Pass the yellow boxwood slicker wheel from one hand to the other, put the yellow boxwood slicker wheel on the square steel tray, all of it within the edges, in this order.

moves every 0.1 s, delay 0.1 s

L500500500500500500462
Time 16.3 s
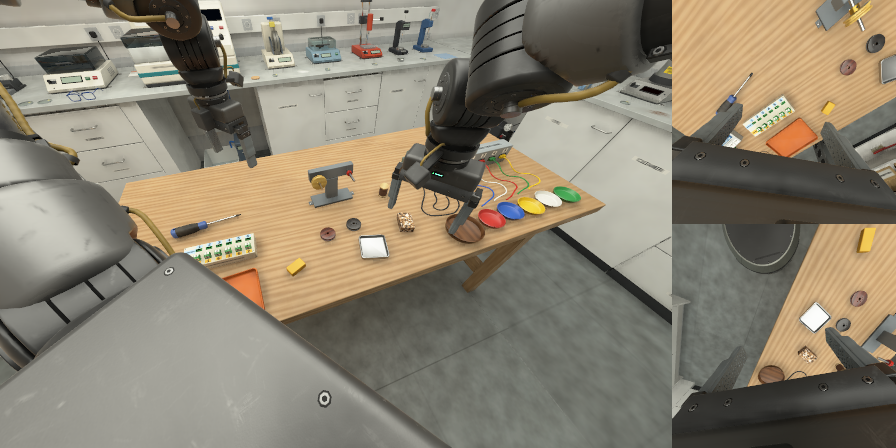C549 R541582325500600500416500554110e564484266 L440577371500600500584500446110e397495327

R501499501499505501500 L504503500501497496500
R503498503498512503500 L509509501502492490500
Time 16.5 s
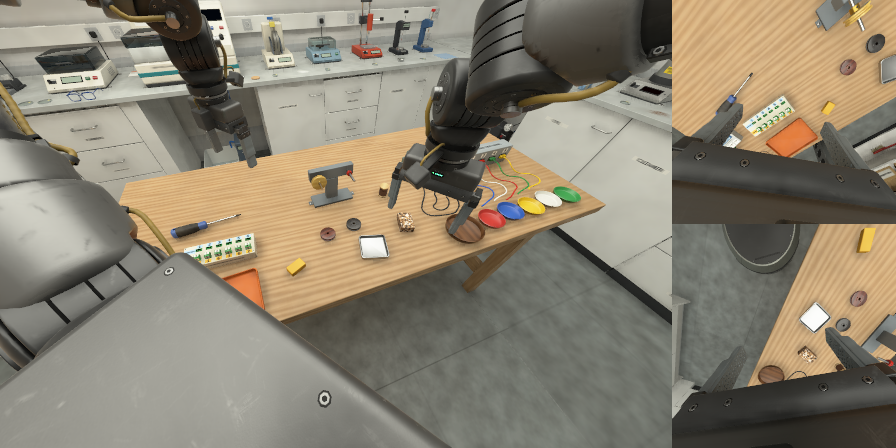C549 R541581325500600500416500555110e564484266 L440577371500600500584500446102e397495327

R504498505497517505500 L514515502503489485500
R505498506496519506500 L517518503503487483500
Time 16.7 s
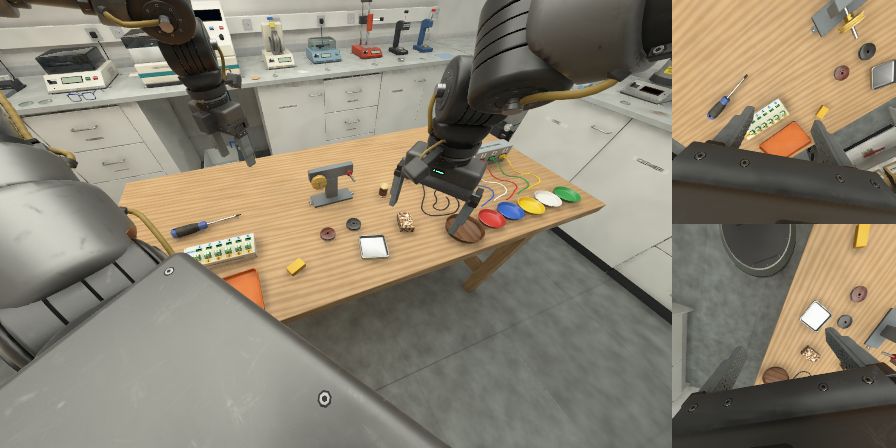C549 R542581325498600498422499562110e565485267 L442579371508600502587494451073e393498327

R506497507496520506500 L519520503503487483500
R508496508496520506500 L521521504503487483500
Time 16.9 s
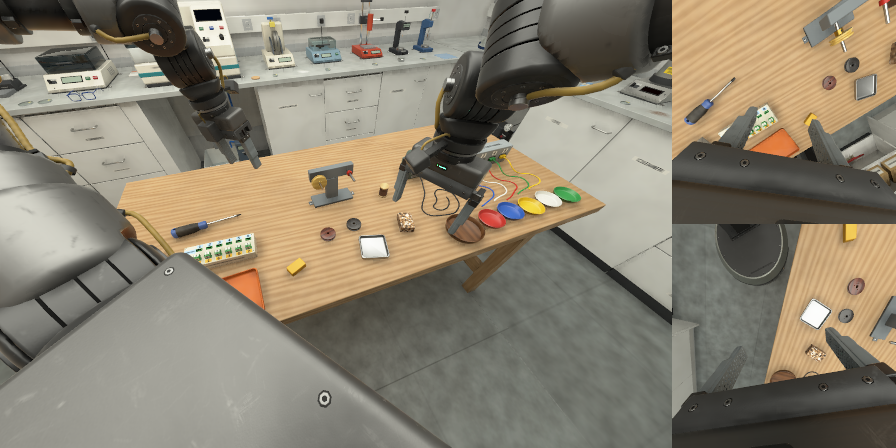C549 R543581327493600496430498572110e569486268 L445583372519598505590485458072e387505327

R508496509496520506500 L521522504503487483500
R509496510496520505500 L521522504503487483500
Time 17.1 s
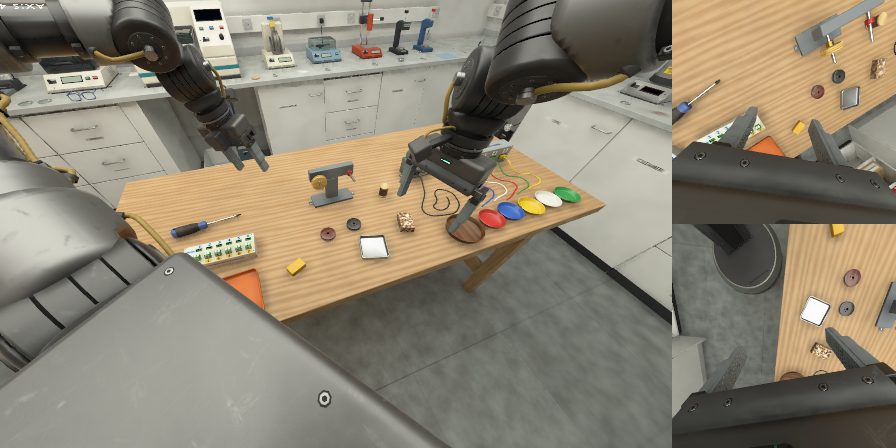C549 R544580328489599495440497580110e572488269 L449587372529595508591476465072e382513328

R509496511496520505500 L520521505503487483500
R509496512496520505500 L520521506503487483500
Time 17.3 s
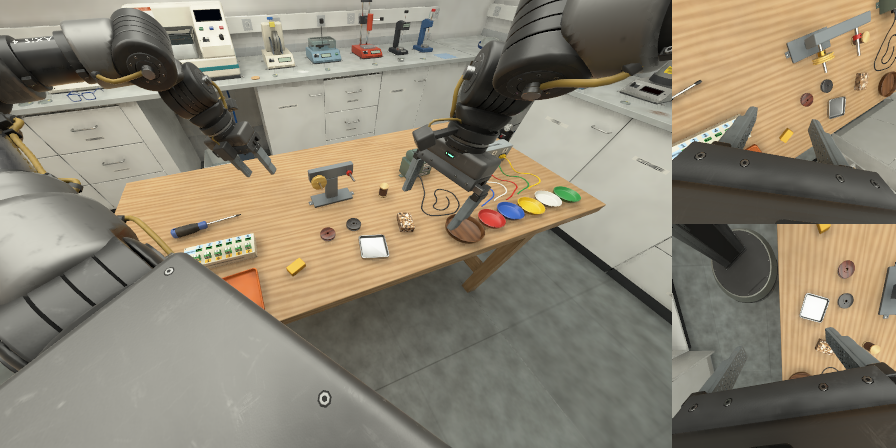C549 R546579330485599494452498588110e575490270 L453591373538592513590466473072e377523328

R507497509497515504500 L521520506504487483500
R504498505499508502500 L523520506504487483500e498606506
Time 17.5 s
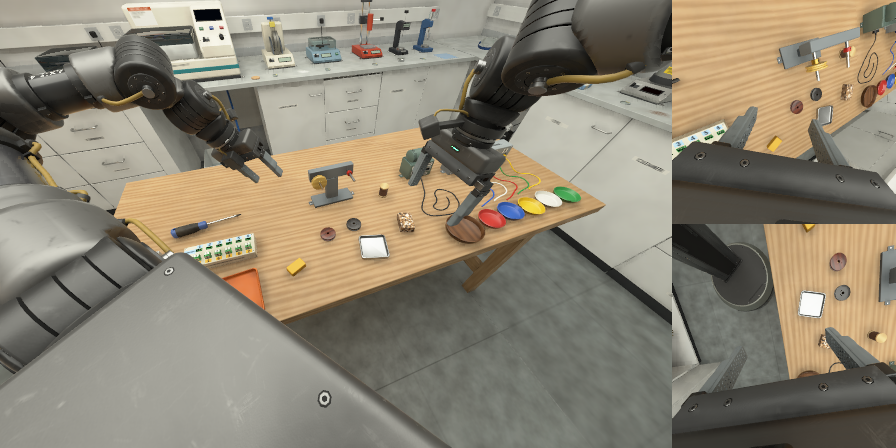C549 R548578332481598494464499593110e578492271 L457595374547586518588457480072e374534328

R501499501 L523520507503487483500e505595501
L519521508503486484500e501567489
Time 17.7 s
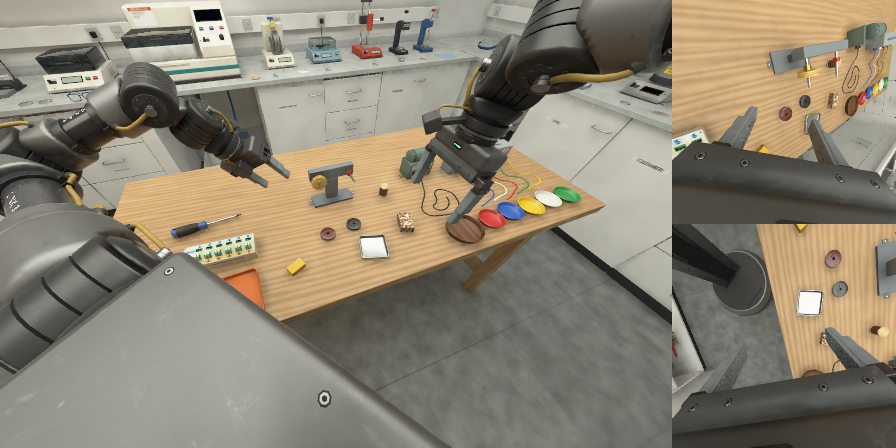C549 R548578333479598494468499595110e580494271 L462599376555580525584447486072e373556330

L519519508503487484500e501554485
L520517508504487483500e504553482
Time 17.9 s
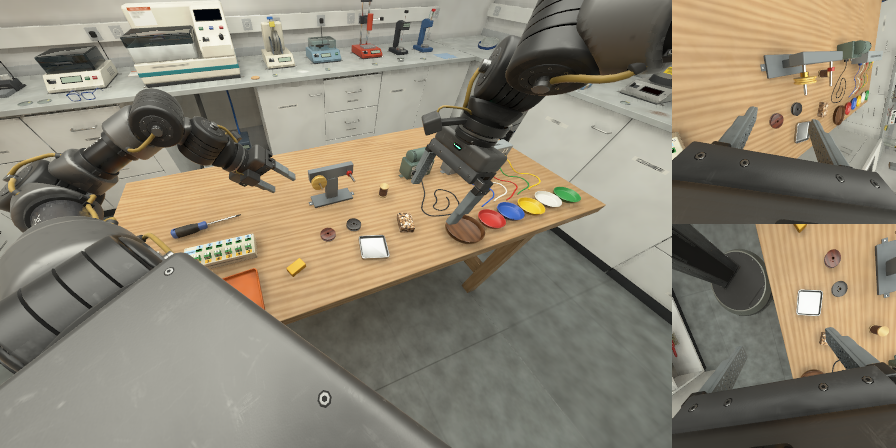C549 R548578333479598494468499595110e580493271 L465603377560573531578438493072e373569328

L520516509503487483500e509558481
L520517511503486483500e513561479
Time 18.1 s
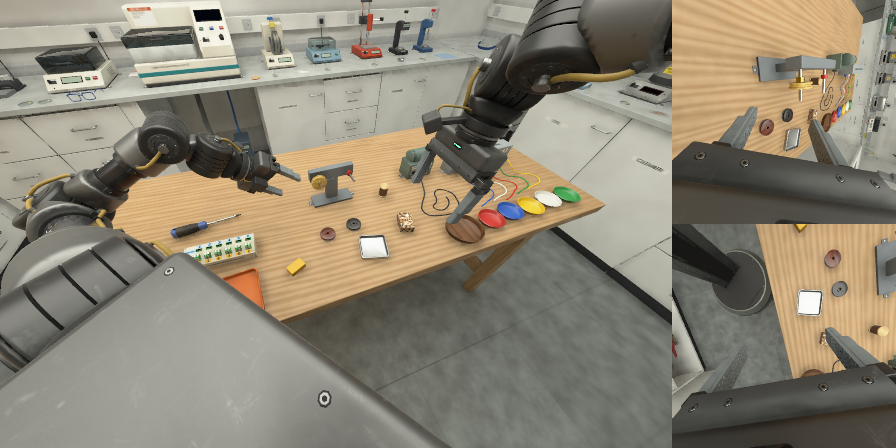C549 R548578333479598494468499595110e580493271 L469606379565566538572430498072e374579326

L519516512504486483500
R501500500 L518514512504487483500
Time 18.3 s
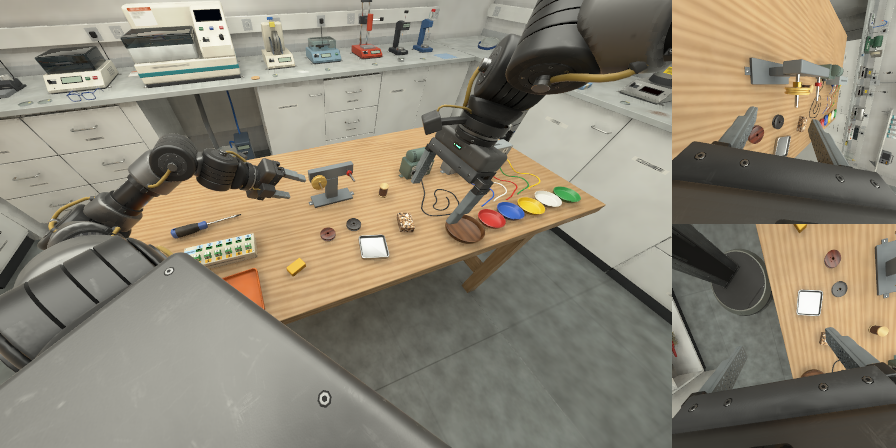C549 R548578333479598494467499595110e580493271 L473610381569558545563423503072e376590322

L517510511504487483500
L516508512503487483500
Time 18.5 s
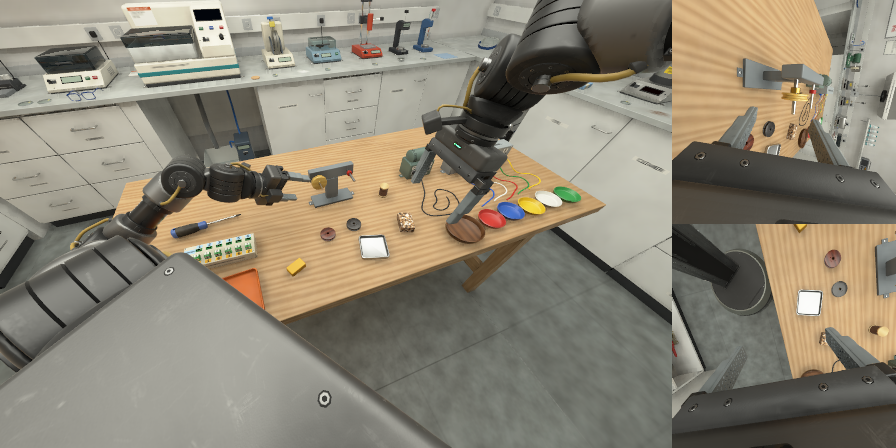C549 R548578333479598494467499595110e580493271 L476612383570549552554416506072e380602317

L513506512503487484500
L511504511503488485500
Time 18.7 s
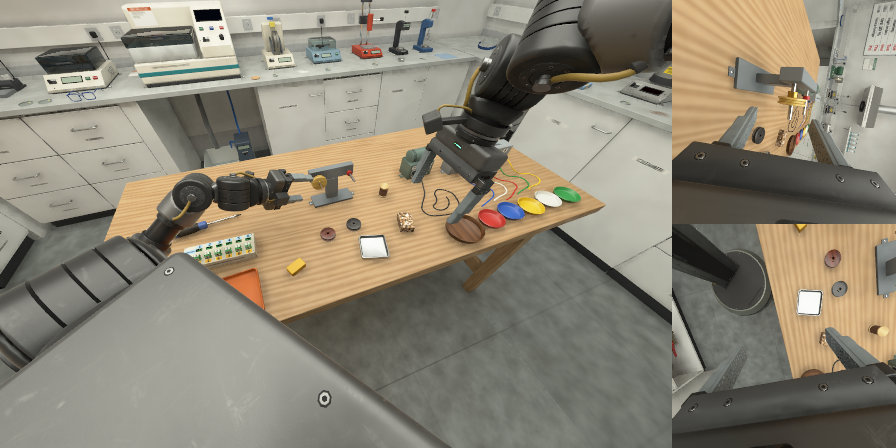C549 R548578333479598494467499595110e580493271 L479614386571540559544410508072e385612312

L507502508503491489500
L504500505502494493500
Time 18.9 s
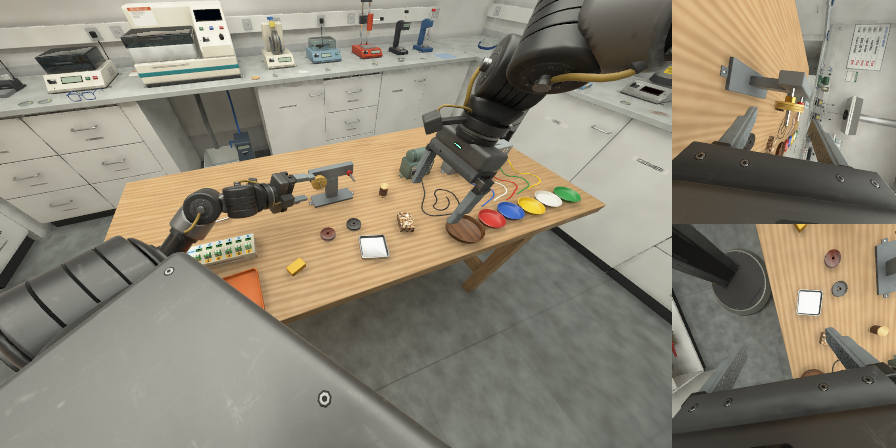C549 R548578333479598494467499595110e580493271 L481615388569532565534407510072e392621306

L502500502501497496500
L501500501
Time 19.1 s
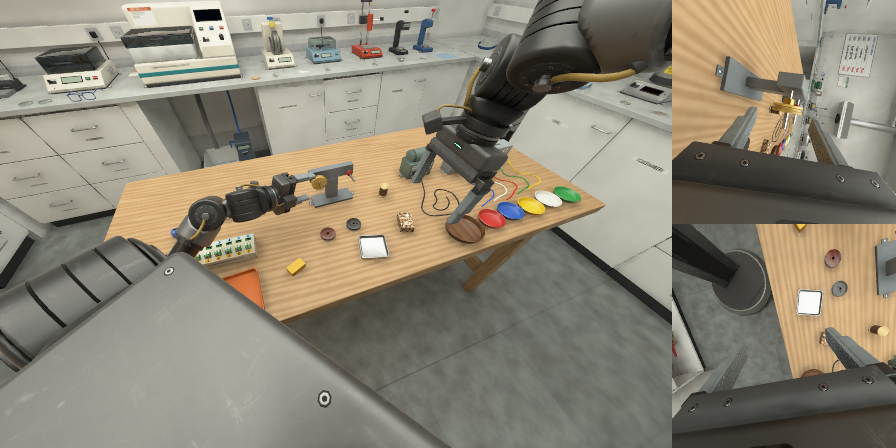C549 R548578333479598494467499595110e580493271 L481614389568529567530405510072e395626303

hold
hold
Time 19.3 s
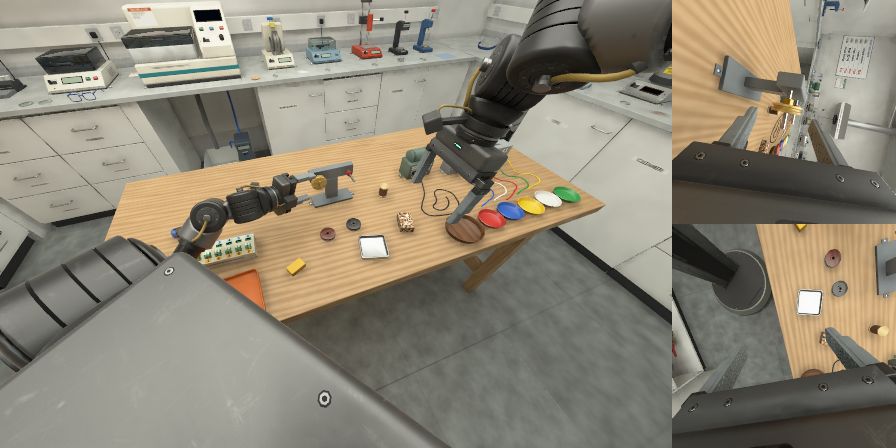C549 R548578333479598494467498595110e579493271 L481615389568528568529405510072e396627302

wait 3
R498499501
hold
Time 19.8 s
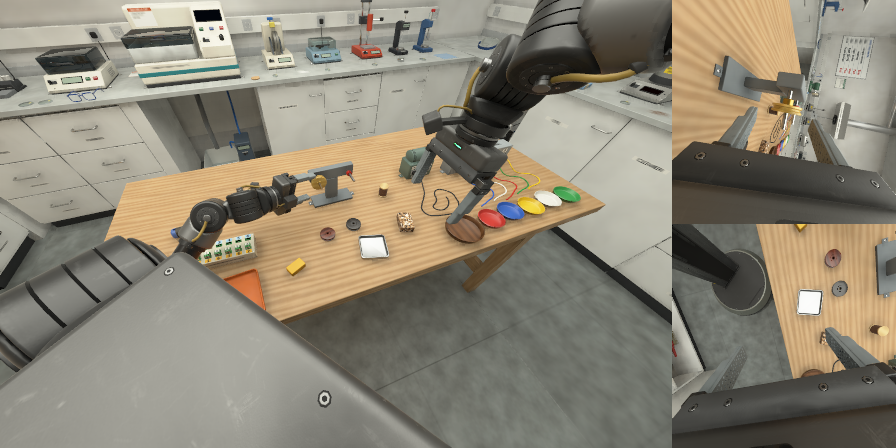C549 R548578333479598494467499595110e580493271 L481614389568528568529405510072e397627302

hold
hold
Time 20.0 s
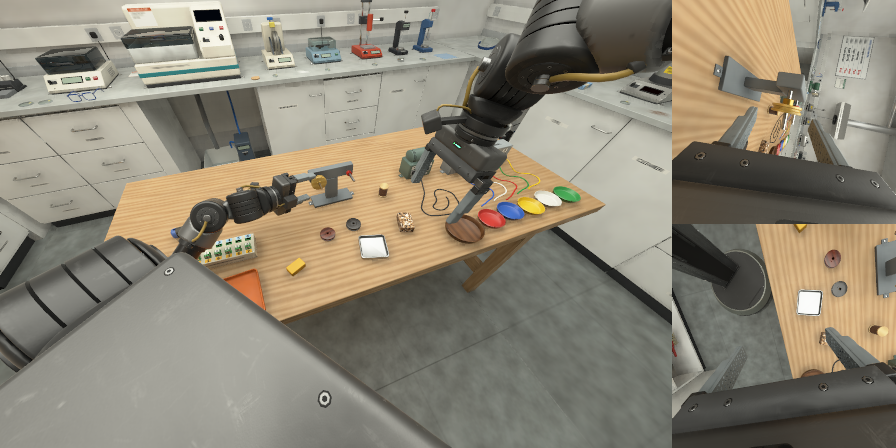C549 R548578333479598494467499595110e579493272 L481614389568528568529405510072e397627302

Le497497501
L500500500e483486504
Le469472509
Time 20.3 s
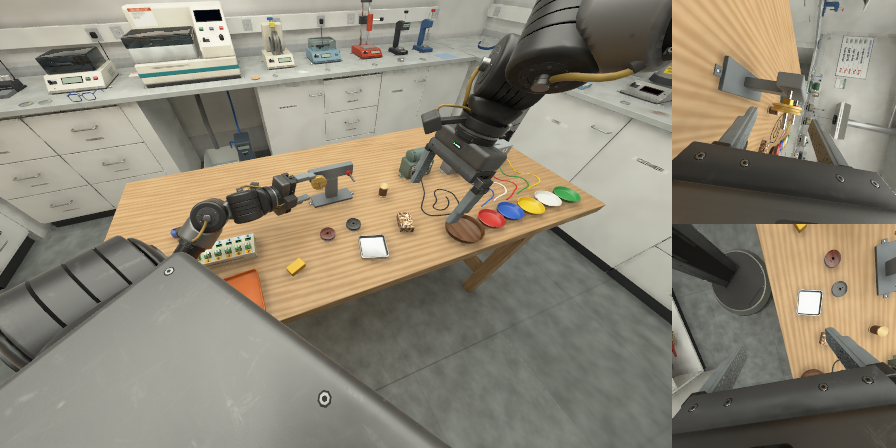C549 R548578333479598494467498595110e579493272 L481615389568528568529405510072e396627302

Le462462513
Le465459515
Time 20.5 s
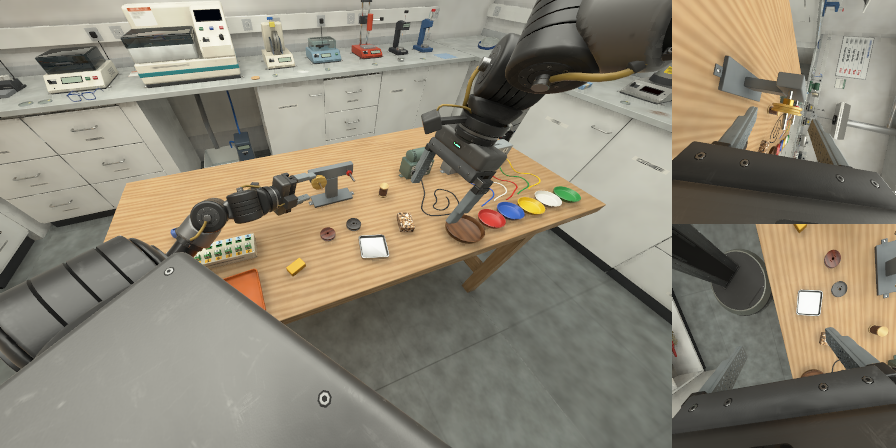C549 R548578333479598494467499595110e580493271 L482614389568528568529405510072e391622303

Le469458517
Le473456520
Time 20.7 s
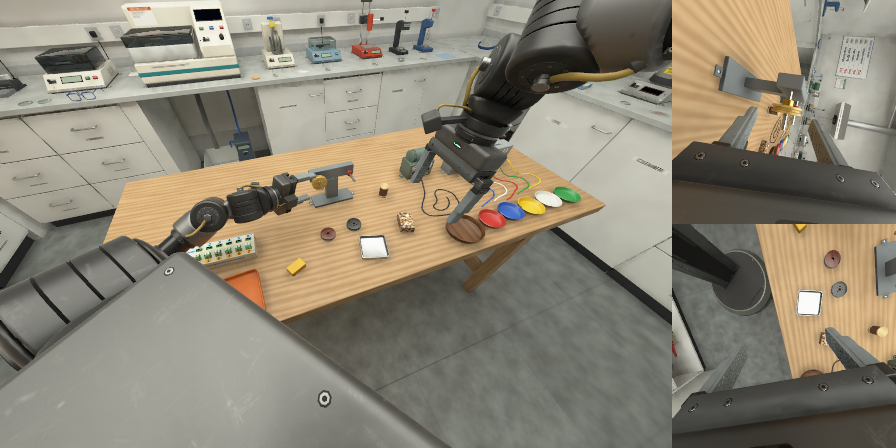C549 R548578333479598494467499595110e580493271 L482615389568528568529405510072e385615306

Le478456521
Le482455523
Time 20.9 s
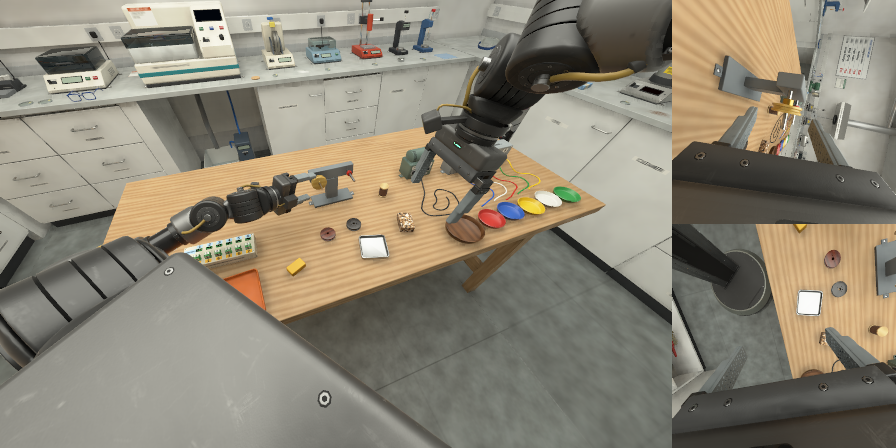C549 R548578333479598494467499595110e579493271 L482614389568528568529405510072e379606310

Le487456523
Le491458523
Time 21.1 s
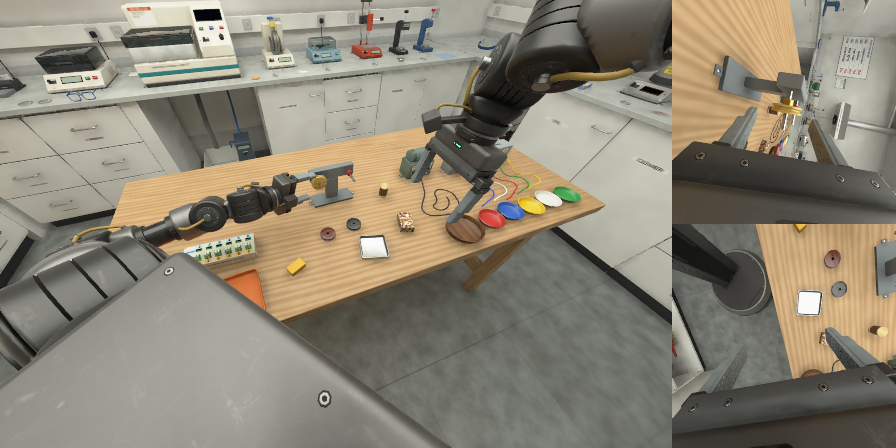C549 R548578333479598494467499595110e580493271 L482614389568528568529405510072e376598314

Le496462522
Le499467520
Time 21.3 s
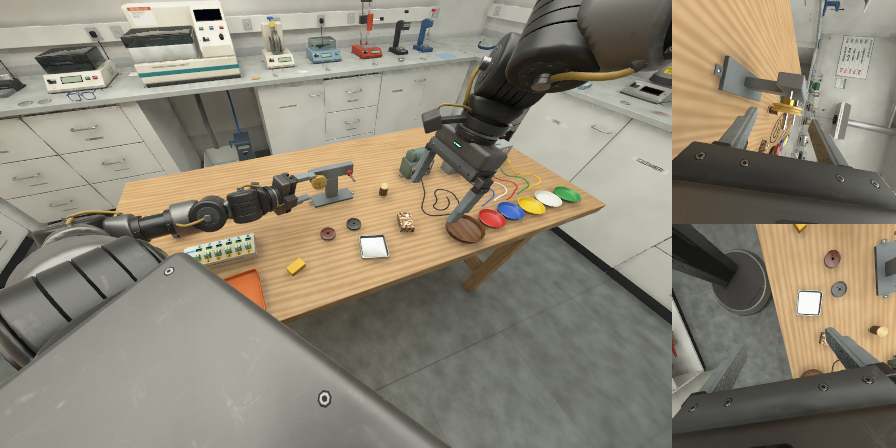C549 R548578333479598494467499595110e580493271 L482614389568528568529405510072e374589319

Le501470519
Le502475516
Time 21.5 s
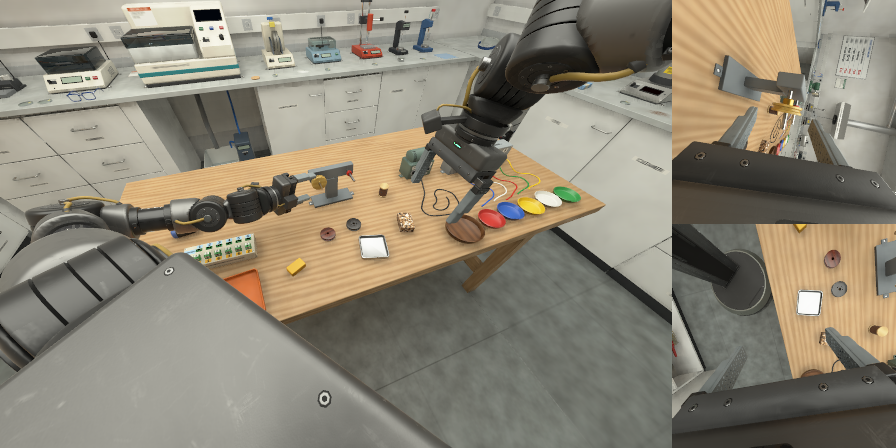C549 R548578333479598494467499595110e579493271 L482615389568528568529405510072e374583323

Le503481513
Le503482512
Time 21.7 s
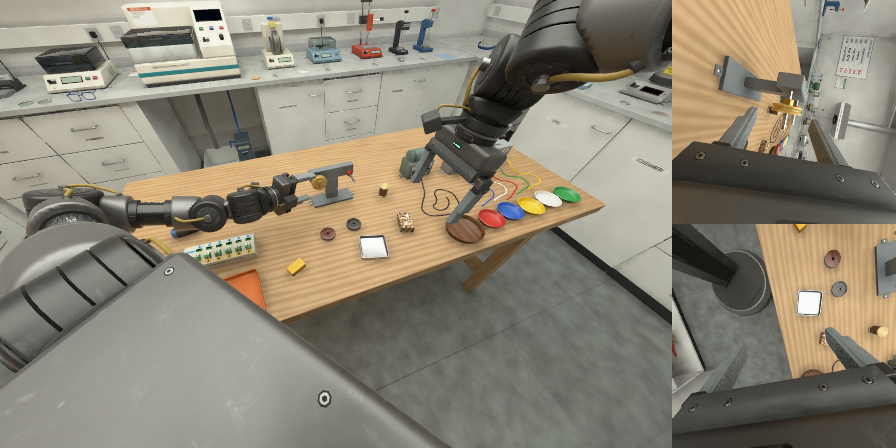C549 R548578333479598494467499595110e580493271 L482615389568528568529405510072e374578326

Le504485511
Le504488509
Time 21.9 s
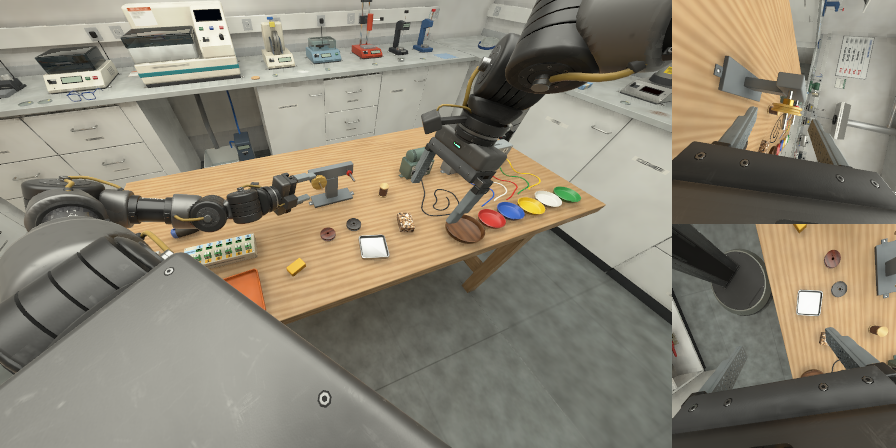C549 R548578333479598494467499595110e579493271 L482615389568528568529405510072e375575328

Le503490507
Le503490507
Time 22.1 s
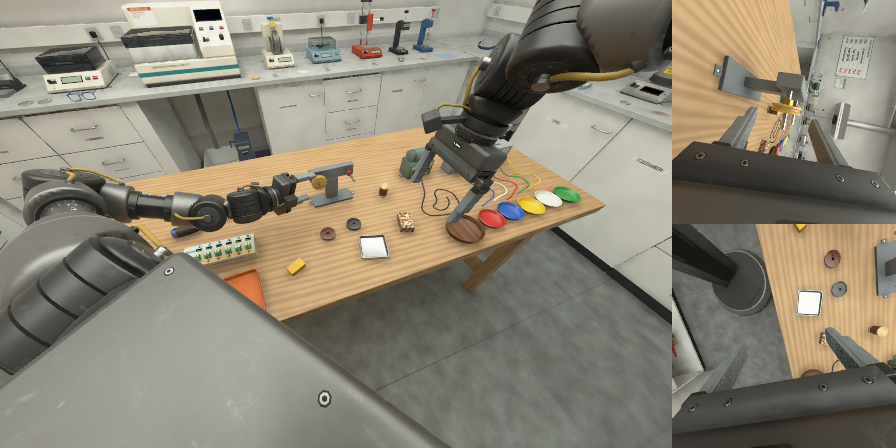C549 R548578333479598494467499595110e579493271 L482614389568528568529405510072e375572330

hold
hold
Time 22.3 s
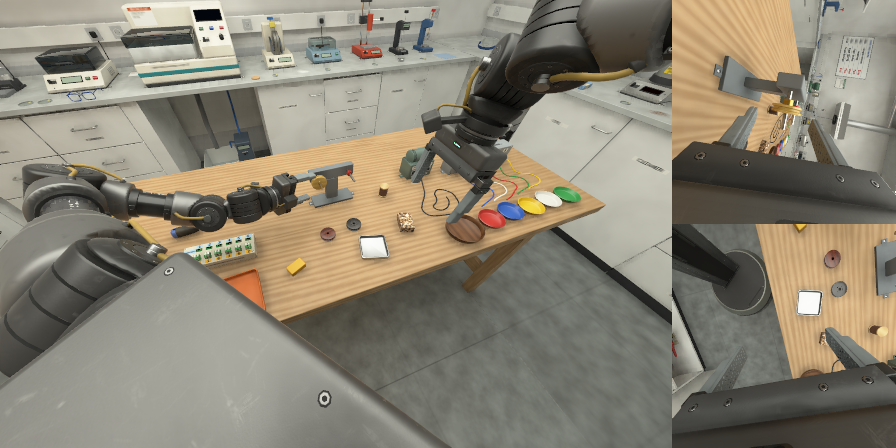C549 R548578333479598494467499595110e580493271 L482614389568528568529405510072e376570332

hold
hold
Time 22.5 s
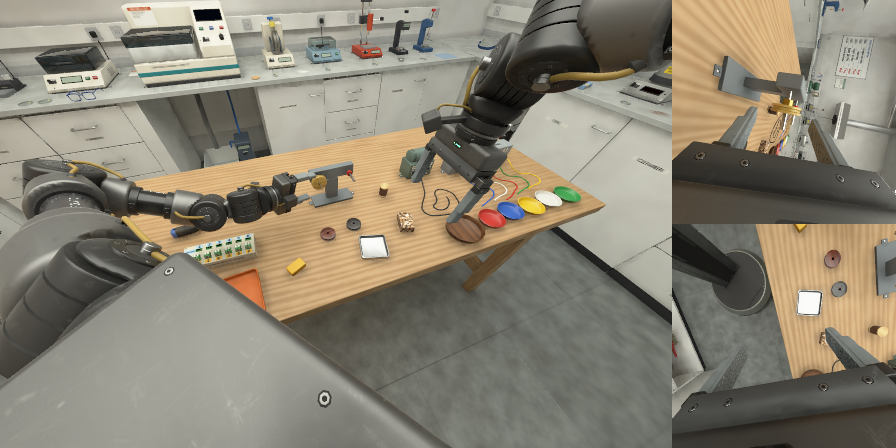C549 R548578333479598494467499595110e579493271 L482614389568528568529405510072e376569332

L500500499
hold
L501500501
L506501507e506503506
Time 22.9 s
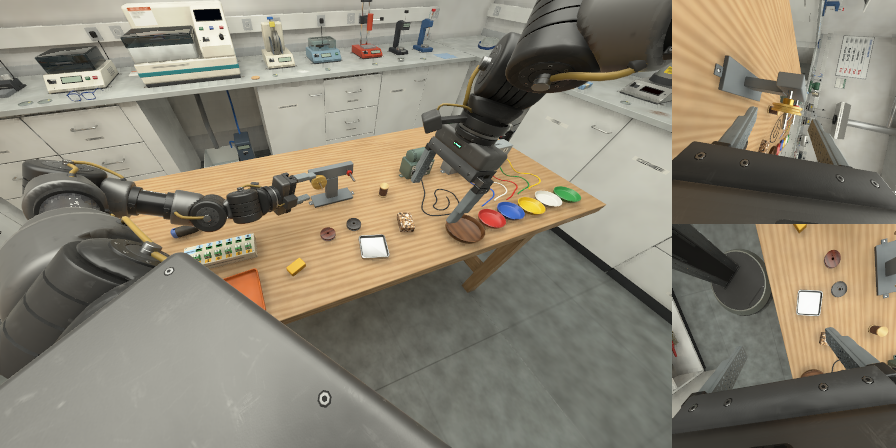C549 R548578333479598494467499595110e579493271 L482614389568528568529405510072e376569332

L513502513
L517503517
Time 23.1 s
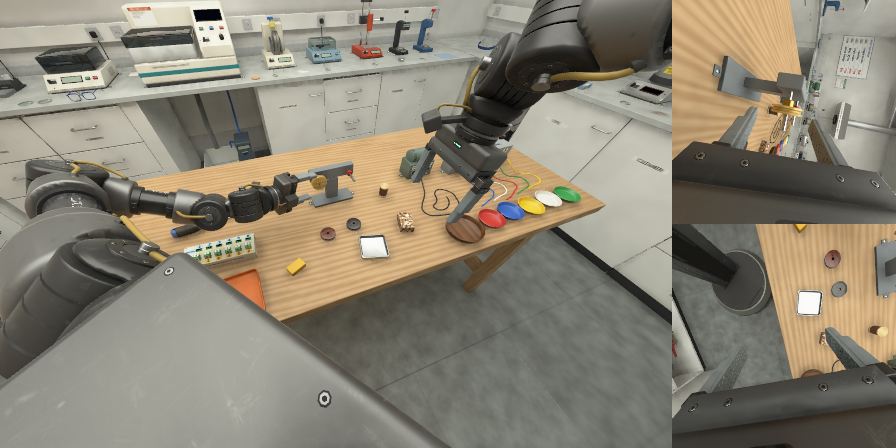C549 R548578333479598494467499595110e580493271 L483615390568528568529405510072e377570333

L517505517
L513504514
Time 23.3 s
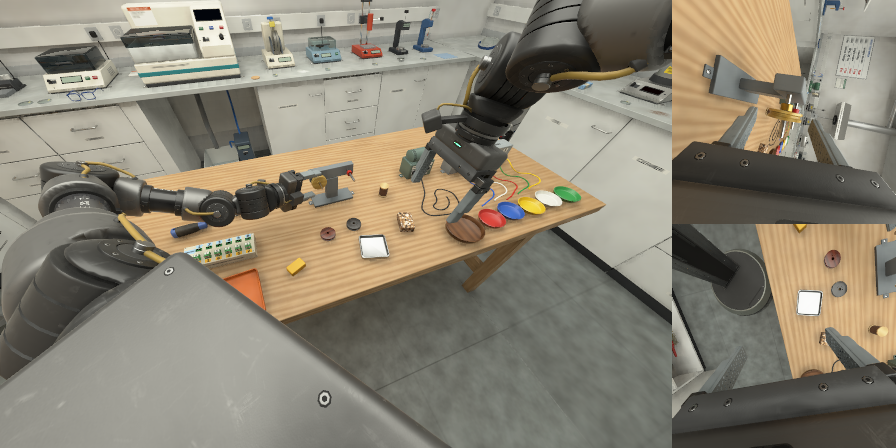C549 R548578333479598494467499595110e579493271 L486615393568528568529405510072e379572335

L509503510500499500500
L505501505
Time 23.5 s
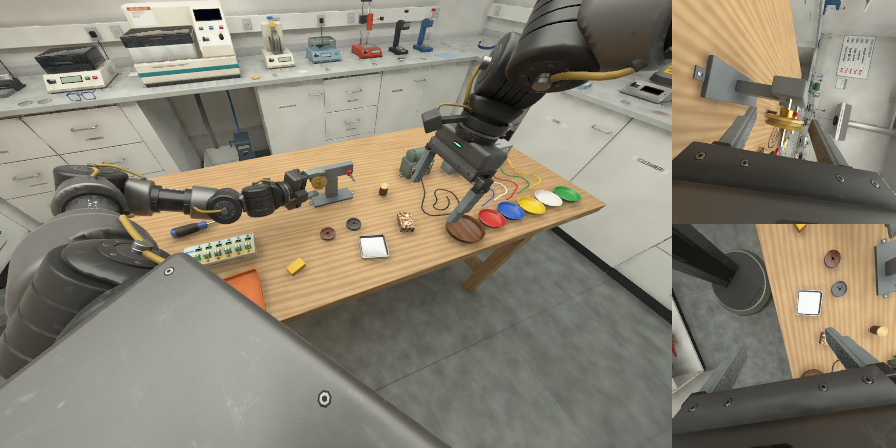C549 R548578333479598494467499595110e579493271 L489616396568528567529405510072e382575336

hold
hold
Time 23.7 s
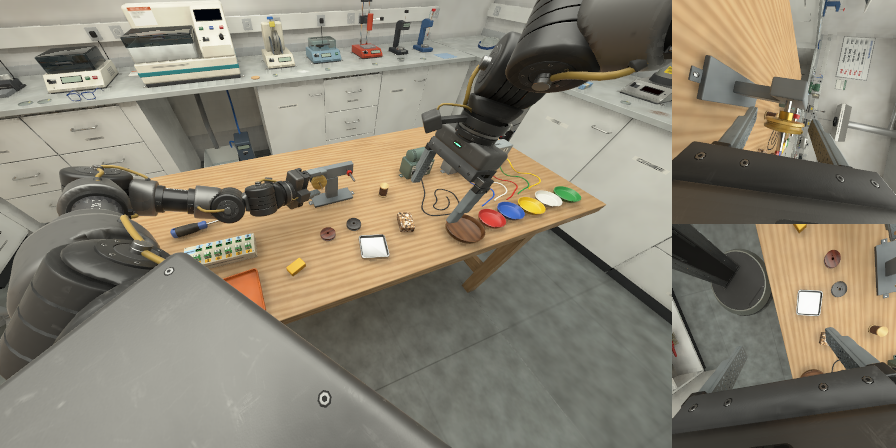C549 R548578333479598494467499595110e579493271 L490616397568528568529405510072e383576337

hold
R500500500500500500460 L500500499500500500460
L500500500500500500460
L500500500500500500460
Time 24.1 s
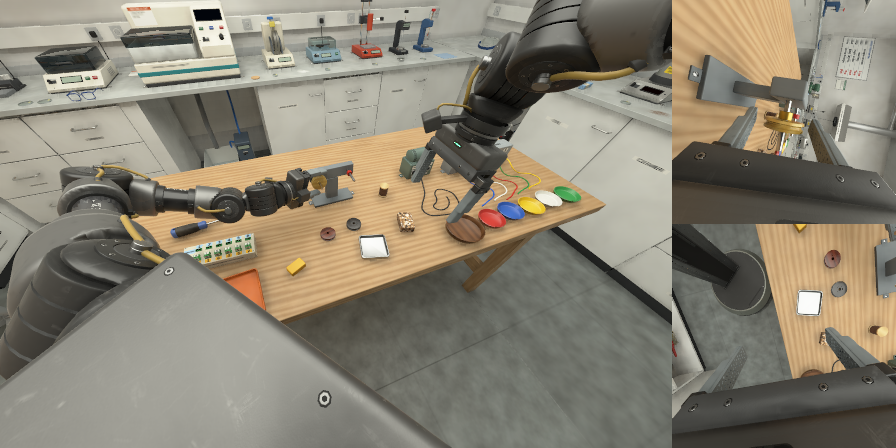C549 R548578333479598494467499595110e579493271 L490616397568528568529405510071e383576337

L500500500500500500460
L501500499500500500460
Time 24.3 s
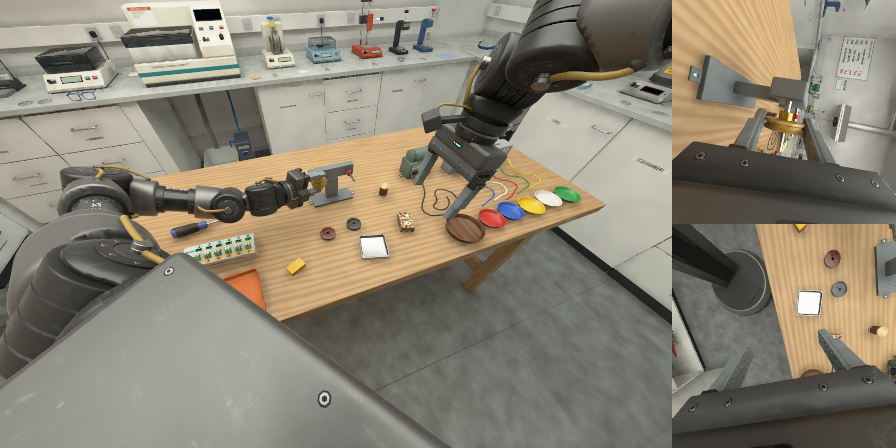C549 R548578333479598494467499595084e579493271 L490616397568528568529405510050e383576337

L500500499500500500490
L500500500500500500490
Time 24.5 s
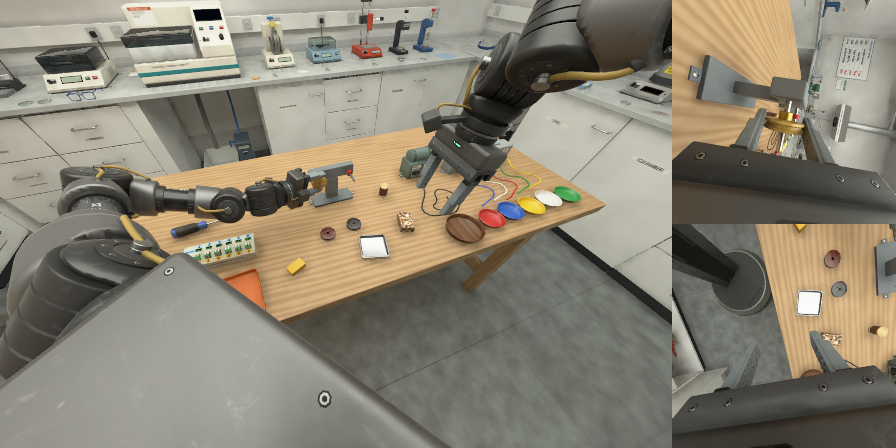C549 R548578333479598494467499595070e579493271 L490616397568528568529405510049e383576337

L500500500500500500490
R501499501499504502500 L502500495
R501497504498511504500 L506500484
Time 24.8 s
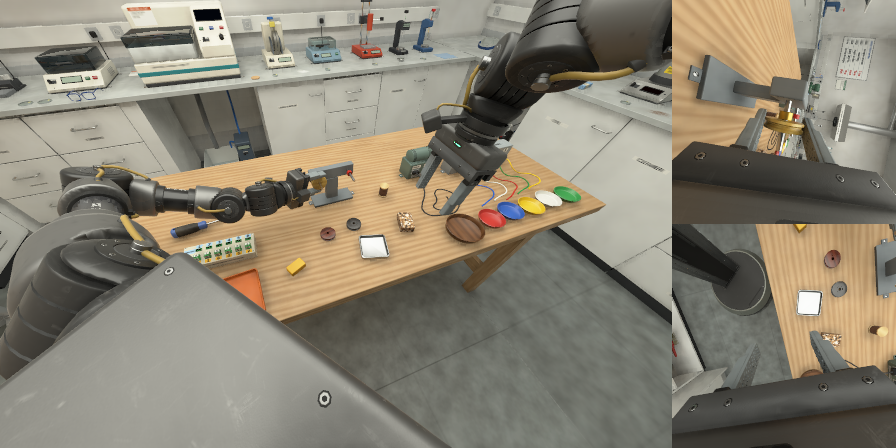C549 R548578333479598494467499595070e579493271 L490616397568528568529405510049e383576337

R502495508497517505500 L510500474
R502494510496520505500 L512500467
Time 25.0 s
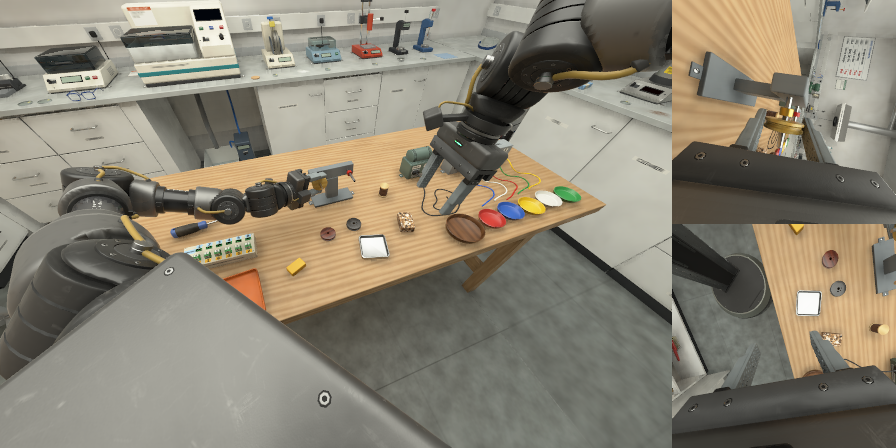C549 R548577334477597494473499596070e581494271 L490616395568528568529405510049e383577337

R503493512496520505500 L513498467504502502500
R503493513496520506500 L516495472510504504500
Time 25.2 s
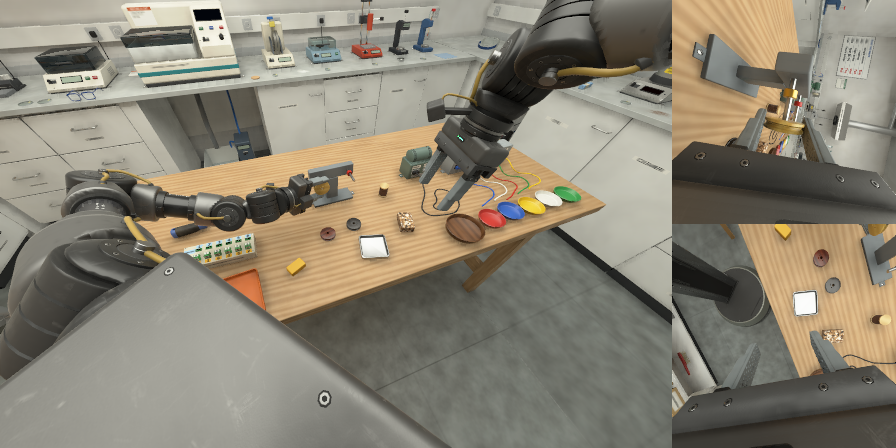C549 R549576336473596495485501599070e583496272 L492616389568528568529405510049e383579337

R503492514496520506500 L521490478516507507500
R504492516496520506500 L526486483518507508500
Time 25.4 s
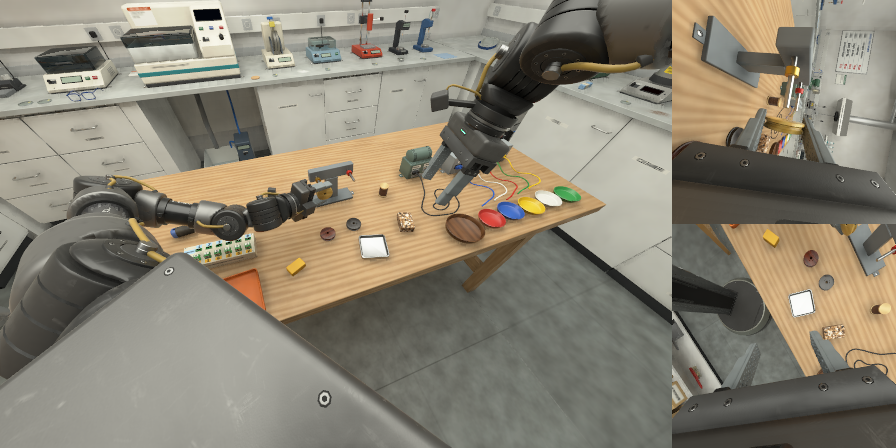C549 R549575338469595497499503600070e585498273 L495616383569526568531405504049e384582336

R505492518496520505500 L531482486519508508500
R505492518497520505500 L532480488518508507500
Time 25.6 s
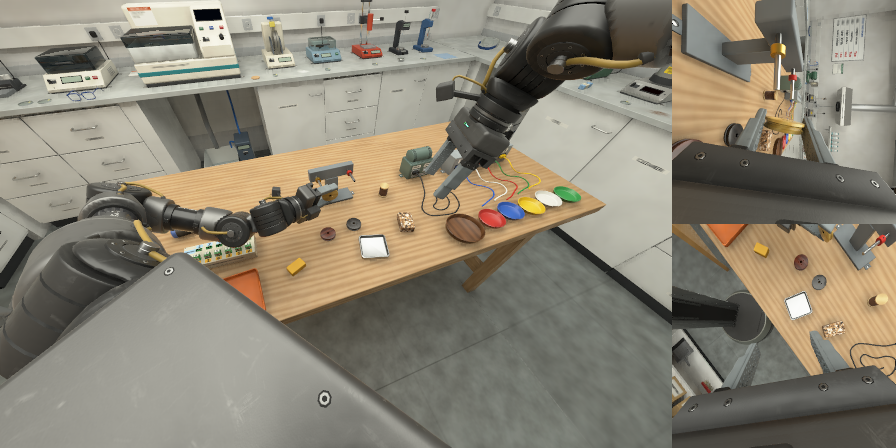C549 R550573341465594498512506599070e587500274 L500613380571521567536407491049e387587336

R503491518497520505500 L533479491519508507500
R504492518497520506500 L533479492519508507500e523514510
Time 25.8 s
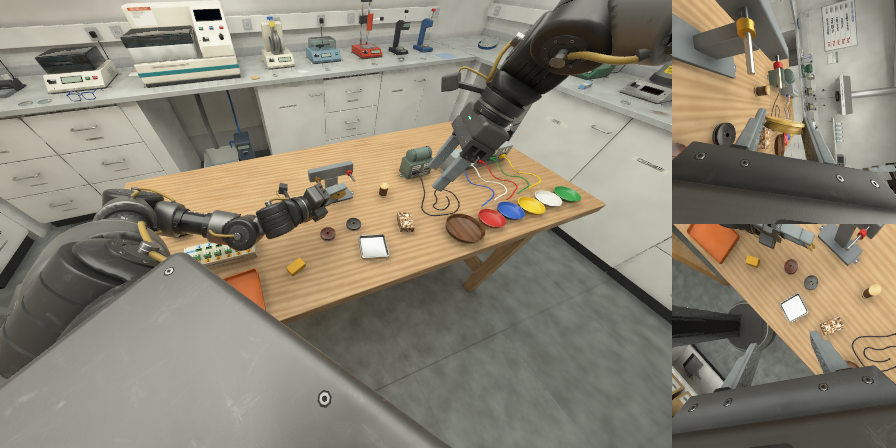C549 R551572345462592501524509597070e587502275 L506610377573517566540411479049e391591337

R503492519496520506500 L534479493519508508500
R504494520496520506500 L533478494519508508500
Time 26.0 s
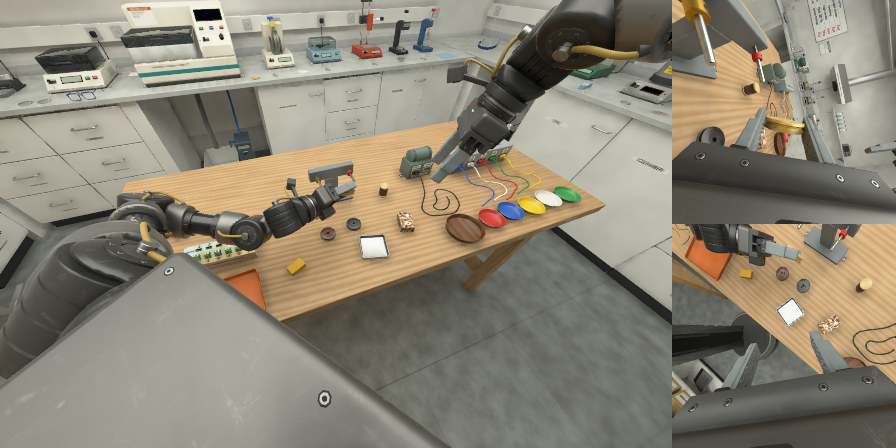C549 R551570348459591504537512592070e588503276 L512606376576512564542416466049e395594339

R503494520496520505500 L533479495518508508500
R502496520497520505500 L532479495518508507500
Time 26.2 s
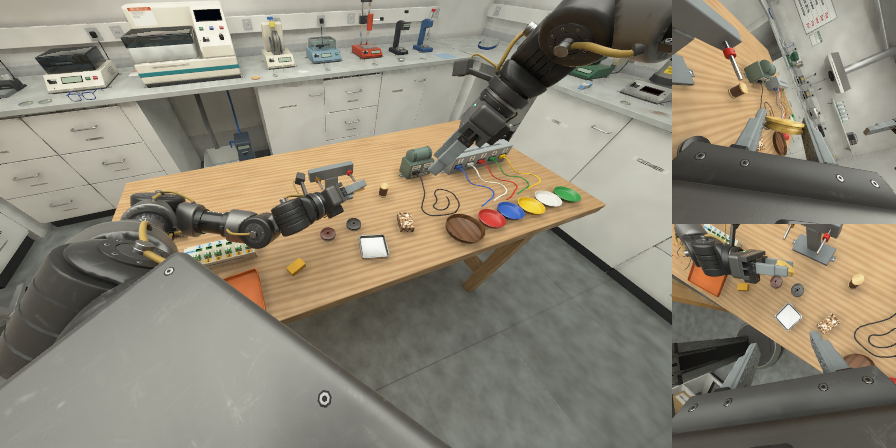C549 R552569352456589507548517586070e588506277 L518602374579508561545424453049e400596341

R501497519497520505500 L533478495518508507500
R500499518496520506500 L533478495519508508500
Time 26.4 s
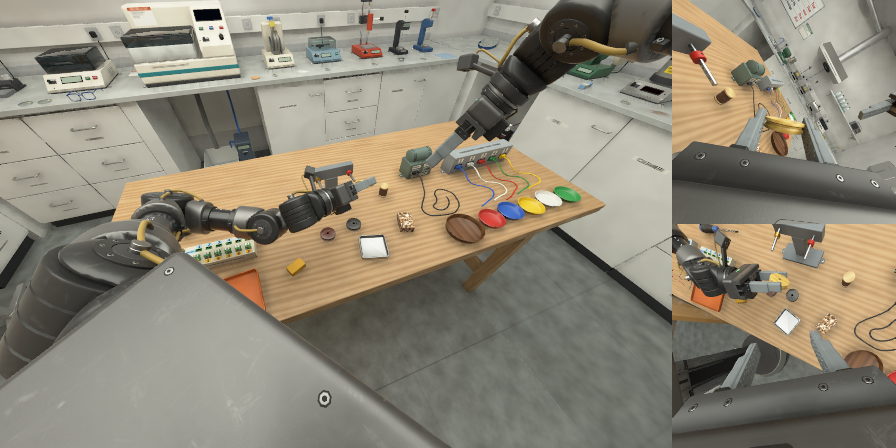C549 R553568356454588511558520579070e588508278 L524598373581505558545432442049e404597343

R500501517496520506500 L533479496519507508500
R498503516496520506500 L531480497518507508500
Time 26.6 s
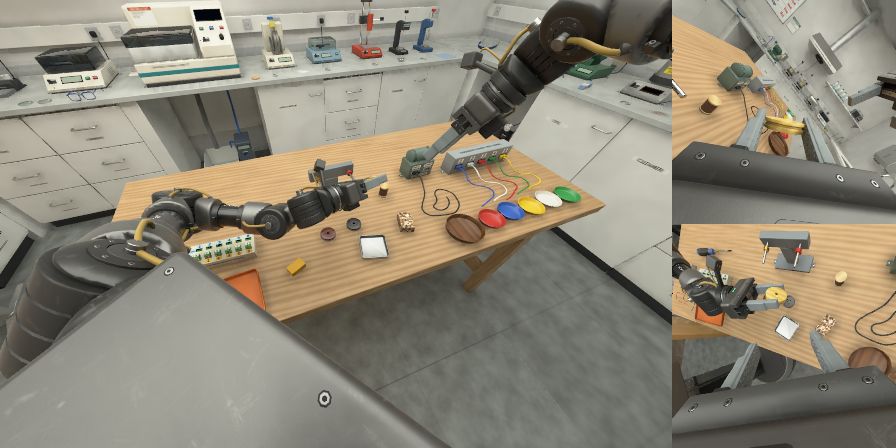C549 R553568359453587515567525570070e588510280 L531594373584502554545442432049e409597346

R497505513497520505500 L529481497518508507500
R496505510497520505500 L526483497518508508500
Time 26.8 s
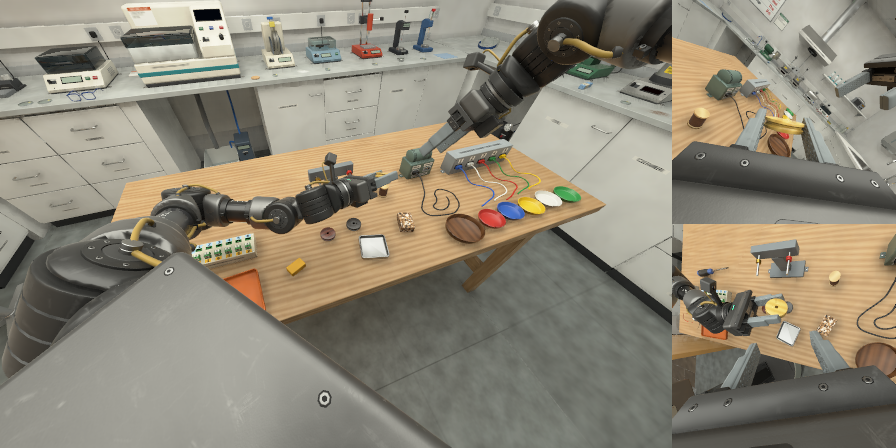C549 R553568362452585519575529559070e588512281 L537590372586500551545453424049e413597348

R496506508497519505500 L521486497518508507500e513486512
R496506506497518505500 L517488497516507507500
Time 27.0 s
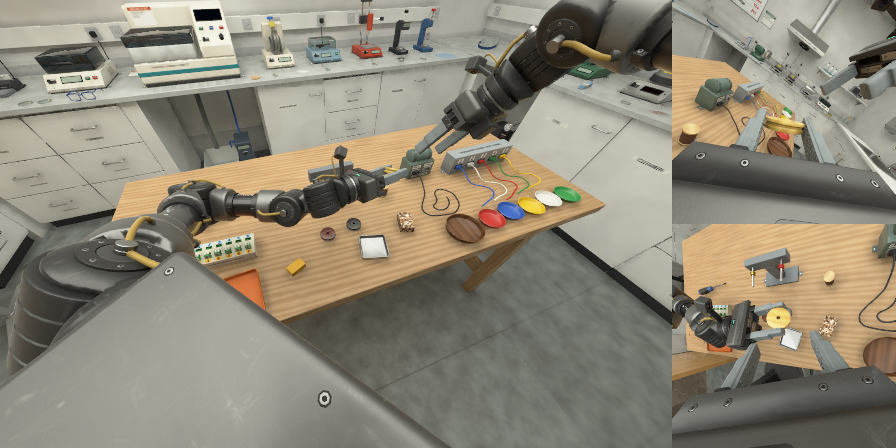C549 R552569365452584524581533548070e590514281 L542587371589498546542465416049e417595350

R498505505497514504500 L512492498513506506500
R498503502498509503500 L508496499509504504500
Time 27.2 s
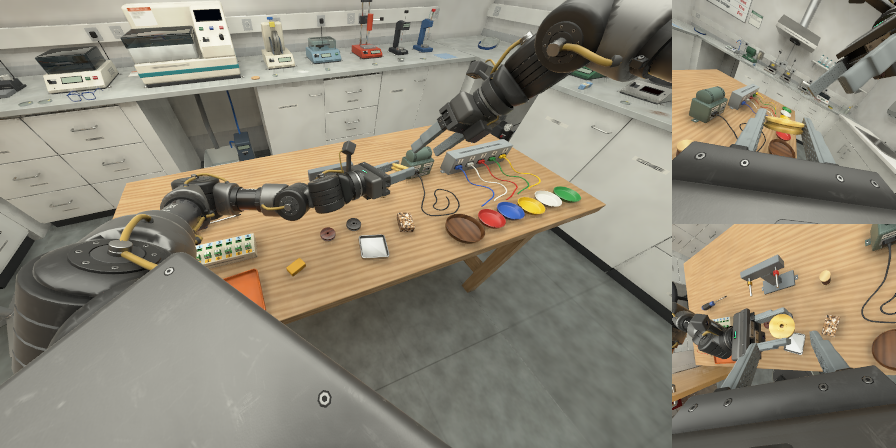C549 R551571366452583528585537537070e592517281 L546584371591497541540477411049e419593353

R499501501499505501500 L504498499
hold
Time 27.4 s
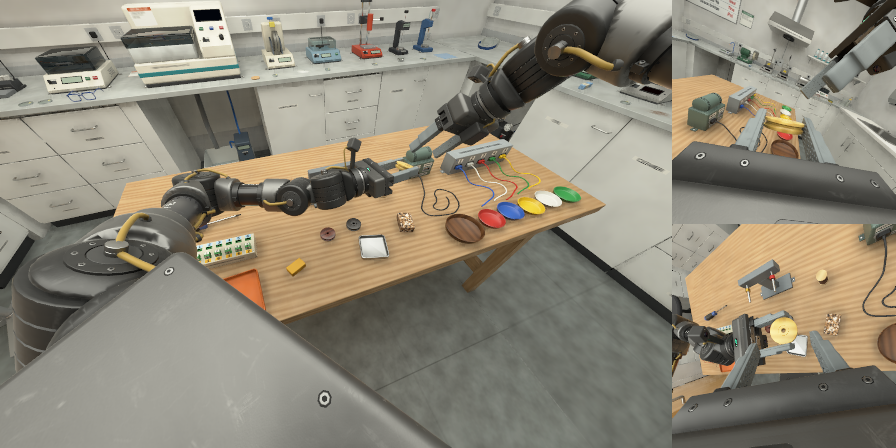C549 R551572367452583530587539531070e593518281 L547584371592498538537484409049e419591354

hold
hold
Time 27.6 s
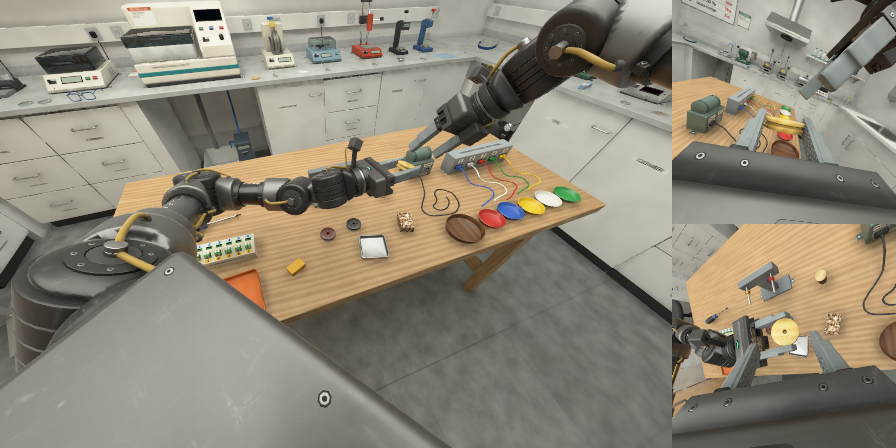C549 R551572367453583531587539529070e594518281 L548583371593497538537485408049e420591354

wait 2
R500500499
hold
R501500499
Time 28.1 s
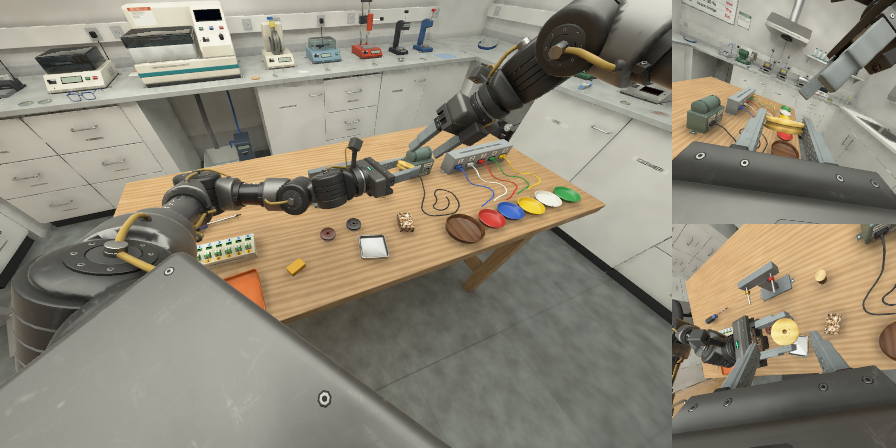C549 R551572367453583531587539529070e594518281 L548583371593497538537485408049e420591354

hold
hold
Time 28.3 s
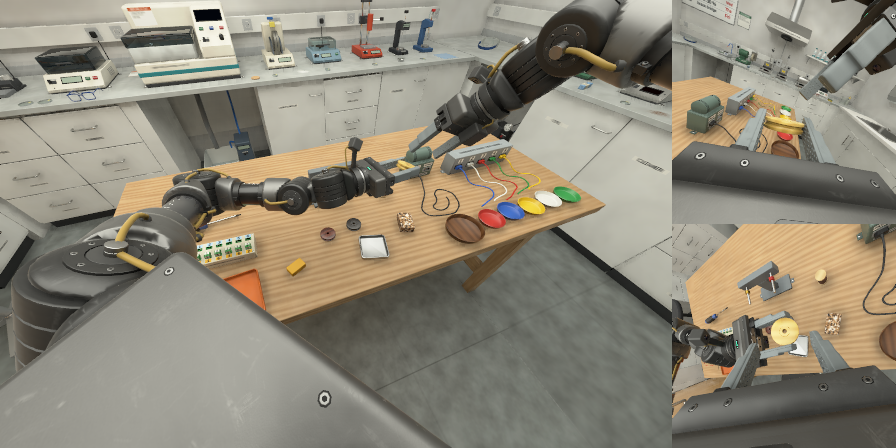C549 R551572367453583531587539529070e594518281 L548583371593497538537485408049e420591354

hold
R495509503
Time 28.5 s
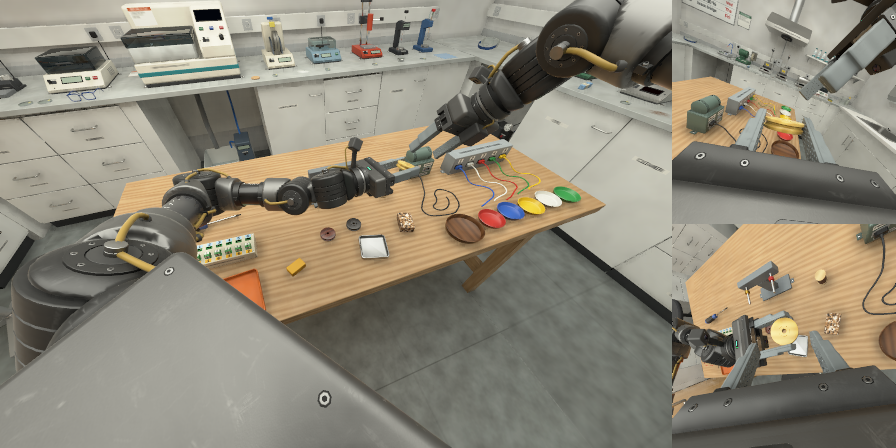C549 R551572367453583531587539529070e594518281 L548583371593497538537485408049e420591354

R490518506
R486525508
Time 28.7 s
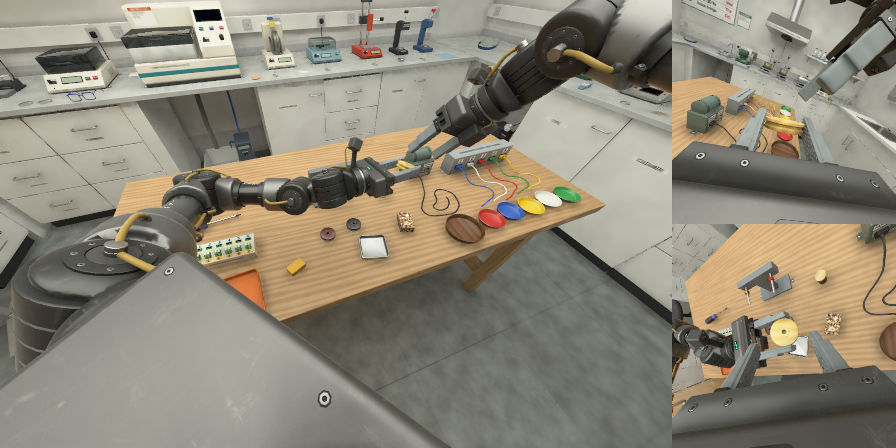C549 R550573367453583531587539529070e594519281 L548583371593497538537485408049e420591354

R487524509
R489520507
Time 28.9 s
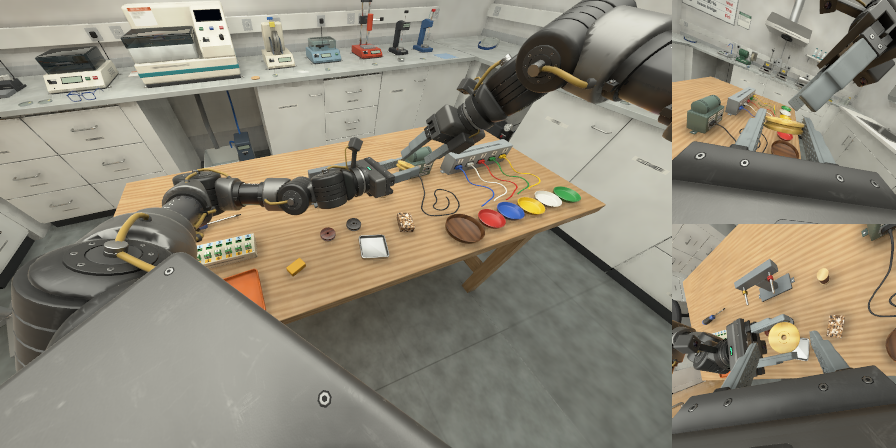C549 R547578369453583530587539529070e592522283 L548583371593497538537485408049e420591354

R492514505
R495507502 L500499499
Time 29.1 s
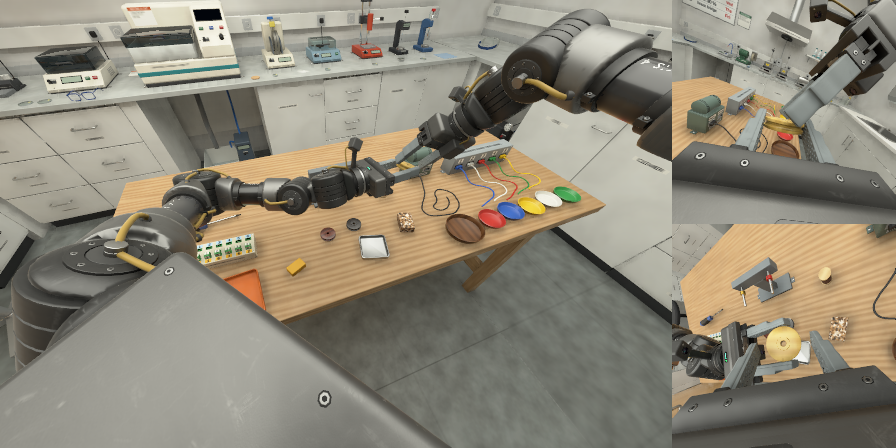C549 R546582370453583530587539529070e590524285 L548583371593497538537485408049e420591354

R498503501
hold
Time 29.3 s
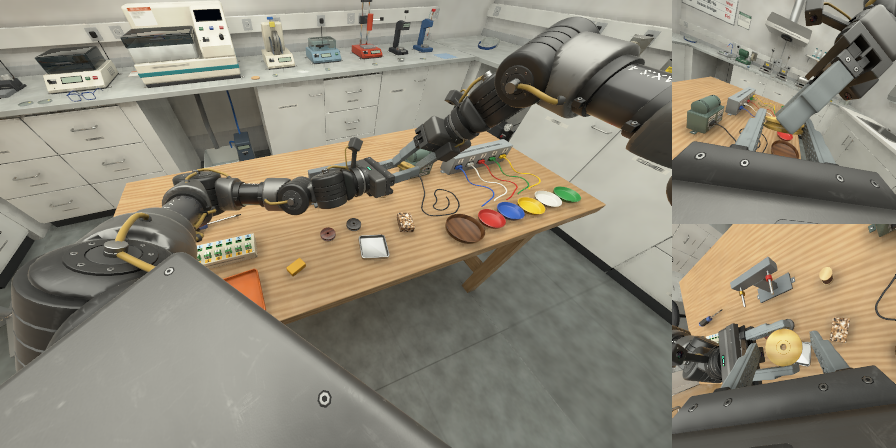C549 R545583371453583530587539529070e589526286 L548583371593497538537485408049e420591354

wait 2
R500500499500500500460
R500500499500500500460
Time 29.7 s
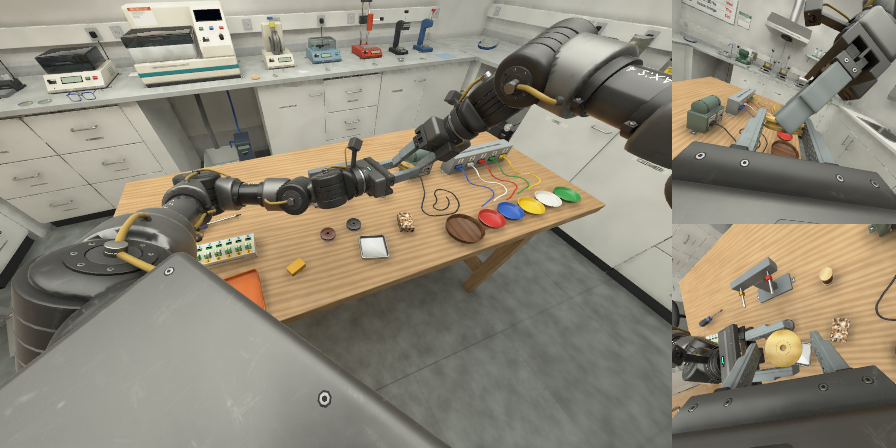C549 R545583371453583531587539529070e589526286 L548583371593497538537485408049e420591354

R500500499500500500460
R500500500500500500460
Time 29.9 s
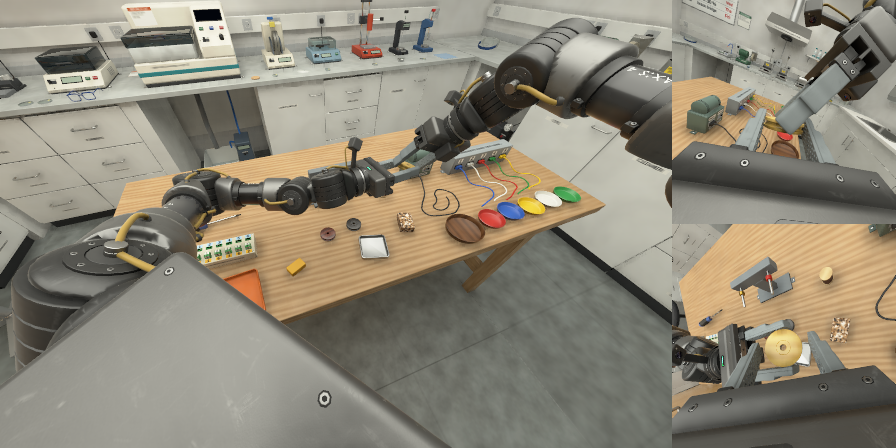C549 R545583371453583530587539529057e589526286 L548583371593497538537485408049e420591354

R501500500500500500460
R501500500500500500490
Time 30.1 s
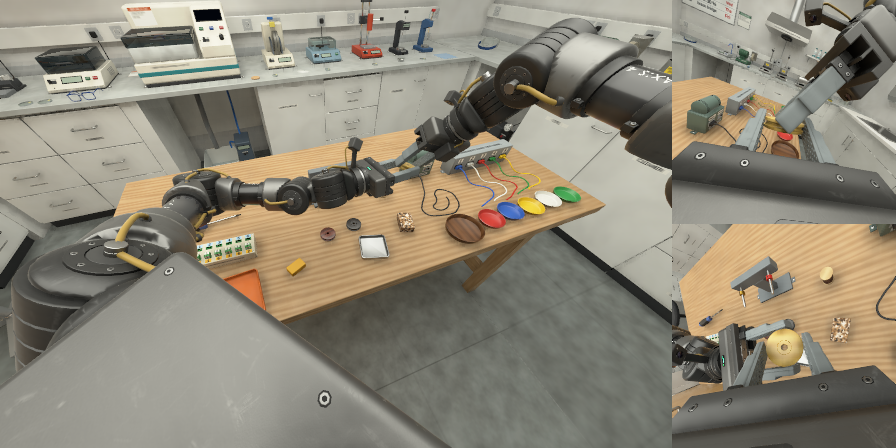C549 R544583371453583530587539529049e589526286 L548583371593497538537485408049e420591354

R501500500500500500490
R501500500500500500490
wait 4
L499499499501500500527
hold
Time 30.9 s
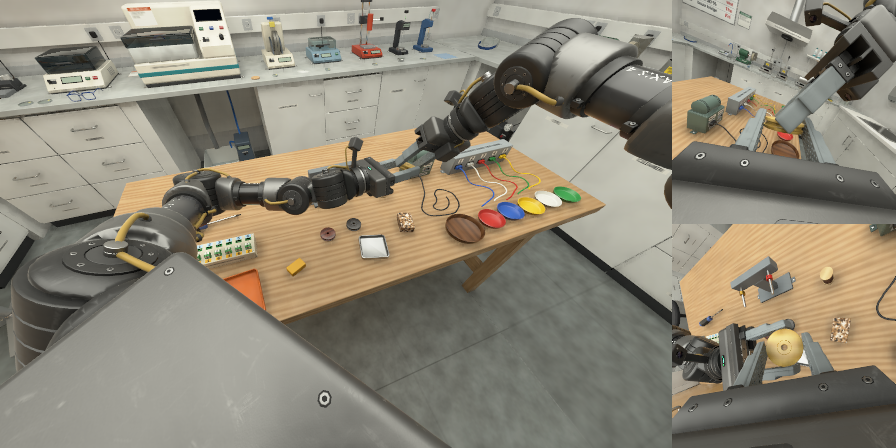C549 R544583371452583530587540529048e589526286 L548583371592497538537485408049e420591354

hold
hold
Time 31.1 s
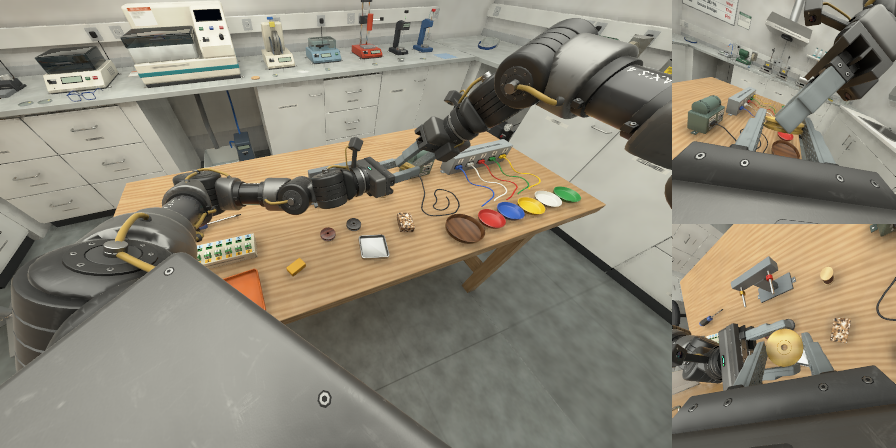C549 R545583371452583530587539529048e589526286 L548583371592497538537486408056e420591354

L500500500
hold
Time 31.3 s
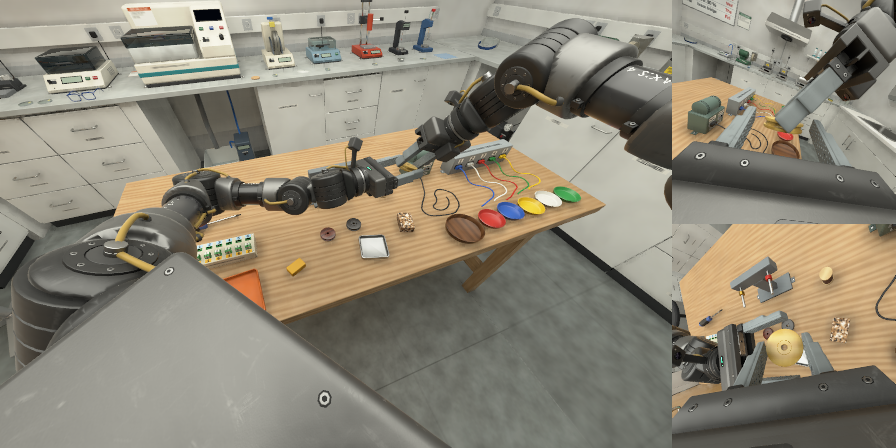C549 R545584371453583530587539529048e589526286 L548583371592497538537486408076e420591354

L492500497
L477501492
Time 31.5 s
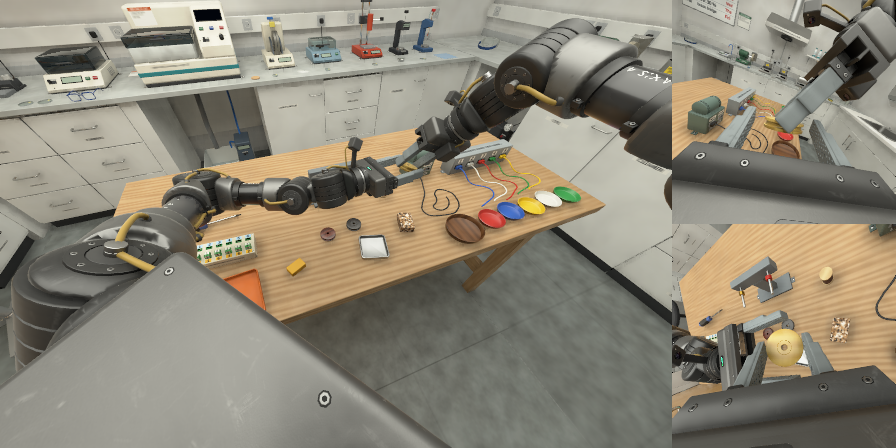C549 R545584371453583530587539529048e589526286 L548583371593497538537486408076e420591354

L460501488
R499499499 L448501489
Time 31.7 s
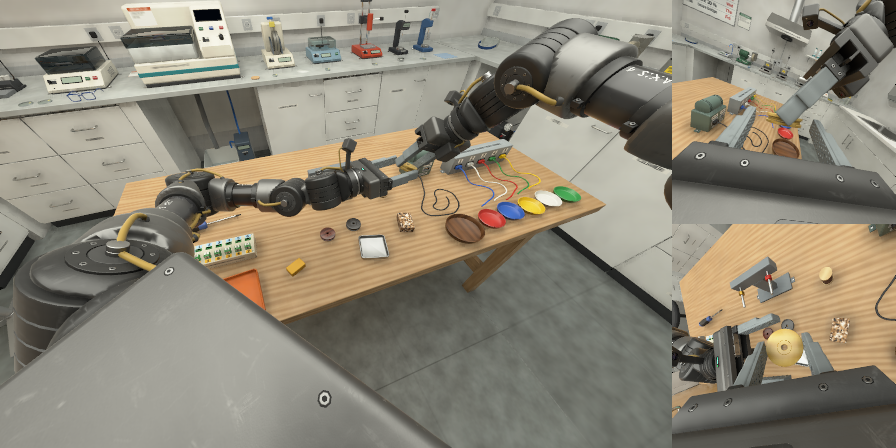C549 R545584371452583530587540529048e589526286 L542583369592497538537486408076e416590353

R497502497502498499500 L445500492
R496507492505494497500 L447500497
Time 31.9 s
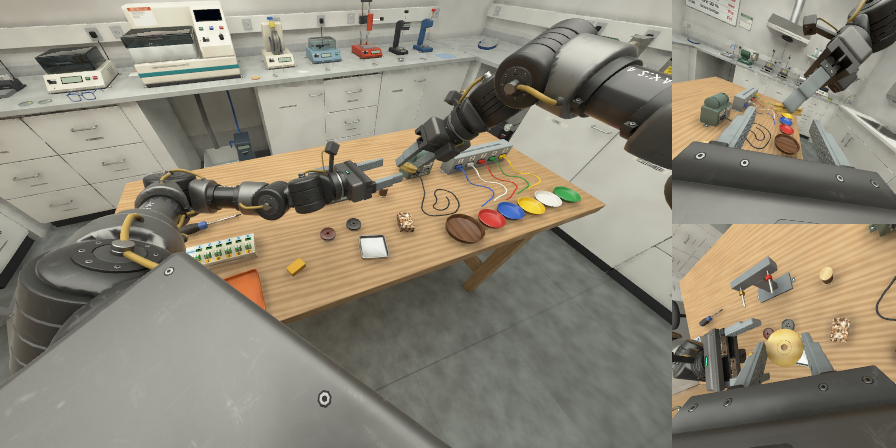C549 R545583371453583530587539529048e589526286 L532583367592497538537486408076e407588350

R492519486508490495500 L455500501
R487534481509488494500 L465500503
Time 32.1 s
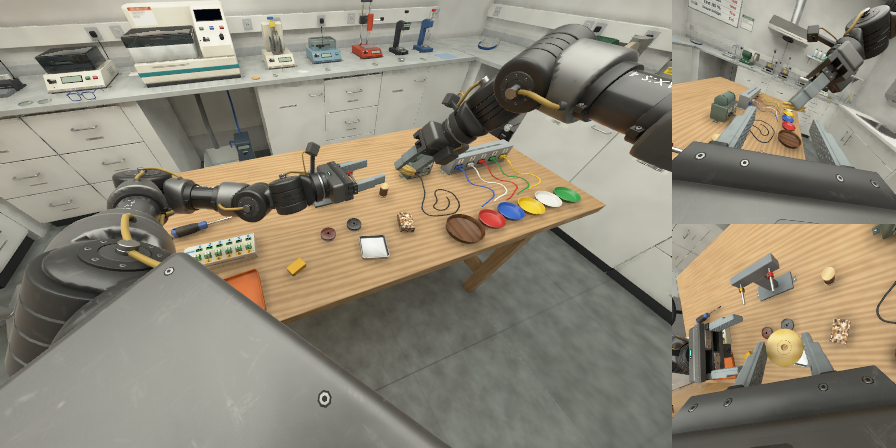C549 R544585369453583531587536535048e591526285 L523584367592497538537486408076e397584346

R482546477509488494500 L476500503
R480552476509488494500 L488500502
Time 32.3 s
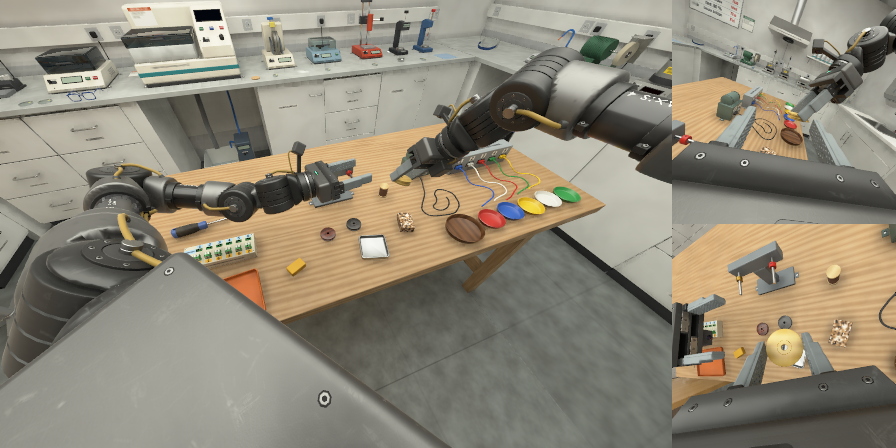C549 R541592366454583533585530544048e595528284 L516584368592497538537486408076e390579342

R481552477509488494500
R482554478509488494500
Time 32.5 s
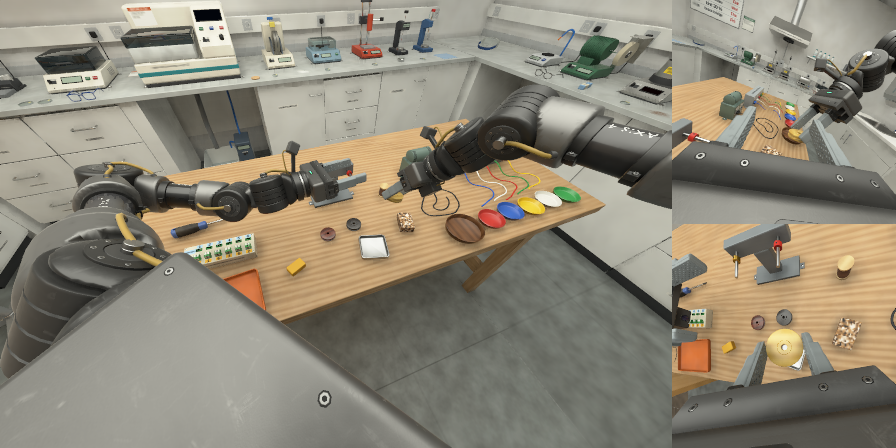C549 R537602361455583534582523552048e599533284 L514584368593497538537486408076e387577341

R484553479509488494500
R485554481509488493500
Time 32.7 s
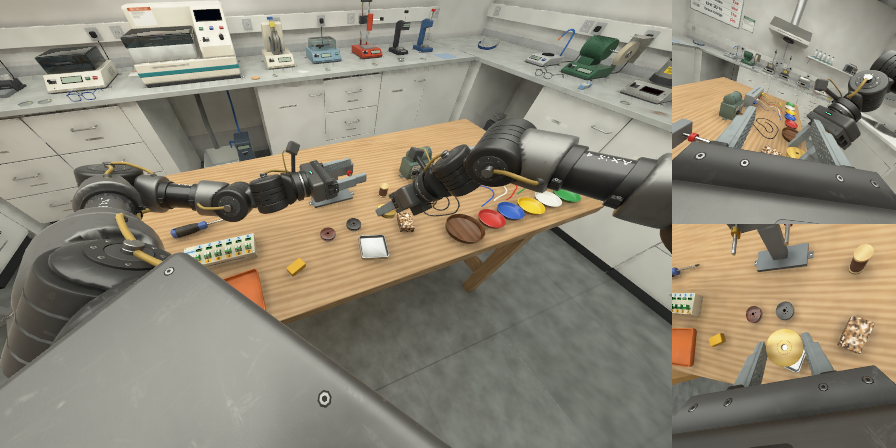C549 R533613357456582535579517559048e601539284 L514584368593497538537486408076e387577341

R488547485508488494500
R491539490508489495500
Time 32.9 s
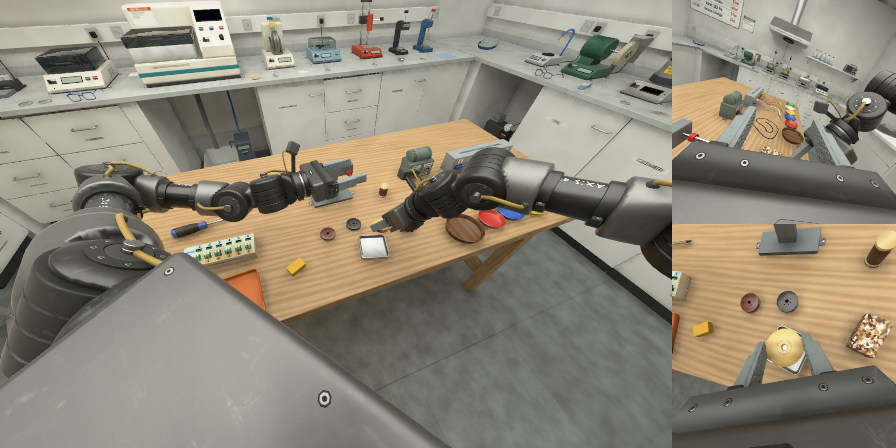C549 R530623354457582537574509566048e601545284 L514584368592497538537486408076e387577341

R496528494506492496500
R498518497504495497500
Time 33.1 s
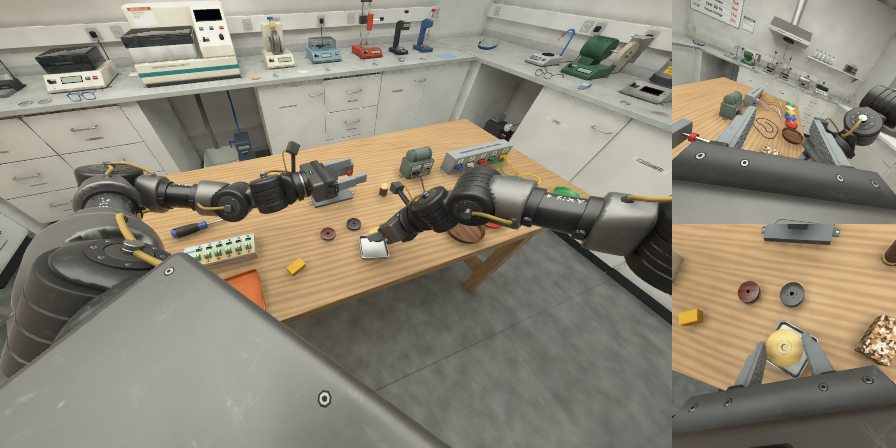C549 R529630352457582538570504572048e601549285 L514584368592497538537486408076e387577341

R500508499502497498500
hold
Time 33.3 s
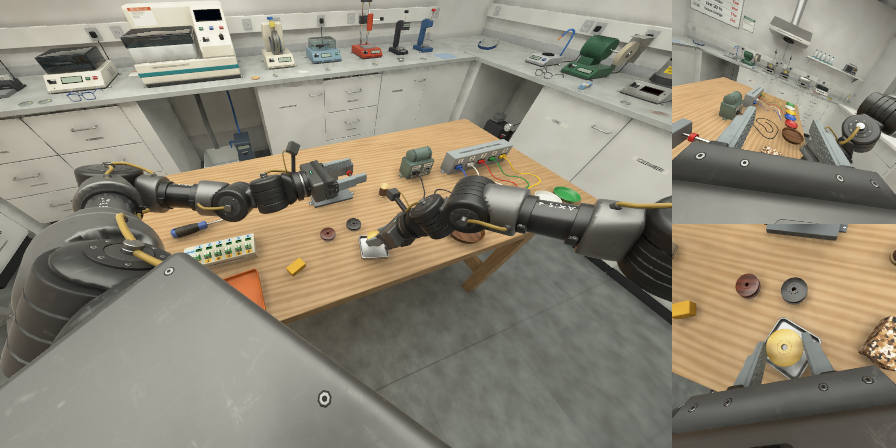C549 R529633351457582538567501574048e600552285 L514584368592497538537486408076e387577341

R500500500
hold
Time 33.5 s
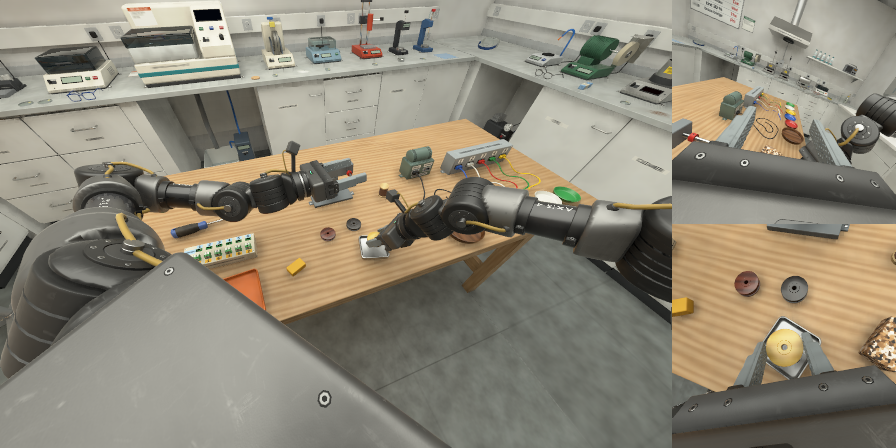C549 R529633351457582538567500574048e600552285 L514584368592497538537486408076e387577341

hold
R501513500
R501526500
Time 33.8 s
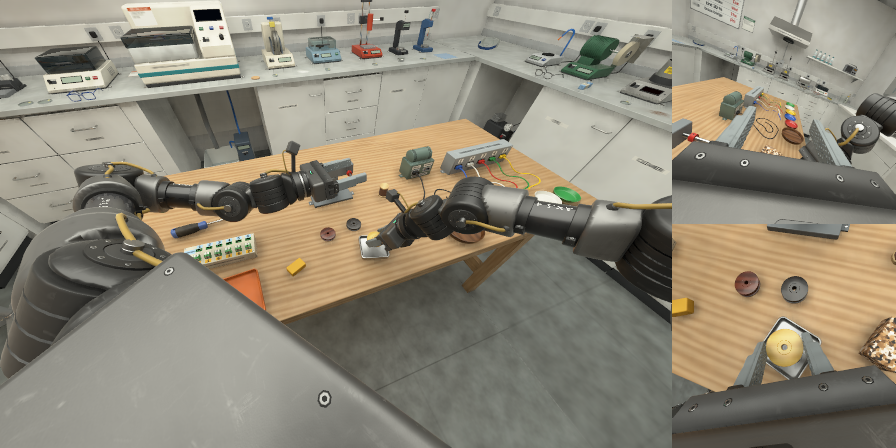C549 R529633352457582538567500574048e600552285 L514584368592497538537486408076e387577341

R501530500
R500523501
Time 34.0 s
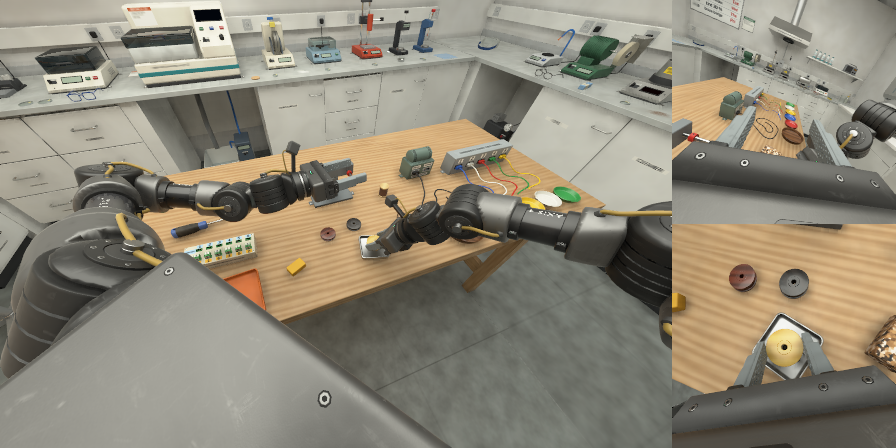C549 R529639352457582538567500574048e600555285 L514584368592497538537486408076e387577341

R500512500
hold
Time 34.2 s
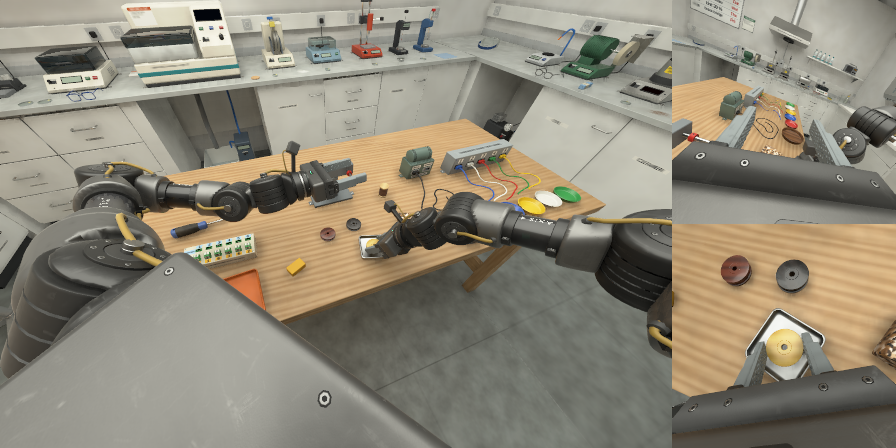C549 R529643352457582538567500574049e599559285 L514584368592497538537486408076e387577341

hold
hold
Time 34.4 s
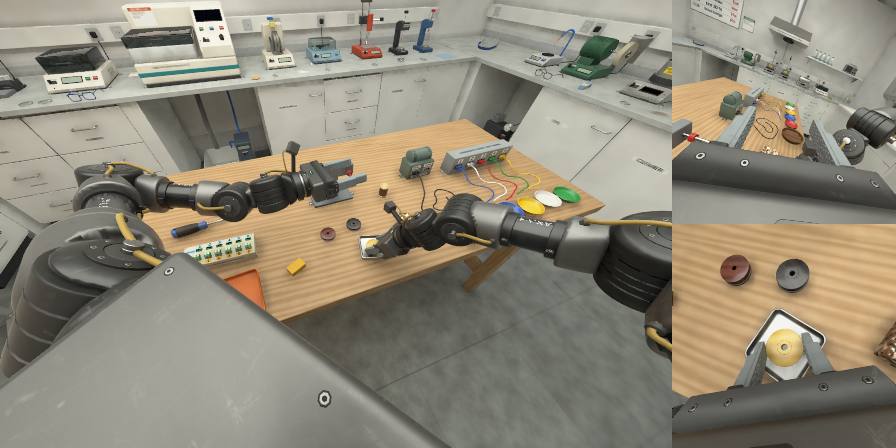C549 R529643352457582538567500574048e599560286 L514584368592497538537486408076e387577341

hold
R500502499500500500510
R500501499500500500508 L500500500
hold
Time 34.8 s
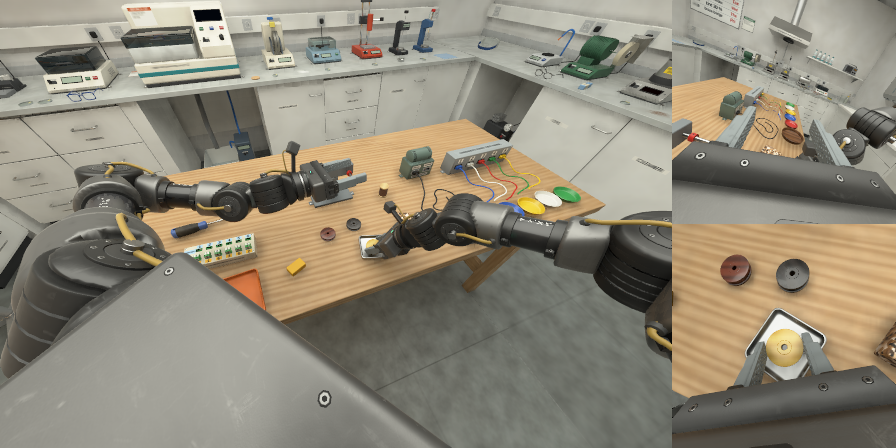C549 R529643352457582538567500574048e599560285 L514584368592497538537486408076e387577341

hold
R501494500 L500500500
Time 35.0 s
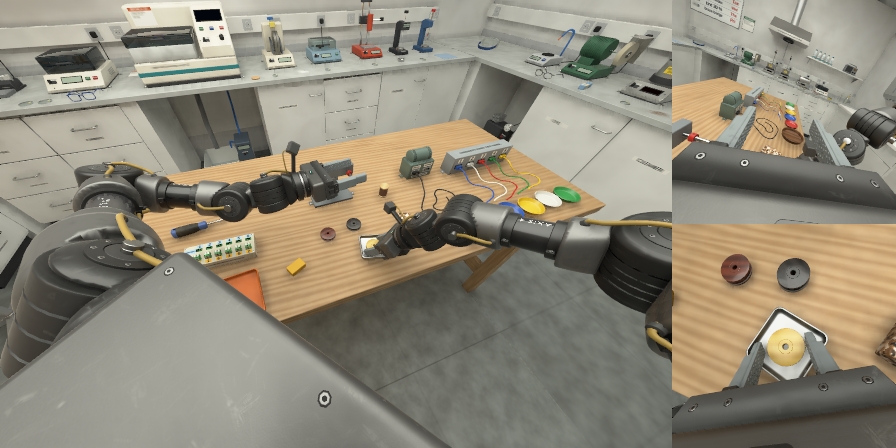C549 R529643352457582538567500574056e599560285 L514584368593497538537486408076e387577341

R502482499
R505466497
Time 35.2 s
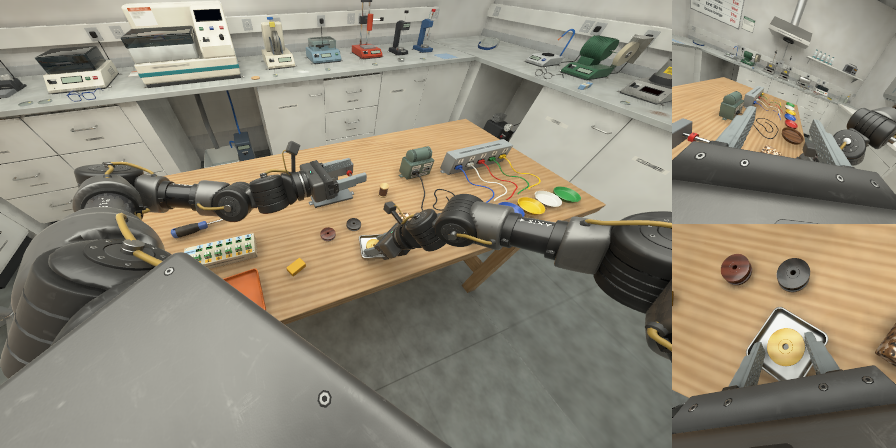C549 R529643351457582538567500574056e599559285 L514584368592497538537486408076e387577341

R509456492
R514454488
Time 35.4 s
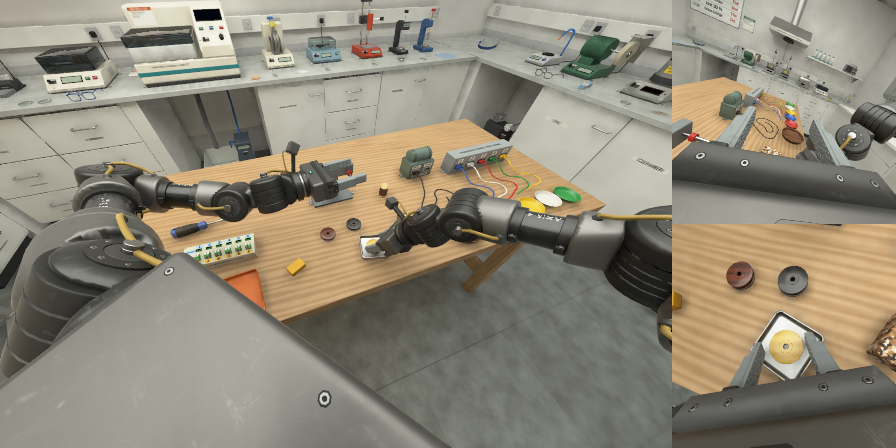C549 R529637351457582538567500574056e601556285 L514584368593497538537486408076e387577341

R516459485
R514471488
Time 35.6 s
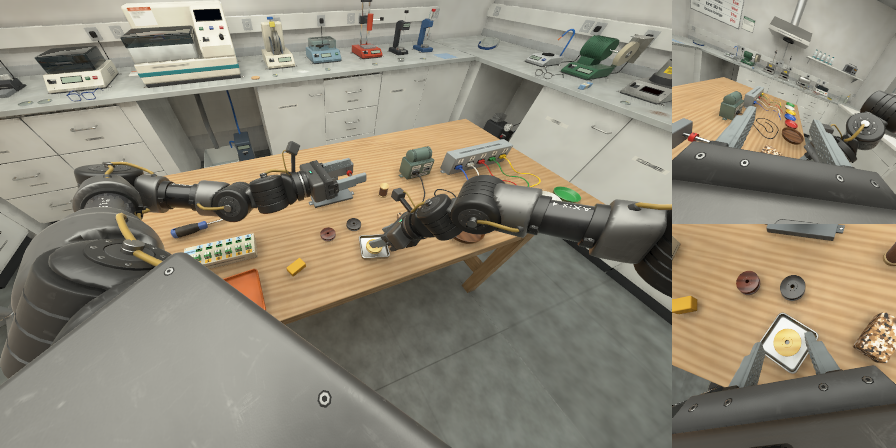C549 R532629349457582539567500574056e604549283 L514584368593497538537486408076e387577341

R508485493
hold
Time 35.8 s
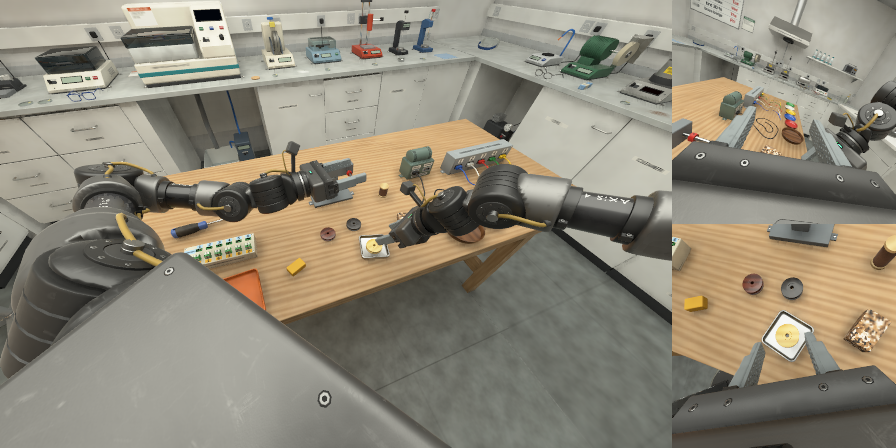C549 R535622346457582539567500574056e608544280 L514584368593497538537486408076e387577341

hold
hold
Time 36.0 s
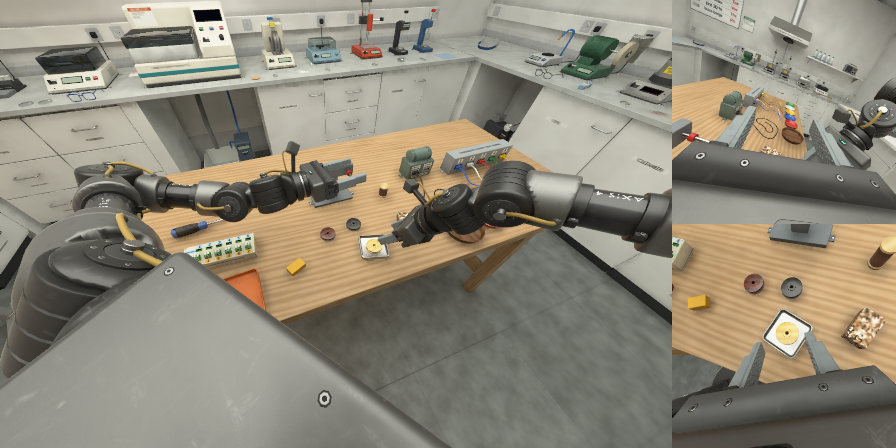C549 R535621346457582538567500574056e609543280 L514584368592497538537486408076e387577341

hold
hold
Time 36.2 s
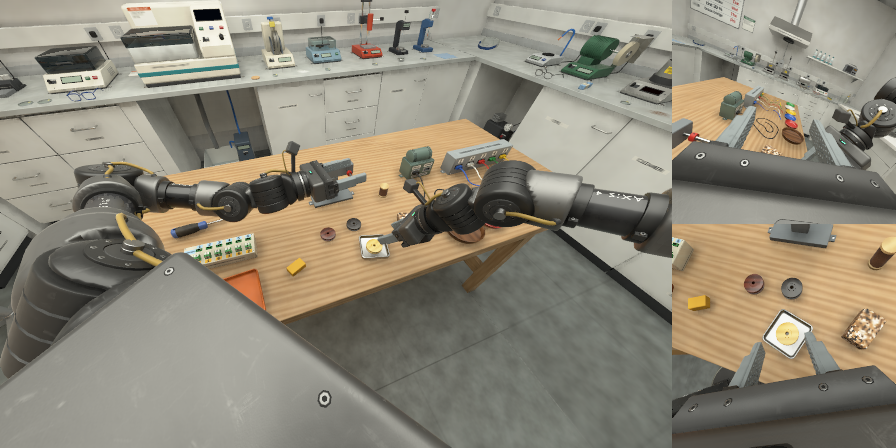C549 R535621346457582538567500574056e609543279 L514584368592497538537486408076e387577341

hold
hold
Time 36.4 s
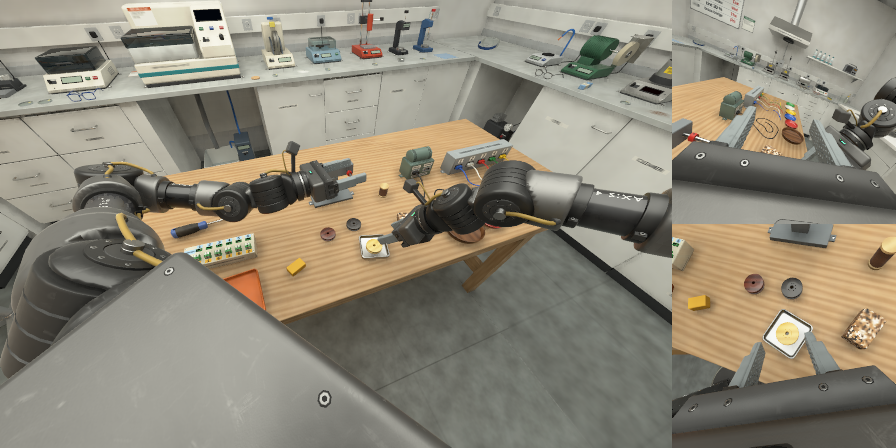C549 R535621346457582538567500574056e609543280 L514584368592497538537486408076e387577341

hold
hold
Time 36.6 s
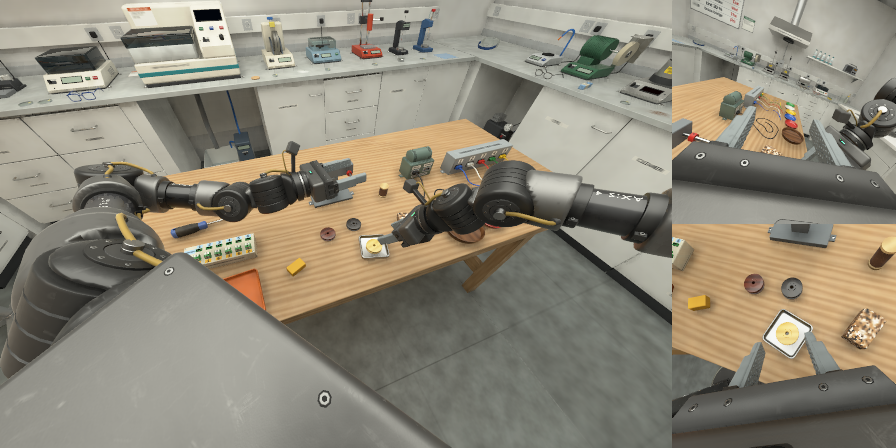C549 R535621346457582538567500574056e609544280 L514584368592497538537486408076e387577341

hold
hold
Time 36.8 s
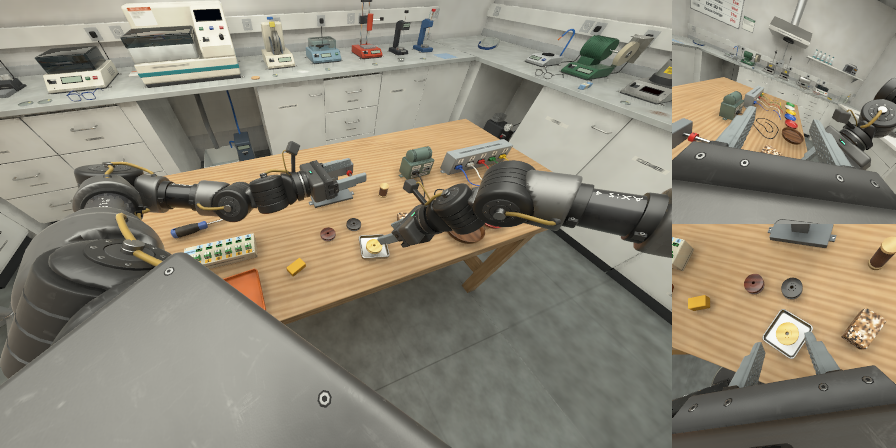C549 R535621346457582538567500574056e609544280 L514584368592497538537486408076e387577341

hold
hold
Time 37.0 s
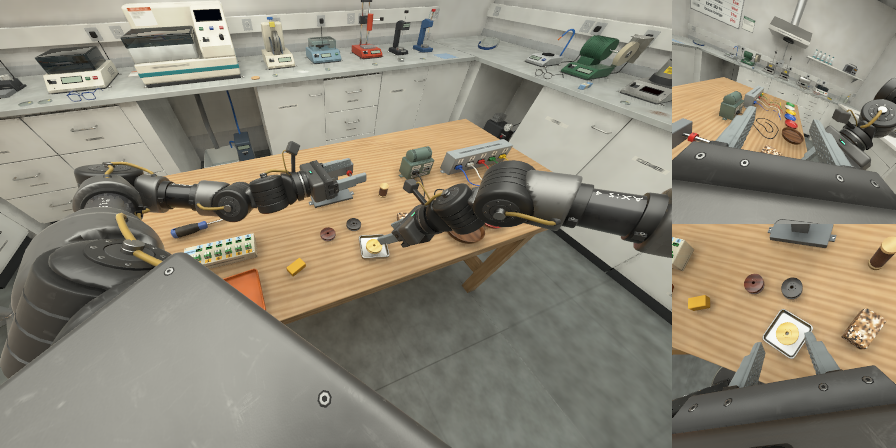C549 R535621346457582538567500574056e609544280 L514584368592497538537486408076e387577341

done
